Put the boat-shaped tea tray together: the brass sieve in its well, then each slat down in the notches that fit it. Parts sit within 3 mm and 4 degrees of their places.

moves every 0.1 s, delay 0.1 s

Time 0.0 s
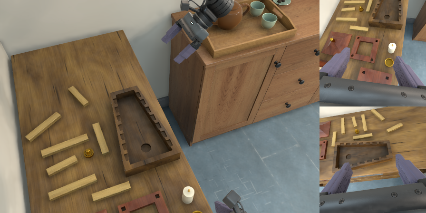C552 R507673450432568473461497592094e550559504 L524683317451569554585526545094e614605239

hold
B499498504
B498494514
B497488527
B495482540
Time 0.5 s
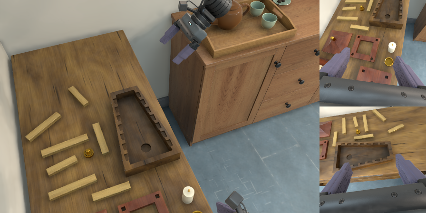C552 R505673449432568471458497591094e548559504 L525683316449569552584526548094e617605240

B494477552
B493473561
B492470567
B492468571
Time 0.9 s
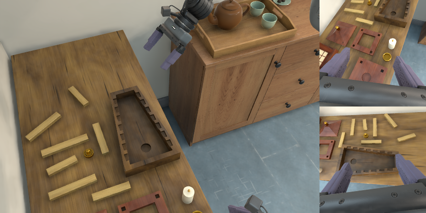C552 R492673440438568460443497582094e527559501 L535683312441569543575526561094e636605251

B492467573
B492468571
B492470567
B493473561
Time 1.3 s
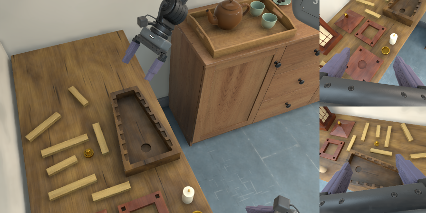C552 R478673425449568448427497568094e498559493 L548683310433569529559526576094e660605273

B494477553
B495482542
B496487530
B498493516
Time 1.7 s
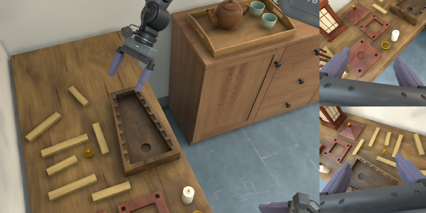C552 R471673413457568440417497556094e479559482 L557683310430569518547526584094e674605292

hold
hold
hold
hold
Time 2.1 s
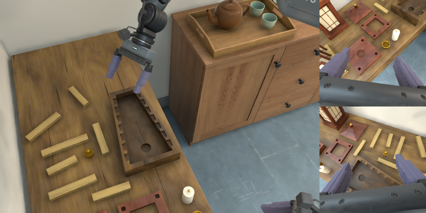C552 R470673411458568440416497554094e476559480 L558683310429569517546526585094e677605295

hold
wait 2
R496503498500501500500
R490509494500503501500
R483515489499506501500
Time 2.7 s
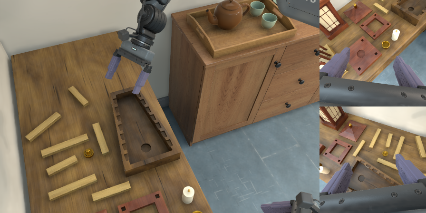C552 R469674411457568440417496555094e476560480 L558683310429569517546526585094e677605295

R476519485498509501500
R469521481498511502500
R464522478499514502500
R461522478499516502500
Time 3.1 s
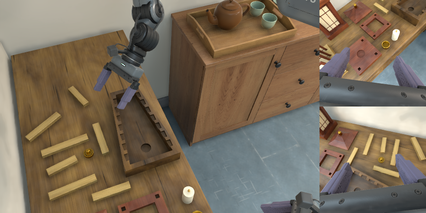C552 R457683403447565445426496567094e477573483 L558683310429569517546526585094e677605295

R461520479498517501500
R463518481498518500500
R467515483498518500500e509540491
R473513486498516499500e510537490
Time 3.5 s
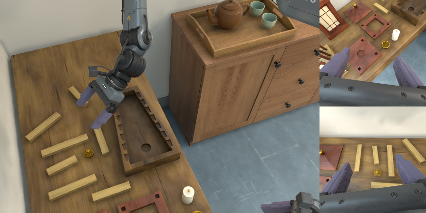C552 R440692394434563460446498584094e480593481 L558683310429569517546526585094e677605295

R480510491499513499500e508528490
R486507494500509499500e505519492
R493504497500505499500
hold
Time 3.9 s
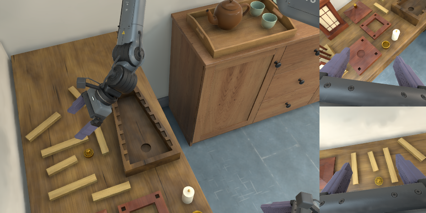C552 R432696389429564471462500592094e484606476 L558683310429569517546526585094e677605295

hold
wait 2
R500501500
R500504500e501505500 L500504500e500504500
R500510500e500511500 L500511500e500510500
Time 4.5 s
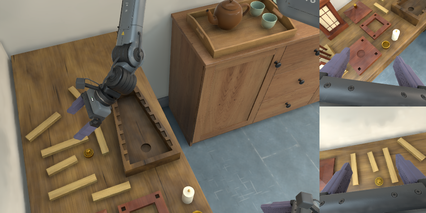C552 R432696390429564471462500593094e484607476 L558683310429569517546526585094e677605295

R501517500e500517500 L500517500e500517500
R500522500e500522499 L500522500e500521500
R500527500e501526498 L500527500e499524501
R500526500e501525498 L500525500e499523501
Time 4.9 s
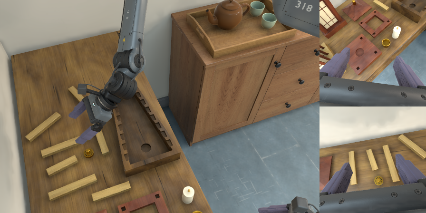C552 R432703389429564471462500593094e484614476 L558690310429569517546526585094e676612295

R500521500e500521499 L500521500e500521500
R500518500e500519500 L500518500e500520500
R500518500e500519500 L500518500e500519500
R500520500e500520500 L500520500e500519500
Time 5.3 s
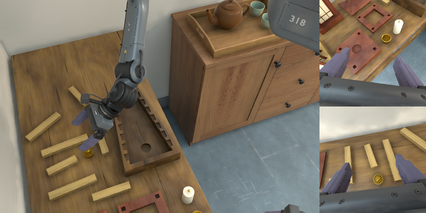C552 R432714389428564471462500593094e484624475 L558700310429569517546526585094e676622296

R500520500e500520500 L500520500e500520500
R500519500e499519500 L500519500e500520500
R500518500e499519500 L500518500e500519500
R500515500e499517501 L500515500e501518499
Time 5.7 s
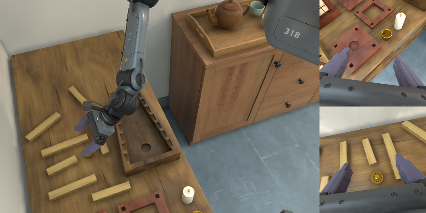C552 R432723389429564471462500593094e484633475 L558709310429569517546526585094e676631296

R500509501e498511502 L500509500e501512499
hold
hold
hold
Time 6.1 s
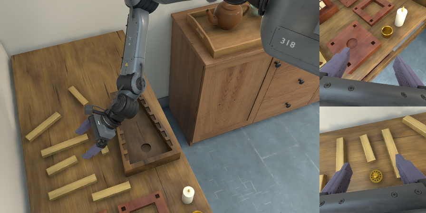C552 R432727390428564471462500593094e484637476 L558713310429569517546526585094e677636295

hold
hold
R500504499500501500460
R500508499500501500460
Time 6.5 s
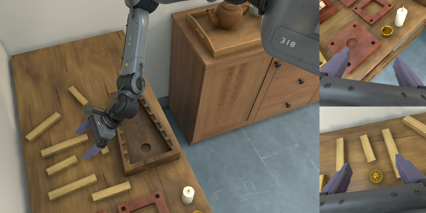C552 R432727390428564471462500593094e484637476 L558714310429569517546526585094e677636295

R501510500500500500460
R500510501
R500510500
R500510499499500500460
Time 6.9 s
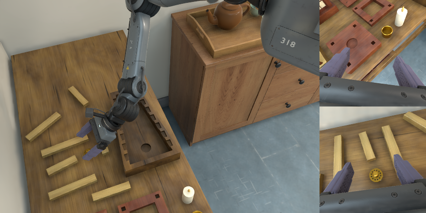C552 R432731390428564472463500593080e485641475 L558714310429569517546526585094e677636295

R500510500499500500469
R500510501
R501510500
R500510499
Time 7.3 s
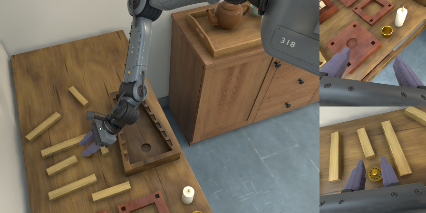C552 R432735390428563471463501593034e487644473 L558714310429569517546526585094e677636295

R500507499
hold
R500500501
R500500501500500500465
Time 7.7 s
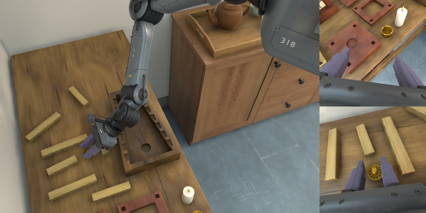C552 R432738389428563471463501593034e487646472 L558714310429569517546526585094e677636295

R500500500
hold
hold
hold
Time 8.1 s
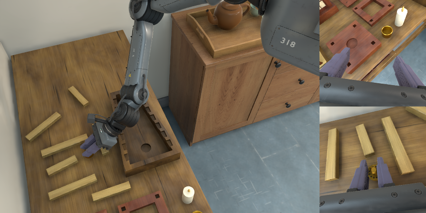C552 R432738389428563471463501593015e487646472 L558714310429569517546526585094e677636295

hold
R500498500
R500491500
R501481501
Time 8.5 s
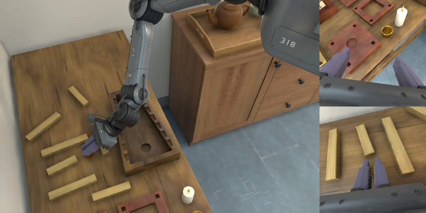C552 R432737389428563471463501593012e487646472 L558714310429569517546526585094e677636295

R505468501501500499500
R512461501501499498500
R527468502501498497500
R542480503502497496500
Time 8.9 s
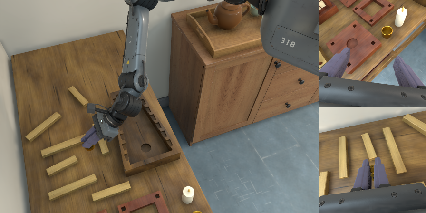C552 R436723390430565471462500593012e483636477 L558714310429569517546526585094e677636295

R550491503503496495500
R551498503503496495500
R551501503502496495500
R552501503502496494500
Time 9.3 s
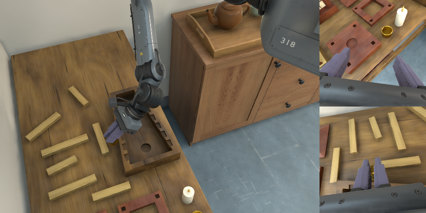C552 R458719392436571470457500590012e482629481 L558714310429569517546526585094e677636295

R551503503503496494500
R548507503502496495500
R536516502501497497500
R522525502501499498500
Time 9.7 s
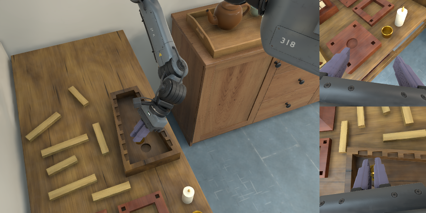C552 R480722394445577469451500587012e485633482 L558714310429569517546526585094e677636295

R510526500
R503521500
R500512500
hold
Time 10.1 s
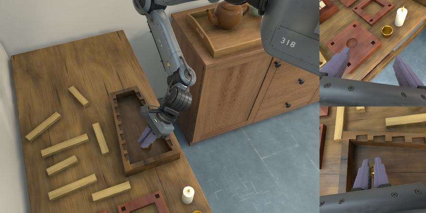C552 R484732394445578469451500587012e490642480 L558714310429569517546526585094e677636295

hold
hold
R500502501501499500500
R499504501
R499505500
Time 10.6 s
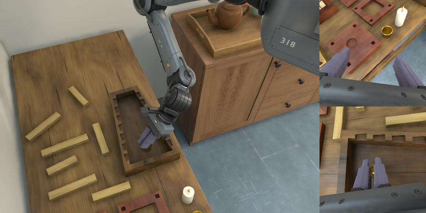C552 R484733394446578469451500587012e490643480 L558714310429569517546526585094e677636295

R499505500
R498504499
R497502498498500502500
R499502498495500507500
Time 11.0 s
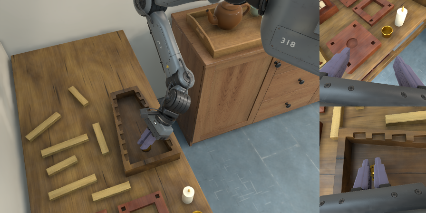C552 R483735394446578469450500587012e491644480 L558714310429569517546526585094e677636295

R503503501493500512500
R504506502494500512500
R502507502496500509500
hold
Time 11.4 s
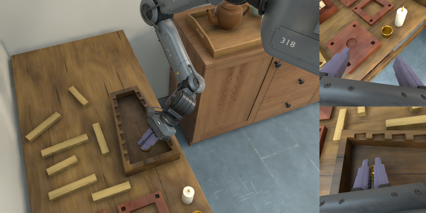C552 R484736394436567463450500587012e497652478 L558714310429569517546526585094e677636295

hold
R500500500
hold
R500500500500500501500
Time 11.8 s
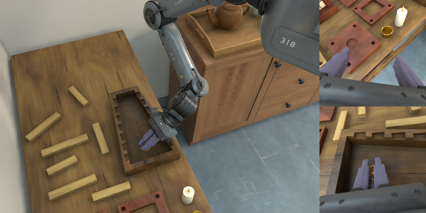C552 R484737394433564462450500587012e499654477 L558714310429569517546526585094e677636295

hold
R500500500500500500514
hold
hold
hold
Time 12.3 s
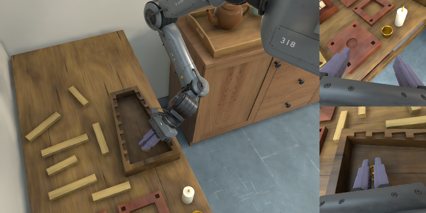C552 R484737394433564462450500587012e499655477 L558714310429569517546526585094e677636295

hold
hold
R500495500
R500486500
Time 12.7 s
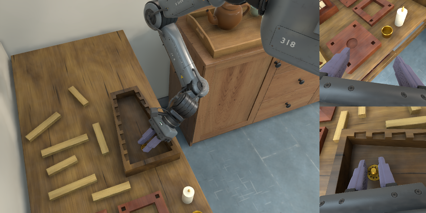C552 R484737394433564462450500587026e499655477 L558714310429569517546526585094e677636295

R499477500
R498471500
R488472497
R473481493
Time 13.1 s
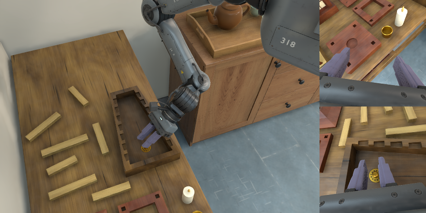C552 R484728394433564462450500587026e497651479 L558714310429569517546526585094e677636295

R459489490499499501509
R453495490499499502500
R451499490499499501500
R451501488499499501500
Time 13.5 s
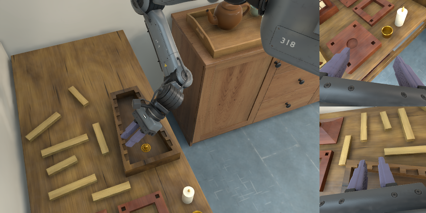C552 R468722390432562461450499586026e488640479 L558714310429569517546526585094e677636295

R450501488
R451501489500498500500
R452500489499498501500
R451500489
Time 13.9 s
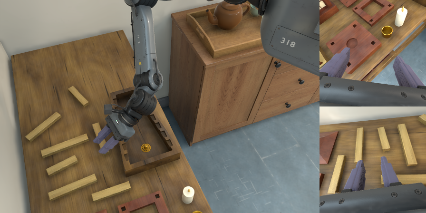C552 R445722385432561459448500586035e482634477 L558714310429569517546526585094e677636295

R452502489500499500500
R453503489500499501500
R457510490499499501500
R463519491
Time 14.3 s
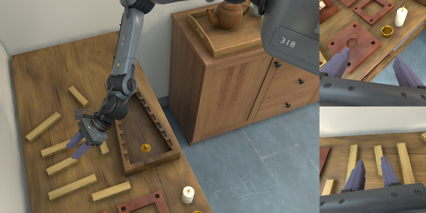C552 R423723379432560458447500585035e481636472 L558714310429569517546526585094e677636295

R475523494500499500500
R489522497
R498517500
R500508500
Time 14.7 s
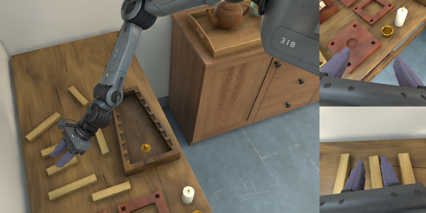C552 R412732376432559456446500584035e482645464 L558714310429569517546526585094e677636295

hold
hold
hold
R501507501500500501500
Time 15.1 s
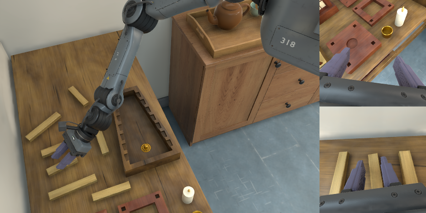C552 R412734376432559456446500584035e483646463 L558714310429569517546526585094e677636295

R500513501
R501515500
R500512499
R500507500
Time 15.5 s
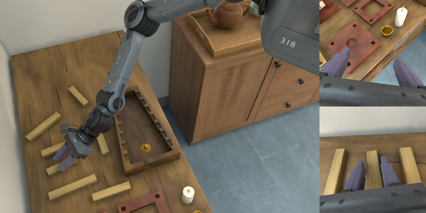C552 R412739376432558456446500584035e484649461 L558714310429569517546526585094e677636295

hold
hold
R500500500500500500465
hold
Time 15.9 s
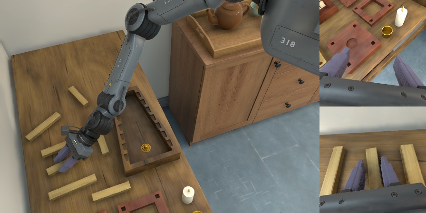C552 R412740376432558456446500584035e485650460 L558714310429569517546526585094e677636295

hold
hold
hold
hold
R500498500
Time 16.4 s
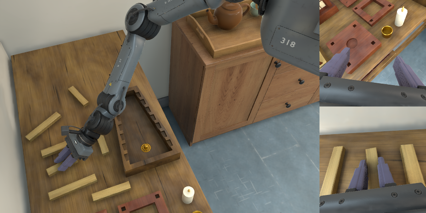C552 R412740376432558456446500584024e485650460 L558714310429569517546526585094e677636295

R500490500
R500480501
R503467506
R509460512499501499500
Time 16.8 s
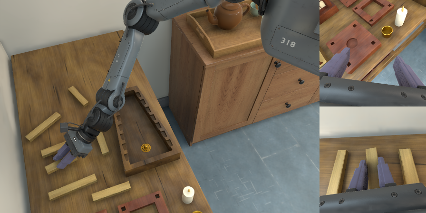C552 R412734377431558456446500584024e484647462 L558714310429569517546526585094e677636295

R518468524499502499500
R526480534498503499500
R532492539498503499500
R532499541498503499500
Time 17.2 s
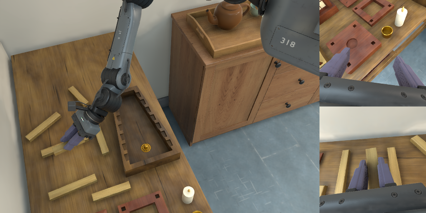C552 R421722389431559458449502586024e480632475 L558714310429569517546526585094e677636295

R532501541498503499500
R532500542499504499500
R532501542499504498500
R532501541498503498500
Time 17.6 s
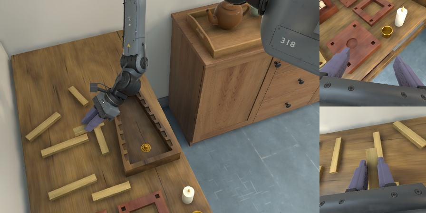C552 R436722408430559460454505589024e480620482 L558714310429569517546526585094e677636295

R532501541498503499500
R532501541498504499500
R531501541498504499500
R531501541499503499500
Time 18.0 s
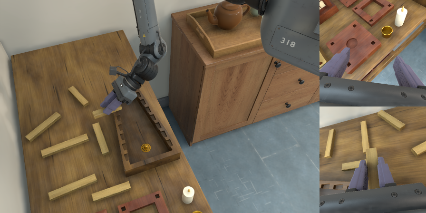C552 R450722426430560462459509591024e480614485 L558714310429569517546526585094e677636295

R530502539499503499500
R528503535498503499500
R522506527
R514507518500502500500
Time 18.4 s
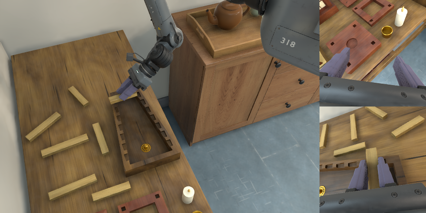C552 R462723443429561464463512592024e483615488 L558714310429569517546526585094e677636295

R506505508
R501502503
R500500500
hold
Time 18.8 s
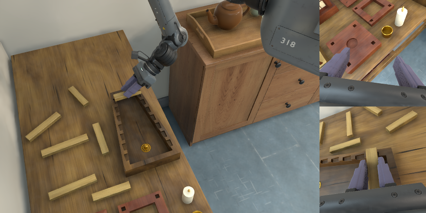C552 R465724447429561465464512593024e485618490 L558714310429569517546526585094e677636295

R500501500
R499505500499500500500
R499508500
R500508500
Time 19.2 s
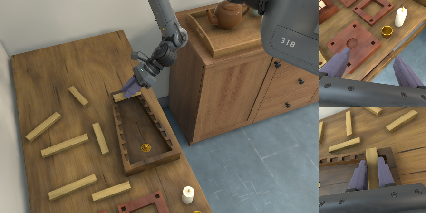C552 R465726447429560464464513593024e485618490 L558714310429569517546526585094e677636295

R499506500
R498503499499500501500
R498502499500500503500
R499502500505500504500
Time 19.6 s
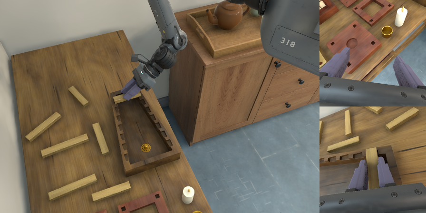C552 R464728447428559464464513592024e487621491 L558714310429569517546526585094e677636295

R500503500509500504500
R501504499508500503500
R501504499504500502510
R501503500501500501507
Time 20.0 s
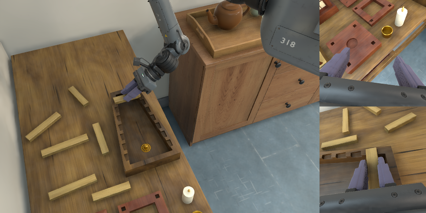C552 R464730446425559470464501593024e488625491 L558714310429569517546526585094e677636295

hold
hold
hold
hold
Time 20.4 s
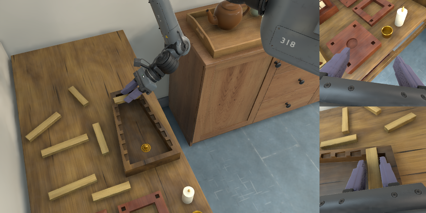C552 R464730446425558470463500593031e489626491 L558714310429569517546526585094e677636295

R500498500
R499490501
R498483501500501500500
R491482503500505499500
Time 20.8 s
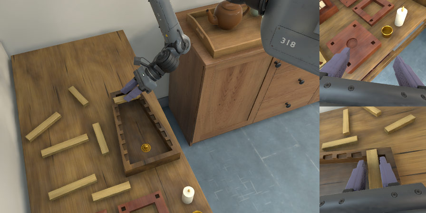C552 R464727446424558470464501593031e488624491 L558714310429569517546526585094e677636295

R483485504499510498500
R476491505499515497500
R473497506499518496503
R472500507499518496500
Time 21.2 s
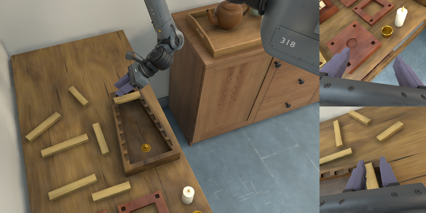C552 R456722448423561483481503598031e484616489 L558714310429569517546526585094e677636295

R472501508499518496500
R473501508499517496500
R475501506499516496500
R477501506500516496500
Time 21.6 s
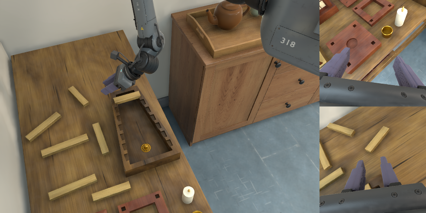C552 R444723451424565503508505600034e478607484 L558714310429569517546526585094e677636295

R478501507500516496500
R478501508499517495500
R476501508499518495500
R474501508500518495500
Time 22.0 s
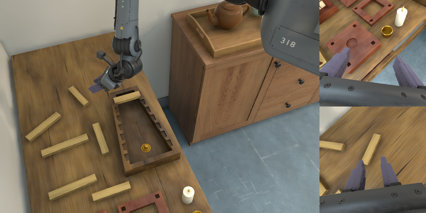C552 R433723454431569520532505595034e476603481 L558714310429569517546526585094e677636295

R475502508500519495500
R475502508499519495500
R475503508499519496500
R477507507500518496500
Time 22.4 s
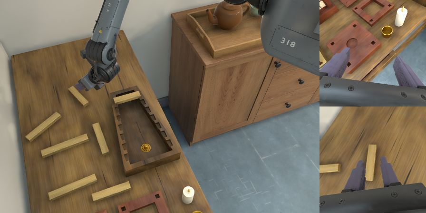C552 R421723457444574537558503581034e477611480 L558714310429569517546526585094e677636295

R480516505500516496500
R485523504499512497500
R492525502500507498500
R497520501
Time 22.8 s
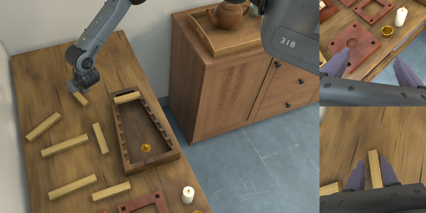C552 R412731459457577547574500567034e478627475 L558714310429569517546526585094e677636295

R500511500
hold
hold
hold
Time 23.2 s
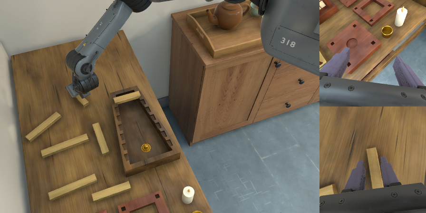C552 R412735459458577548575500566034e479632472 L558714310429569517546526585094e677636295

R500507501500499501500
R499513501500498501500
R500515500
R500512499
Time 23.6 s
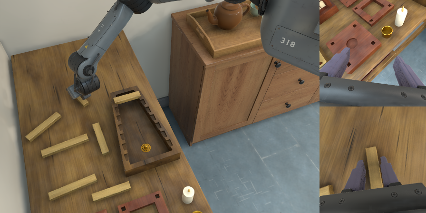C552 R412738460456576548574500567034e479633472 L558714310429569517546526585094e677636295

R501507500
hold
hold
R500500500500500500465
hold
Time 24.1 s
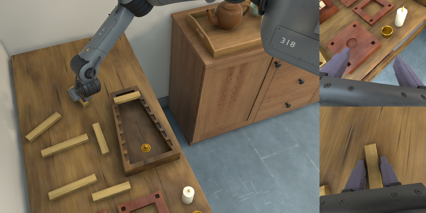C552 R412741460456576547574500568034e480635471 L558714310429569517546526585094e677636295

hold
hold
hold
hold
R500498500
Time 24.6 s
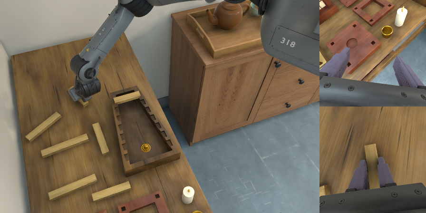C552 R412741460456576547574500568025e480635471 L558714310429569517546526585094e677636295

R500490500
R500479500
R502467499499498500500
R507460497499495500500
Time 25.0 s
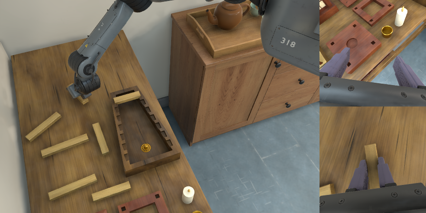C552 R413735459456576547573501568024e479632472 L558714310429569517546526585094e677636295

R515468494499490499500
R522481490499485499500
R527492489498483500500
R528498488498482500500
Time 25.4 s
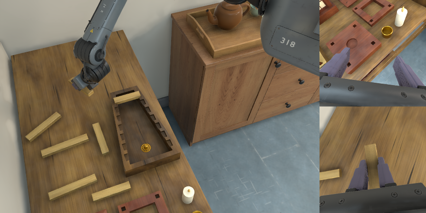C552 R420722456448577537560502580024e477615479 L558714310429569517546526585094e677636295

R528500488498482500500
R528501487498482500500
R529501487498482500500
R529500487497481500500
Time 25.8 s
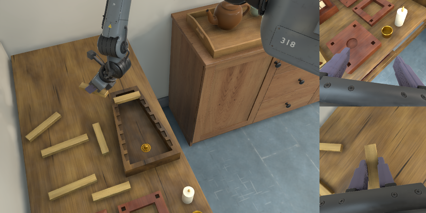C552 R433723451440578519536504593024e476602481 L558714310429569517546526585094e677636295

R528500488497481500500
R529500488498482500500
R529500487498482500500
R529500487498482500500
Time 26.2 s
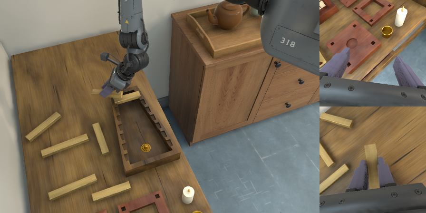C552 R446723446438579500508507599024e475596480 L558714310429569517546526585094e677636295

R529500487497482500500
R529500487497482500500
R528501488498482501500
R525502489498484501500
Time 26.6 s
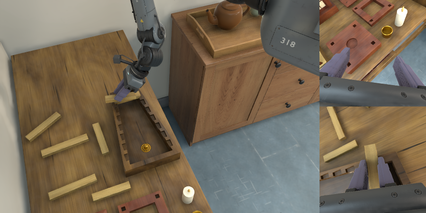C552 R460723440442579480481510598024e476598481 L558714310429569517546526585094e677636295

R520505491498487501500
R514507494499491500500
R507505496499496500500
hold
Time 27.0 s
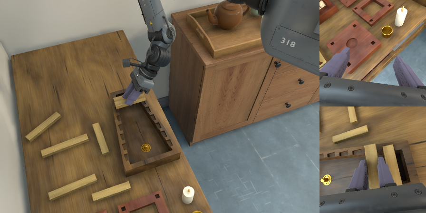C552 R468725437445578469464512593024e478604483 L558714310429569517546526585094e677636295

hold
hold
R500504500
R500508500501500499500
R500508499
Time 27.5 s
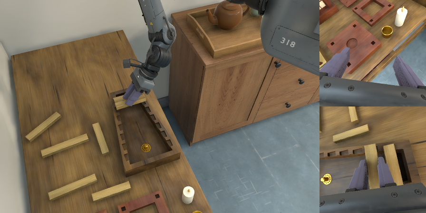C552 R468726437445578468464512593024e478605484 L558714310429569517546526585094e677636295

R499506499500500500500
R498504500499500502500
R498502500500500503500
R499502501505500504500
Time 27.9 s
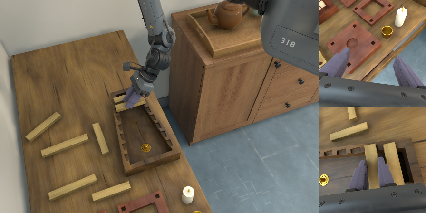C552 R467729436445577468464512593024e479608485 L558714310429569517546526585094e677636295

R500502500509500504500
R501504500508500503500
R501505499504500502510
R501503499501500501507
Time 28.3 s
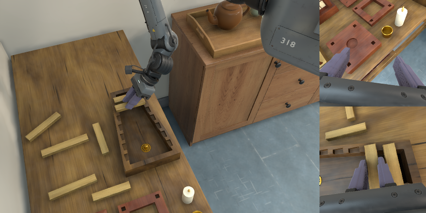C552 R467730437441577476464501593024e481612486 L558714310429569517546526585094e677636295

hold
hold
hold
R500500500
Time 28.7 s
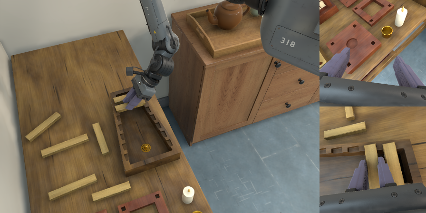C552 R468731436440577477464500593031e481614487 L558714310429569517546526585094e677636295

R499498500
R500491500
R500484497
R497482486
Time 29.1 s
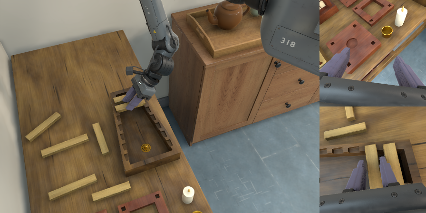C552 R468729436440577476464500593031e481612486 L558714310429569517546526585094e677636295

R495484471
R494491459
R494497452500500500503
R494500450
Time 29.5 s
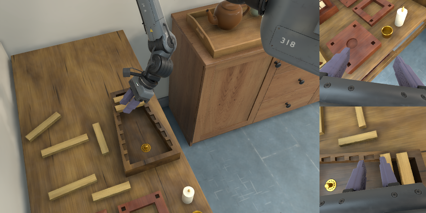C552 R466723425440576477464500593031e479609484 L558714310429569517546526585094e677636295

R492500449
R492500449500500501500e505534492
R493500450
R494501449499500500500
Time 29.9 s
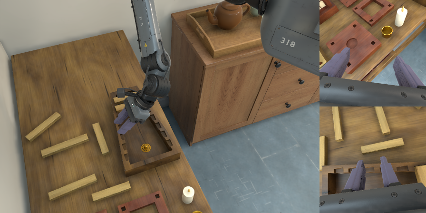C552 R463723402439576477464499593034e481623483 L558714310429569517546526585094e677636295

R493501450
R493501450
R493501451500500501500
R493502451
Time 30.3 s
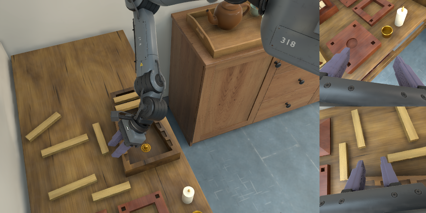C552 R460723380439576476464500593034e485642474 L558714310429569517546526585094e677636295

R493506453
R494514458
R496521466
R498523480
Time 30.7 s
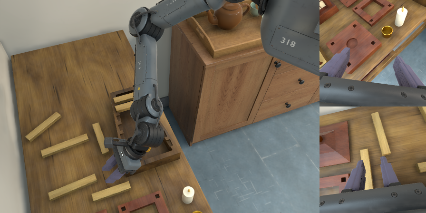C552 R457726359439575477464500593034e488655457 L558714310429569517546526585094e677636295

R499520493
R500512500
R500504501
hold
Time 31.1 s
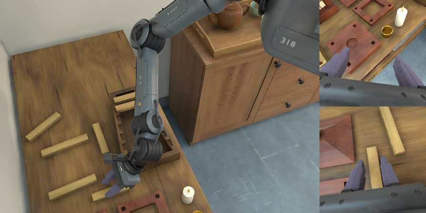C552 R457735353438575476464500593034e489658450 L558714310429569517546526585094e677636295

hold
R500506501
R500513501499500501500
R500515500
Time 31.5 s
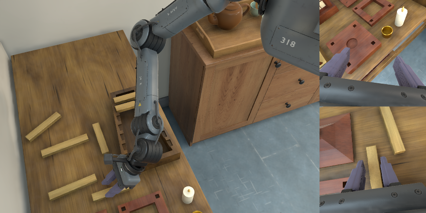C552 R457737353438575476464500593034e489658449 L558714310429569517546526585094e677636295

R500512499
R500507500e504505499
hold
hold
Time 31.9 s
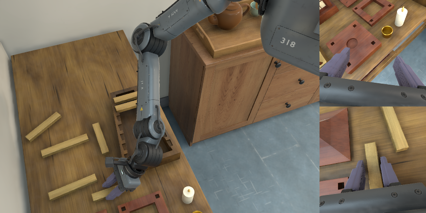C552 R457741353438574476464500593034e490659448 L558714310429569517546526585094e677636295

R500499500500500500465
hold
hold
hold
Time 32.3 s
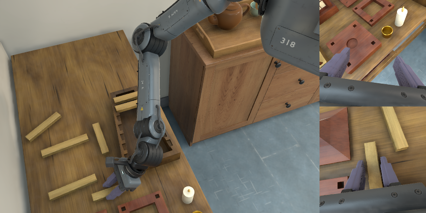C552 R457741353438575476464500593033e490660448 L558714310429569517546526585094e677636295

hold
hold
R499498500
R499490500
R500480501
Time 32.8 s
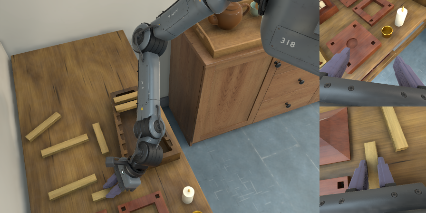C552 R457741353438575476464500593024e490660448 L558714310429569517546526585094e677636295

R502468506
R503461514500500499500
R506468529499500499500
R509480542498500499500
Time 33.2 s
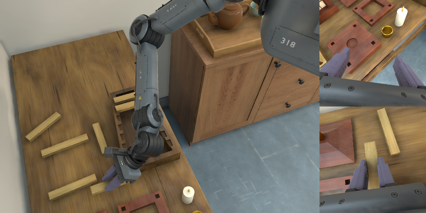C552 R457728356438575476464501593024e488656455 L558714310429569517546526585094e677636295

R511492549498500499500
R511498550498500499500
R511500550498500499500
R511501550498500498500
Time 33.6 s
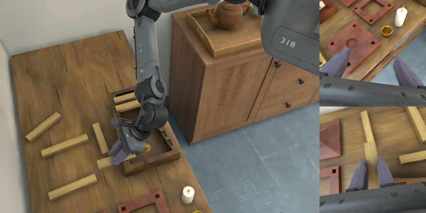C552 R462722377440575473464504593024e485642473 L558714310429569517546526585094e677636295

R511501551498500498500
R511501550498500499500
R511501550498500499500
R510501550
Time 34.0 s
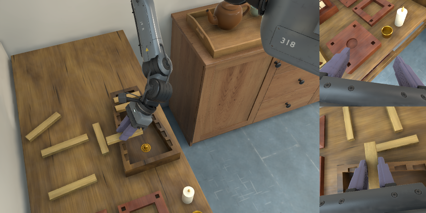C552 R466722400442576470464508593024e481623482 L558714310429569517546526585094e677636295

R510501548499500499500
R509503544498500499500
R507506533
R505507522499500500500
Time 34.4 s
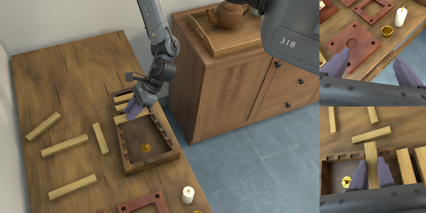C552 R471723421443576468464511592024e480612485 L558714310429569517546526585094e677636295

R502505510
hold
R500500500
hold
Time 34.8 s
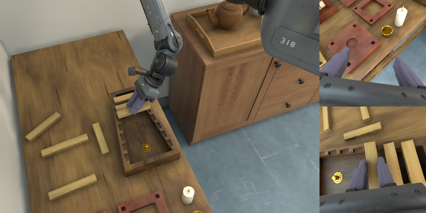C552 R472725427443576468464512592024e480612486 L558714310429569517546526585094e677636295

R500501500
R500505499
R500508499500501499500
R500507500
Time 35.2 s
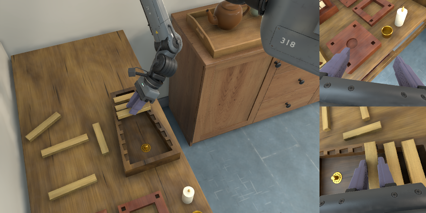C552 R472726427443576468464512592024e480613486 L558714310429569517546526585094e677636295

R500505500500500500500
R499504500500500501500
R498503500500500503500
R498502500504500504500
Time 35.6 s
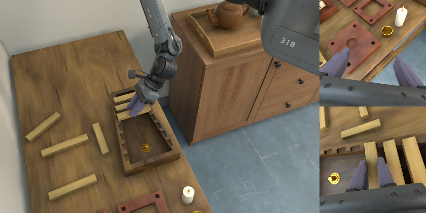C552 R471729427443575468464512593024e481615486 L558714310429569517546526585094e677636295

R500503500509500504500
R501503499508500503500
R501504499504500502510
R500503500501500501507
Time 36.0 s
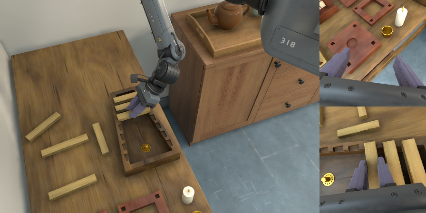C552 R472730427439575475464501593024e483620487 L558714310429569517546526585094e677636295

hold
hold
R501499500
R500491500
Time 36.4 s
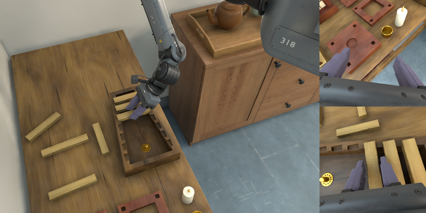C552 R472731427438575476464500593033e484622487 L558714310429569517546526585094e677636295

R499483499501499500500
R496482497501495499500
R494485494502491499500
R491491492503487499500
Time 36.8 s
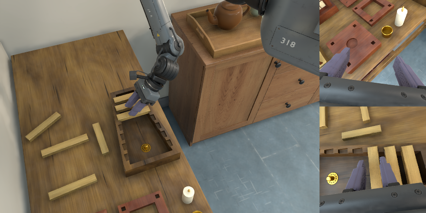C552 R471724426440576474459499591031e481615486 L558714310429569517546526585094e677636295

R490496490503484498500
R489499489504482498500
R489501490504482498503
R490501490504482498500
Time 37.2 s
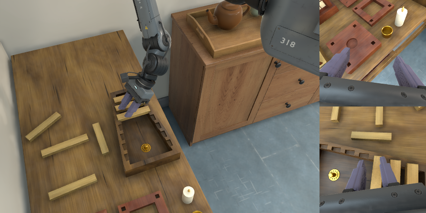C552 R466723421450579464438496578031e477604483 L558714310429569517546526585094e677636295

R490501490504482498500
R490501490504482498500
R489500490504482498500
R490500490504482498500
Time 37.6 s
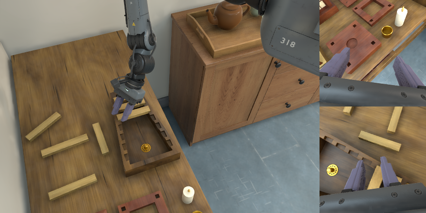C552 R462723417463582457418493557034e476598481 L558714310429569517546526585094e677636295

R490501491504482498500
R489501491504482498500
R490501491504482498500
R490501491504482498500
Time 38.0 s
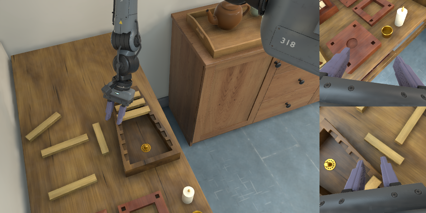C552 R457723412478586454405493532034e475596480 L558714310429569517546526585094e677636295

R490500491504482498500
R490500491504482498500
R490501491504482498500
R490501492504482498500
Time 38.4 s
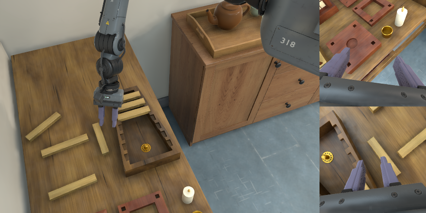C552 R452724408493589455400495504034e475599480 L558714310429569517546526585094e677636295

R489501492504483499500
R489503492504483499500
R490505493504483498500
R491513494504485498500
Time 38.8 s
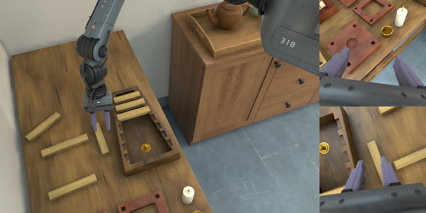C552 R448725405507591460403497477034e476610480 L558714310429569517546526585094e677636295

R493521495503487499500
R498524496502492499500
R500522499501497499500
R500513501
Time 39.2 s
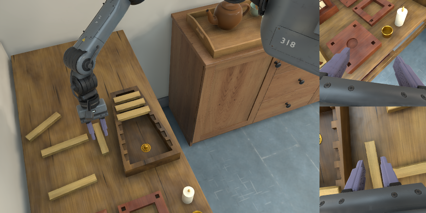C552 R445733402515593465408500462034e477626473 L558714310429569517546526585094e677636295

R500504501
R499500500
hold
R500501500
R501507500500499501500
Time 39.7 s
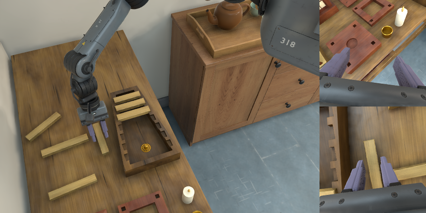C552 R445736403515593465408501461034e477629472 L558714310429569517546526585094e677636295

R501514499
R501515499
R501513500
R500508501
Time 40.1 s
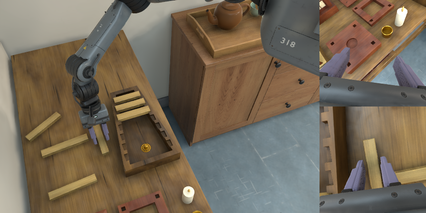C552 R446740402515593465408500460034e478632470 L558714310429569517546526585094e677636295

hold
hold
R500500500500500500465
hold
hold
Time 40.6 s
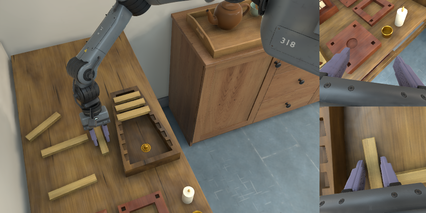C552 R446742402515593465408500460034e478633469 L558714310429569517546526585094e677636295

hold
hold
hold
R500498500
R500490500
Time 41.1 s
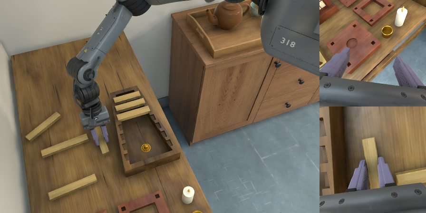C552 R446742402515593465408500460025e478633469 L558714310429569517546526585094e677636295

R500479500
R501467501500502500500
R502460502500505500500
R505468503500510499500
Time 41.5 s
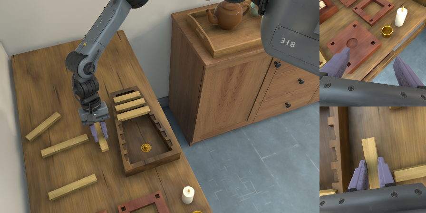C552 R446734402514593465408499462025e477626473 L558714310429569517546526585094e677636295

R509480503500514498500
R513491503499516498500
R512497504499517499500
R512500505499518499500
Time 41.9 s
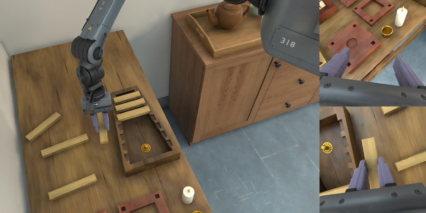C552 R450724404508593463402501481025e476612479 L558714310429569517546526585094e677636295

R511500505499518498500
R511500505499518498500
R511500505500518499500
R512500505500518499500
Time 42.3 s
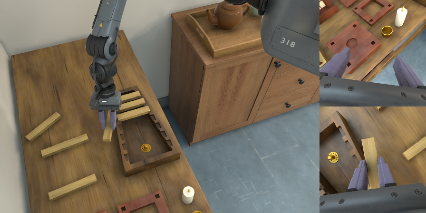C552 R455723406500592461400504508025e475603480 L558714310429569517546526585094e677636295

R512500505499518498500
R511500505499518498500
R511500505500518499500
R512500505500518499500
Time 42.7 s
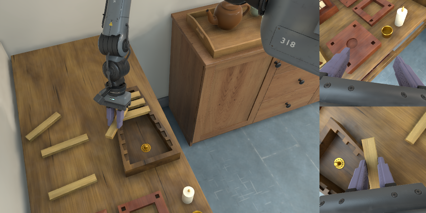C552 R460724409491592462407506536025e475599480 L558714310429569517546526585094e677636295

R512500505499518498500
R512500506500518498500
R511500506500517499500
R512500506500517499500
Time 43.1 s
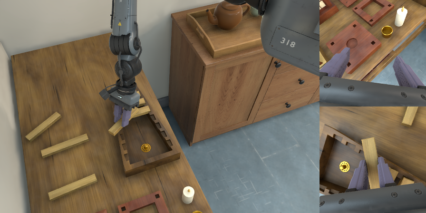C552 R465723411483592465421508561025e475597480 L558714310429569517546526585094e677636295

R512500506499518498500
R512500506499518498500
R512501506500517499500
R511502505500517499500
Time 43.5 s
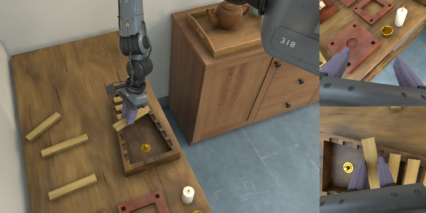C552 R471723414476592470441511580025e475597480 L558714310429569517546526585094e677636295

R511503505500516498500
R508505504500512499500
R505507503500507500500
R503505501500504500500
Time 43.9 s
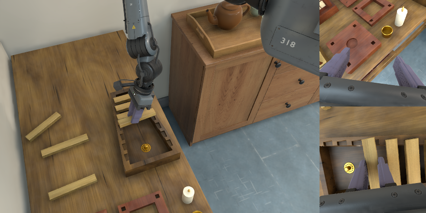C552 R475725416471593476461511591025e476601481 L558714310429569517546526585094e677636295

hold
hold
hold
R498504501500500499500
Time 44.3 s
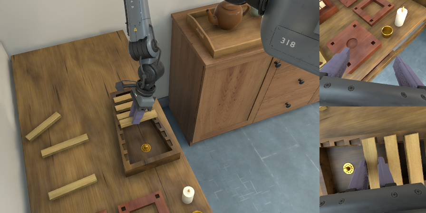C552 R476726416471593477464511593025e476603481 L558714310429569517546526585094e677636295

R497507501499500499500
R498507501
R500506501
R499504500500500501500
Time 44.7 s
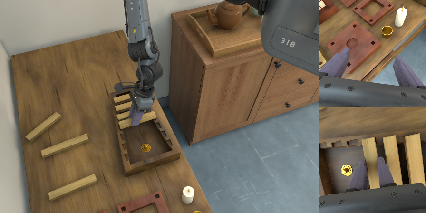C552 R475729417471593476464513592025e476605481 L558714310429569517546526585094e677636295

R498502500500500502500
R498502500505500504500
R500503501510500504500
R501504500508500503500
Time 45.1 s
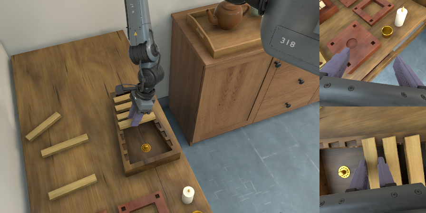C552 R474730417467593481464506593025e477608482 L558714310429569517546526585094e677636295

R500504499504500502510
R500503500501500501507
R501501500500500500500
hold
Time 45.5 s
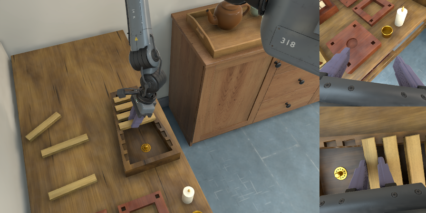C552 R475732417465593486464500593025e478614482 L558714310429569517546526585094e677636295

R500499499
hold
R500499500
R500492500
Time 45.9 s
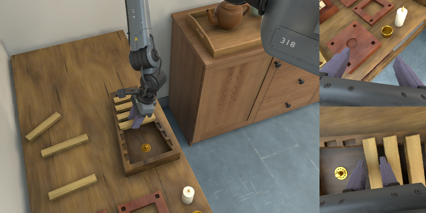C552 R475732417465593486464500593032e478613482 L558714310429569517546526585094e677636295

R497484501500499500500
R483481501498497502500
R469483501497495504500
R457490503496493506500
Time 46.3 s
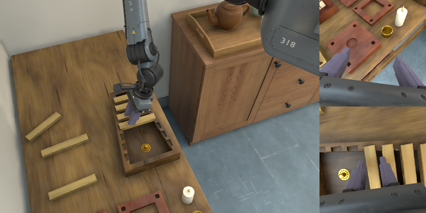C552 R470725417464592483461501592032e476606481 L558714310429569517546526585094e677636295

R450496503495491507503
R448499503494491508500
R447500503494491508500
R447500503495491508500
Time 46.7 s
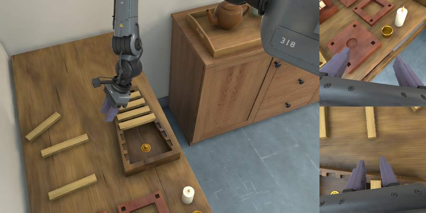C552 R448723418457586471449503586035e475599480 L558714310429569517546526585094e677636295

R447500502495491508500
R448500502494491508500
R449500503494491507500
R448499503494491507500
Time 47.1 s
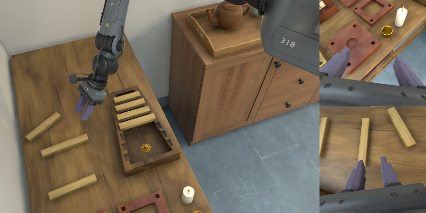C552 R424723418453577458437504577035e476603481 L558714310429569517546526585094e677636295

R448499503495491508500
R449502503495492508500
R451505503495492507500
R457513503495493507500
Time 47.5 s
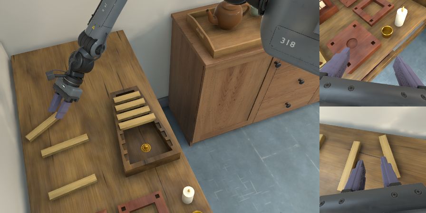C552 R401724419452568445426502567035e478616481 L558714310429569517546526585094e677636295

R465520503496495506500
R481524501498497503500
R493521499
R498513500500500500500
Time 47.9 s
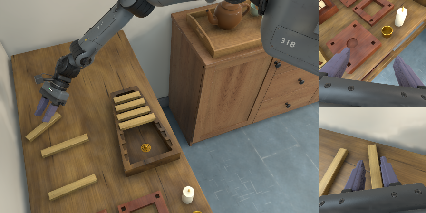C552 R388732420452562438421501562035e481637471 L558714310429569517546526585094e677636295

hold
R499501501
hold
hold
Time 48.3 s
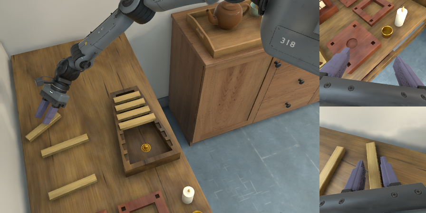C552 R388734420452562438421500562035e481640468 L558714310429569517546526585094e677636295

R501506499
R502513499
R502515499
R501513500
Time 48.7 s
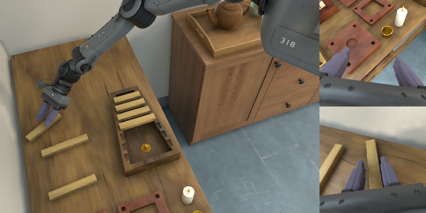C552 R388738420452562438421501562035e482643465 L558714310429569517546526585094e677636295

hold
R500502500
hold
R500500500500500501465
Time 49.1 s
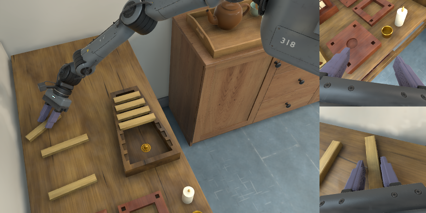C552 R389740420452562438421500562035e482646461 L558714310429569517546526585094e677636295

hold
hold
hold
hold
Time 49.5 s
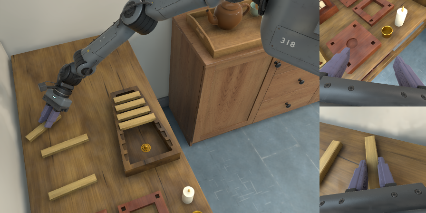C552 R389740420451561438421500562025e483646462 L558714310429569517546526585094e677636295

hold
R500495500
R500486500
R502474501
R507462500500501499500
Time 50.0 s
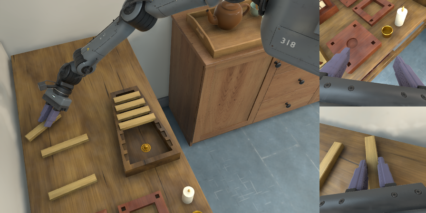C552 R389738419451561438421500562025e482643465 L558714310429569517546526585094e677636295

R520462498500503499500
R535473494499505499500
R547486491498507498500
R551495490497507498500
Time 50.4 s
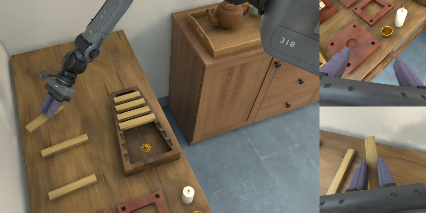C552 R397723419448562441425500566025e480623481 L558714310429569517546526585094e676636295

R551499491498507499500
R551501493498508499500
R551501493498508498500
R550501493499508498500
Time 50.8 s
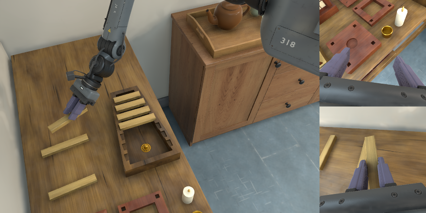C552 R420722416443561446434504575025e479612483 L558714310429569517546526585094e677636295

R549500493499508499500
R550501493498508499500
R551501493498508499500
R550500493499507499500e516525512
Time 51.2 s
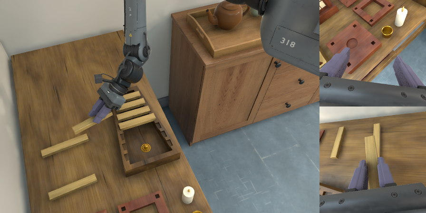C552 R442722413438562452444507582025e480613485 L558714310429569517546526585094e677636295

R550501493499507499500e520531513
R549501494498508499500
R548501492498508499500
R547502493499508499500
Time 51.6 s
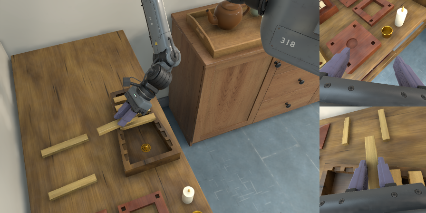C552 R465722411434562459454510588025e488626490 L558714310429569517546526585094e677636295

R539504495499506499500
R527506496499504500500
R515506498499502500500
R506503499
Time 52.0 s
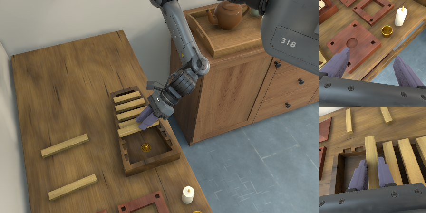C552 R482724409431563464463512592025e502644492 L558714310429569517546526585094e677636295

hold
hold
hold
R499504501
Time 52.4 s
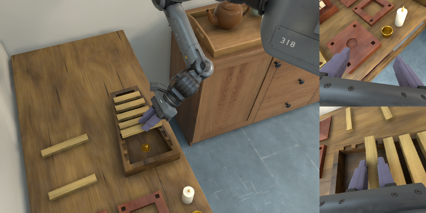C552 R484724409431563464464512592025e504645492 L558714310429569517546526585094e677636295

R498508501500501500500
R499508501
R499506500
R498503500500500501500
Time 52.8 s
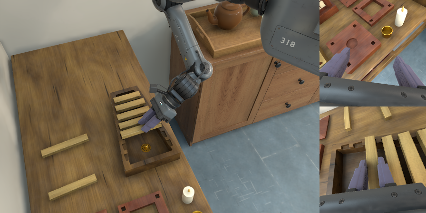C552 R483727409431563465464512593025e505646492 L558714310429569517546526585094e677636295

R497502500500500502500
R499503500505500504500
R500503500509500504500
R500504499508500503500
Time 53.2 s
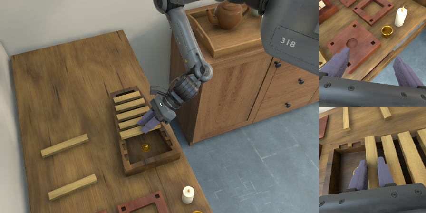C552 R483728409428561467464508593025e507649491 L558714310429569517546526585094e677636295

R500504499504500502510
R501503500501500501507
hold
hold
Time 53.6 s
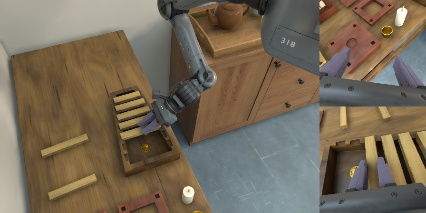C552 R483730409426561471464500593025e510653489 L558714310429569517546526585094e677636295

hold
R500500500
R500498500
R499491500e502497504
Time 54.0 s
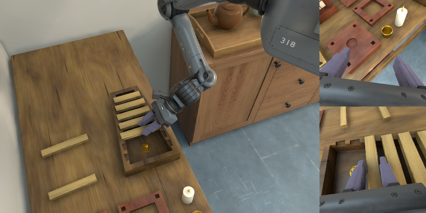C552 R483730409426561471464500593032e510653489 L558714310429569517546526585094e677636295

R497483498e504496507
R487482489e497496501
R475484478500499500500e487497493
R464490469500498501500
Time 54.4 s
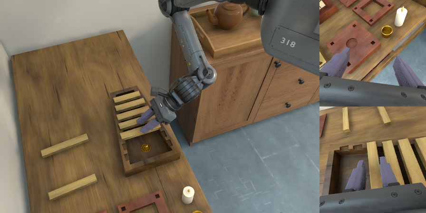C552 R481724407427562471464500593032e510652491 L558714310429569517546526585094e677636295

R460497466500498501503
R459500466
R459500466499499500500
R459500465499498501500
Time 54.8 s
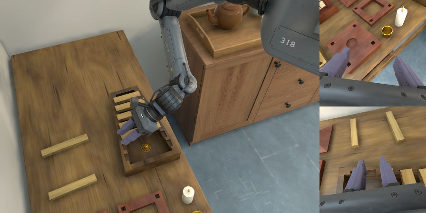C552 R464722392427561470462500592032e502652484 L558714310429569517546526585094e677636295

R460500465
R460501465500498500500
R460501466500498500500
R461502467500498500500
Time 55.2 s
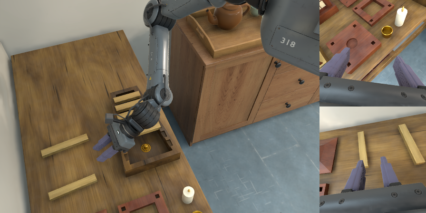C552 R446722376427560468460500591035e498656474 L558714310429569517546526585094e677636295

R462505467499498500500
R466513470499498500500
R472520475
R484524485e505512473
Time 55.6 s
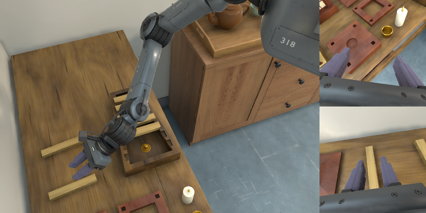C552 R429725361427559466457500590035e496661460 L558714310429569517546526585094e677636295

R495522494500499501500
R501514499
hold
R499500500
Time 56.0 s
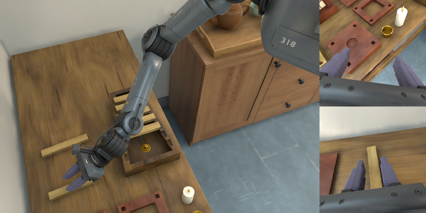C552 R425734357427559465456500590035e498665452 L558714310429569517546526585094e677636295

hold
R500501501
R501507500
R501513500500500499500
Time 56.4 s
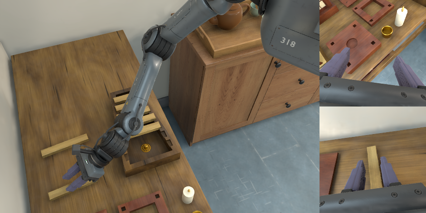C552 R424734357427559465456500590035e498665451 L558714310429569517546526585094e677636295

R501514500
R501512500
R501507500
hold
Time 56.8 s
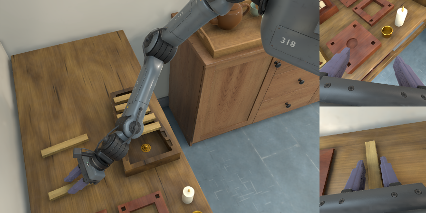C552 R425740357427559465456500590035e499667449 L558714310429569517546526585094e677636295

hold
R500500500500500500465
hold
hold
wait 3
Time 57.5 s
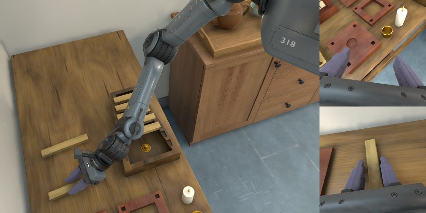C552 R425740357427559465456500590034e499667449 L558714310429569517546526585094e677636295

hold
hold
R500499500
R500491500
R500481501
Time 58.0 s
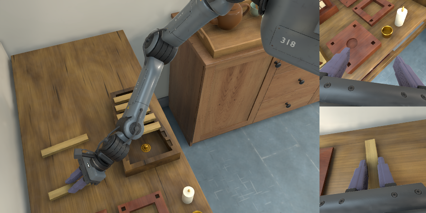C552 R425740357428559465456500590025e499667449 L558714310429569517546526585094e677636295

R503469503
R510461507
R522467515499501499500
R533479522498501499500e504490534
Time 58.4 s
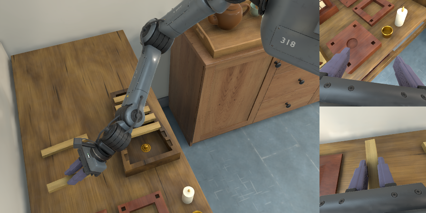C552 R428725359428559465457500590025e496663457 L558714310429569517546526585094e677636295

R539490526498501499500e508492533
R541497528498502499500
R541500528498502499500
R542501527498502499500
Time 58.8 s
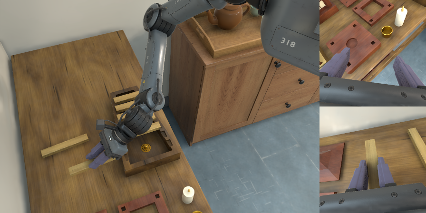C552 R446721372428560465459504591025e498658472 L558714310429569517546526585094e677636295

R542501527498502499500
R542501528498502499500
R541501528498502499500
R540501527498502499500
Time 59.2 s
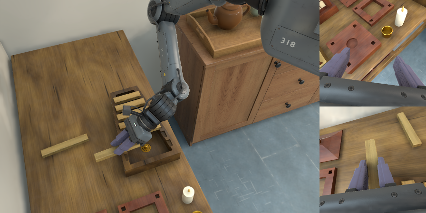C552 R464721384428560464461508592025e502654481 L558714310429569517546526585094e677636295

R539502526498502499500
R536503524498502499500
R527506518
R517507511
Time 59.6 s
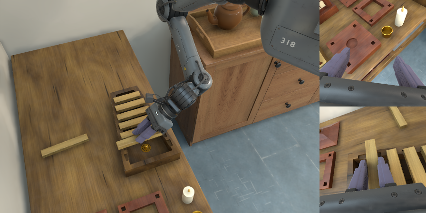C552 R481722396429561465464512592025e509655487 L558714310429569517546526585094e677636295

R508505505
R502501501
hold
hold
R500505500499500500500
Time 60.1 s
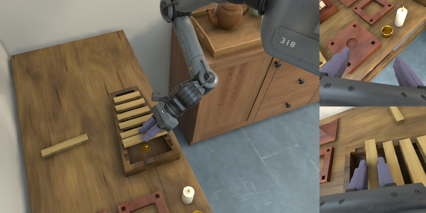C552 R484724398428560465464511593025e512655488 L558714310429569517546526585094e677636295

R500510500
R500509500
R499506500
R498504499
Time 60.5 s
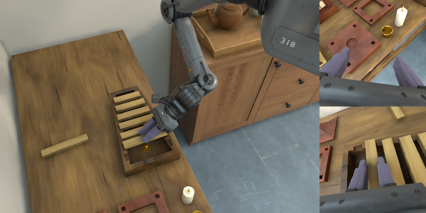C552 R484727398428560464464512592025e513656488 L558714310429569517546526585094e677636295

R498502499500500502500
R499502500504500504500
R500503500509500504500
R501504499508501503500
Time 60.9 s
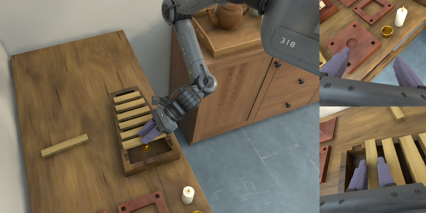C552 R483728398427559465464509593025e514658487 L558714310429569517546526585094e677636295

R501504499504501502510
R501502500502500500507
hold
hold
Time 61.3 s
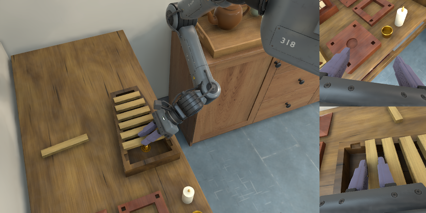C552 R483730397425559471464500593025e517662484 L558714310429569517546526585094e677636295

hold
hold
R499499500
R499492500
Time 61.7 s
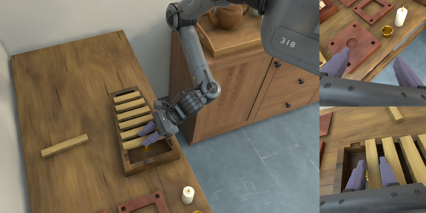C552 R484730397425559471464500593032e517662484 L558714310429569517546526585094e677636295

R497484500e504496507
R485482501e500491510
R471484501500499500500e483484509
R457490500500498501500
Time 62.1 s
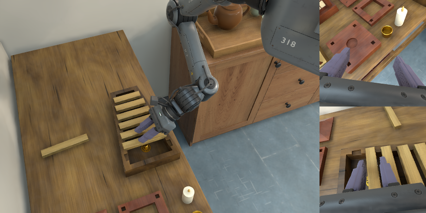C552 R479724398425560471464500593032e518660487 L558714310429569517546526585094e677636295

R450496500500498501503
R448499500
R448501501499499499500
R449501501499498499500
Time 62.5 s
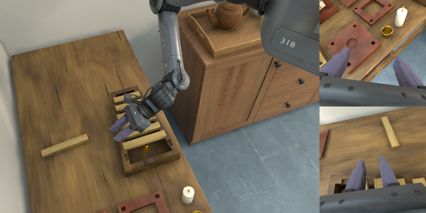C552 R457722397425559469462500592032e503649488 L558714310429569517546526585094e677636295

R449501501500498499500
R450501501500498500500
R450501500500498500500
R451503500
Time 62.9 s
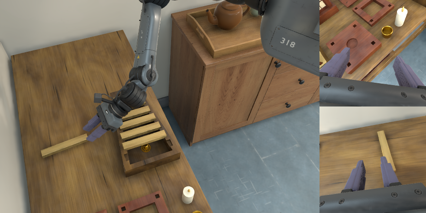C552 R434723397426559467459500591035e494640487 L558714310429569517546526585094e677636295

R452506501500498499500
R458514501
R466521501
R481524500500499500500
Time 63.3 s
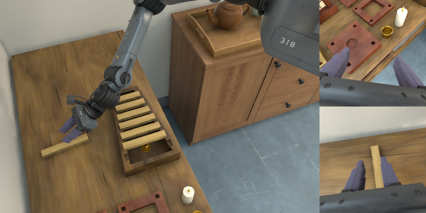C552 R413727397427559465457501590035e491642482 L558714310429569517546526585094e677636295

R494521499
R500512500
R500503500
hold
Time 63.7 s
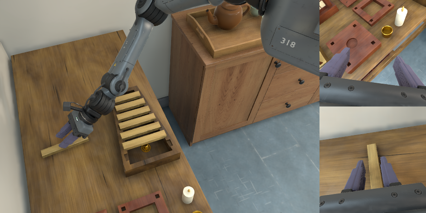C552 R410734397428559464456501590035e492648476 L558714310429569517546526585094e677636295

hold
R501507500501500500500
R501514499
R501515499
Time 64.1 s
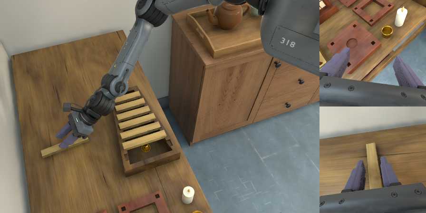C552 R410736397428559465456500590035e492649476 L558714310429569517546526585094e677636295

R501512499
R500507500
hold
hold
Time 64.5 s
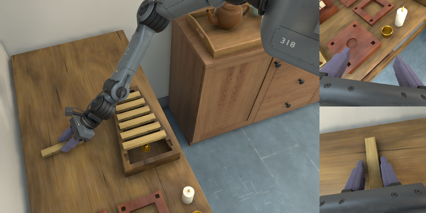C552 R410741397428559465456500590035e494653473 L558714310429569517546526585094e677636295

R500499500500500500465
hold
hold
hold
hold
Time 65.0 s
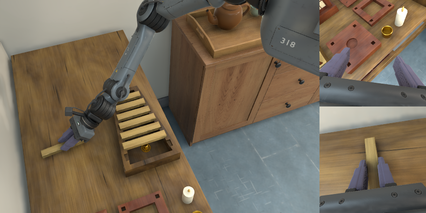C552 R410741397428559465456500590025e494653473 L558714310429569517546526585094e677636295

hold
R500498500
R500490501
R501479500
R506467499e495479518
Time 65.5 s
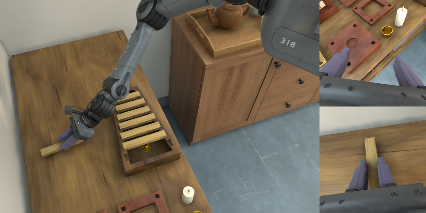C552 R410737397428559465457500590025e493651474 L558714310429569517546526585094e677636295

R515460498
R531468496499501499500
R544481493498502499500
R551493492498502499500
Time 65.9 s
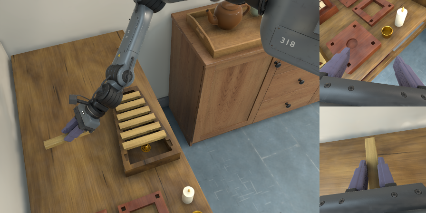C552 R420723396428560465457501590025e491640483 L558714310429569517546526585094e677636295

R553499492497501499500
R553500493497501499500
R553500493498502499500
R553501493498502499500
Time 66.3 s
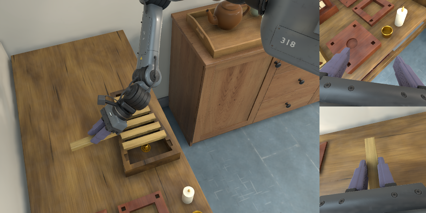C552 R444721393428560465460505591025e494641487 L558714310429569517546526585094e677636295

R553501492498502499500
R553500492498501499500e529529497
R551501493498501499500
R550502494498502499500
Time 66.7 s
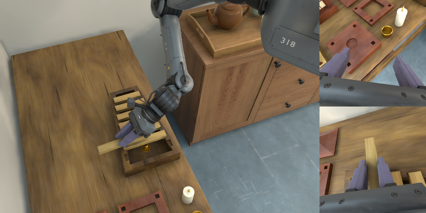C552 R468722390429561465462509592025e504652486 L558714310429569517546526585094e677636295

R546503493498502499500
R535505494
R522507497499501500500
R510504499
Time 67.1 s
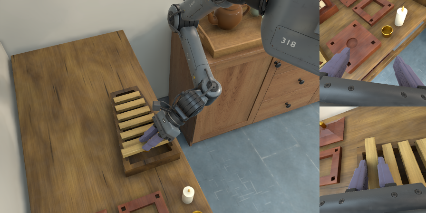C552 R486723388429561465464512593025e519663483 L558714310429569517546526585094e676636295

R503501499
R500500500
hold
R500501500
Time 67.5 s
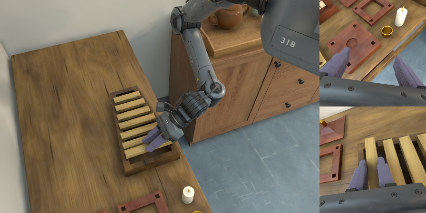C552 R488724388429560465464512593025e522665483 L558714310429569517546526585094e677636295

R500505501
R499508501
R499508501
R499506501
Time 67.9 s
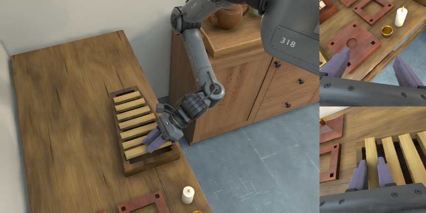C552 R488727388429560465464512593025e522665482 L558714310429569517546526585094e677636295

R499504500
R498502499500500502500
R499502499505500504500
R501503500509500504500
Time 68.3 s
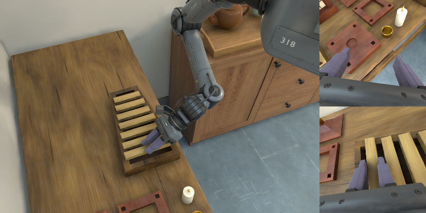C552 R487728388427559465464510593025e522665482 L558714310429569517546526585094e677636295

R501504499508500503500
R501504500504500501510
R501503500501500500507
R500501500
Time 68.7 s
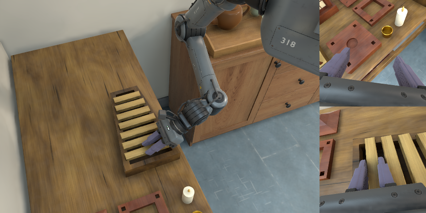C552 R487730388425560471464500593025e525669478 L558714310429569517546526585094e677636295

hold
R500498500
R500491500
R500481501e505498506
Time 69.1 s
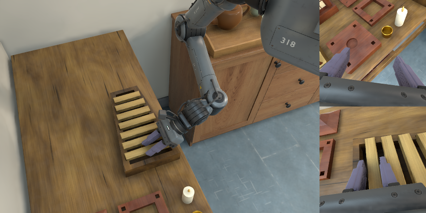C552 R488729388425560471464500593032e525669478 L558714310429569517546526585094e677636295

R498468506501497499500e506492516
R495459512501495498540e503482528
R491458520501492498540e484466536
R489462523502490497540
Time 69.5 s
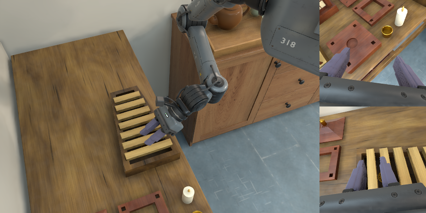C552 R486714392428562467459500591032e527665485 L558714310429569517546526585094e677636295

R491471519502491497540
R494480512501494498540
R499491505500497499540
R500498501500499500540
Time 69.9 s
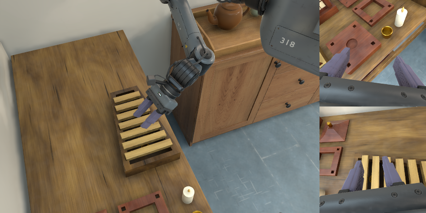C552 R483703399435565461448500585049e509644497 L558714310429569517546526585094e677636295

R500500500500500500538
hold
hold
hold
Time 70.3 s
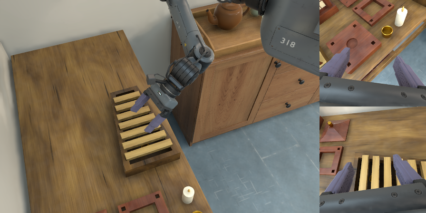C552 R483703399435565461448500585091e508641498 L558714310429569517546526585094e677636295

hold
hold
hold
hold
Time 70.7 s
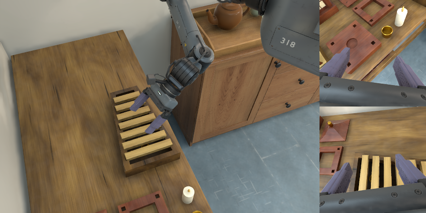C552 R483703399435565461448500585094e508642498 L558714310429569517546526585094e677636295

hold
hold
hold
hold
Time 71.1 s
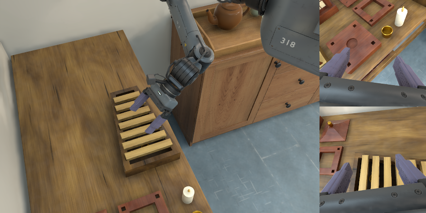C552 R483703399435565461448500585094e508642498 L558714310429569517546526585094e677636295

done
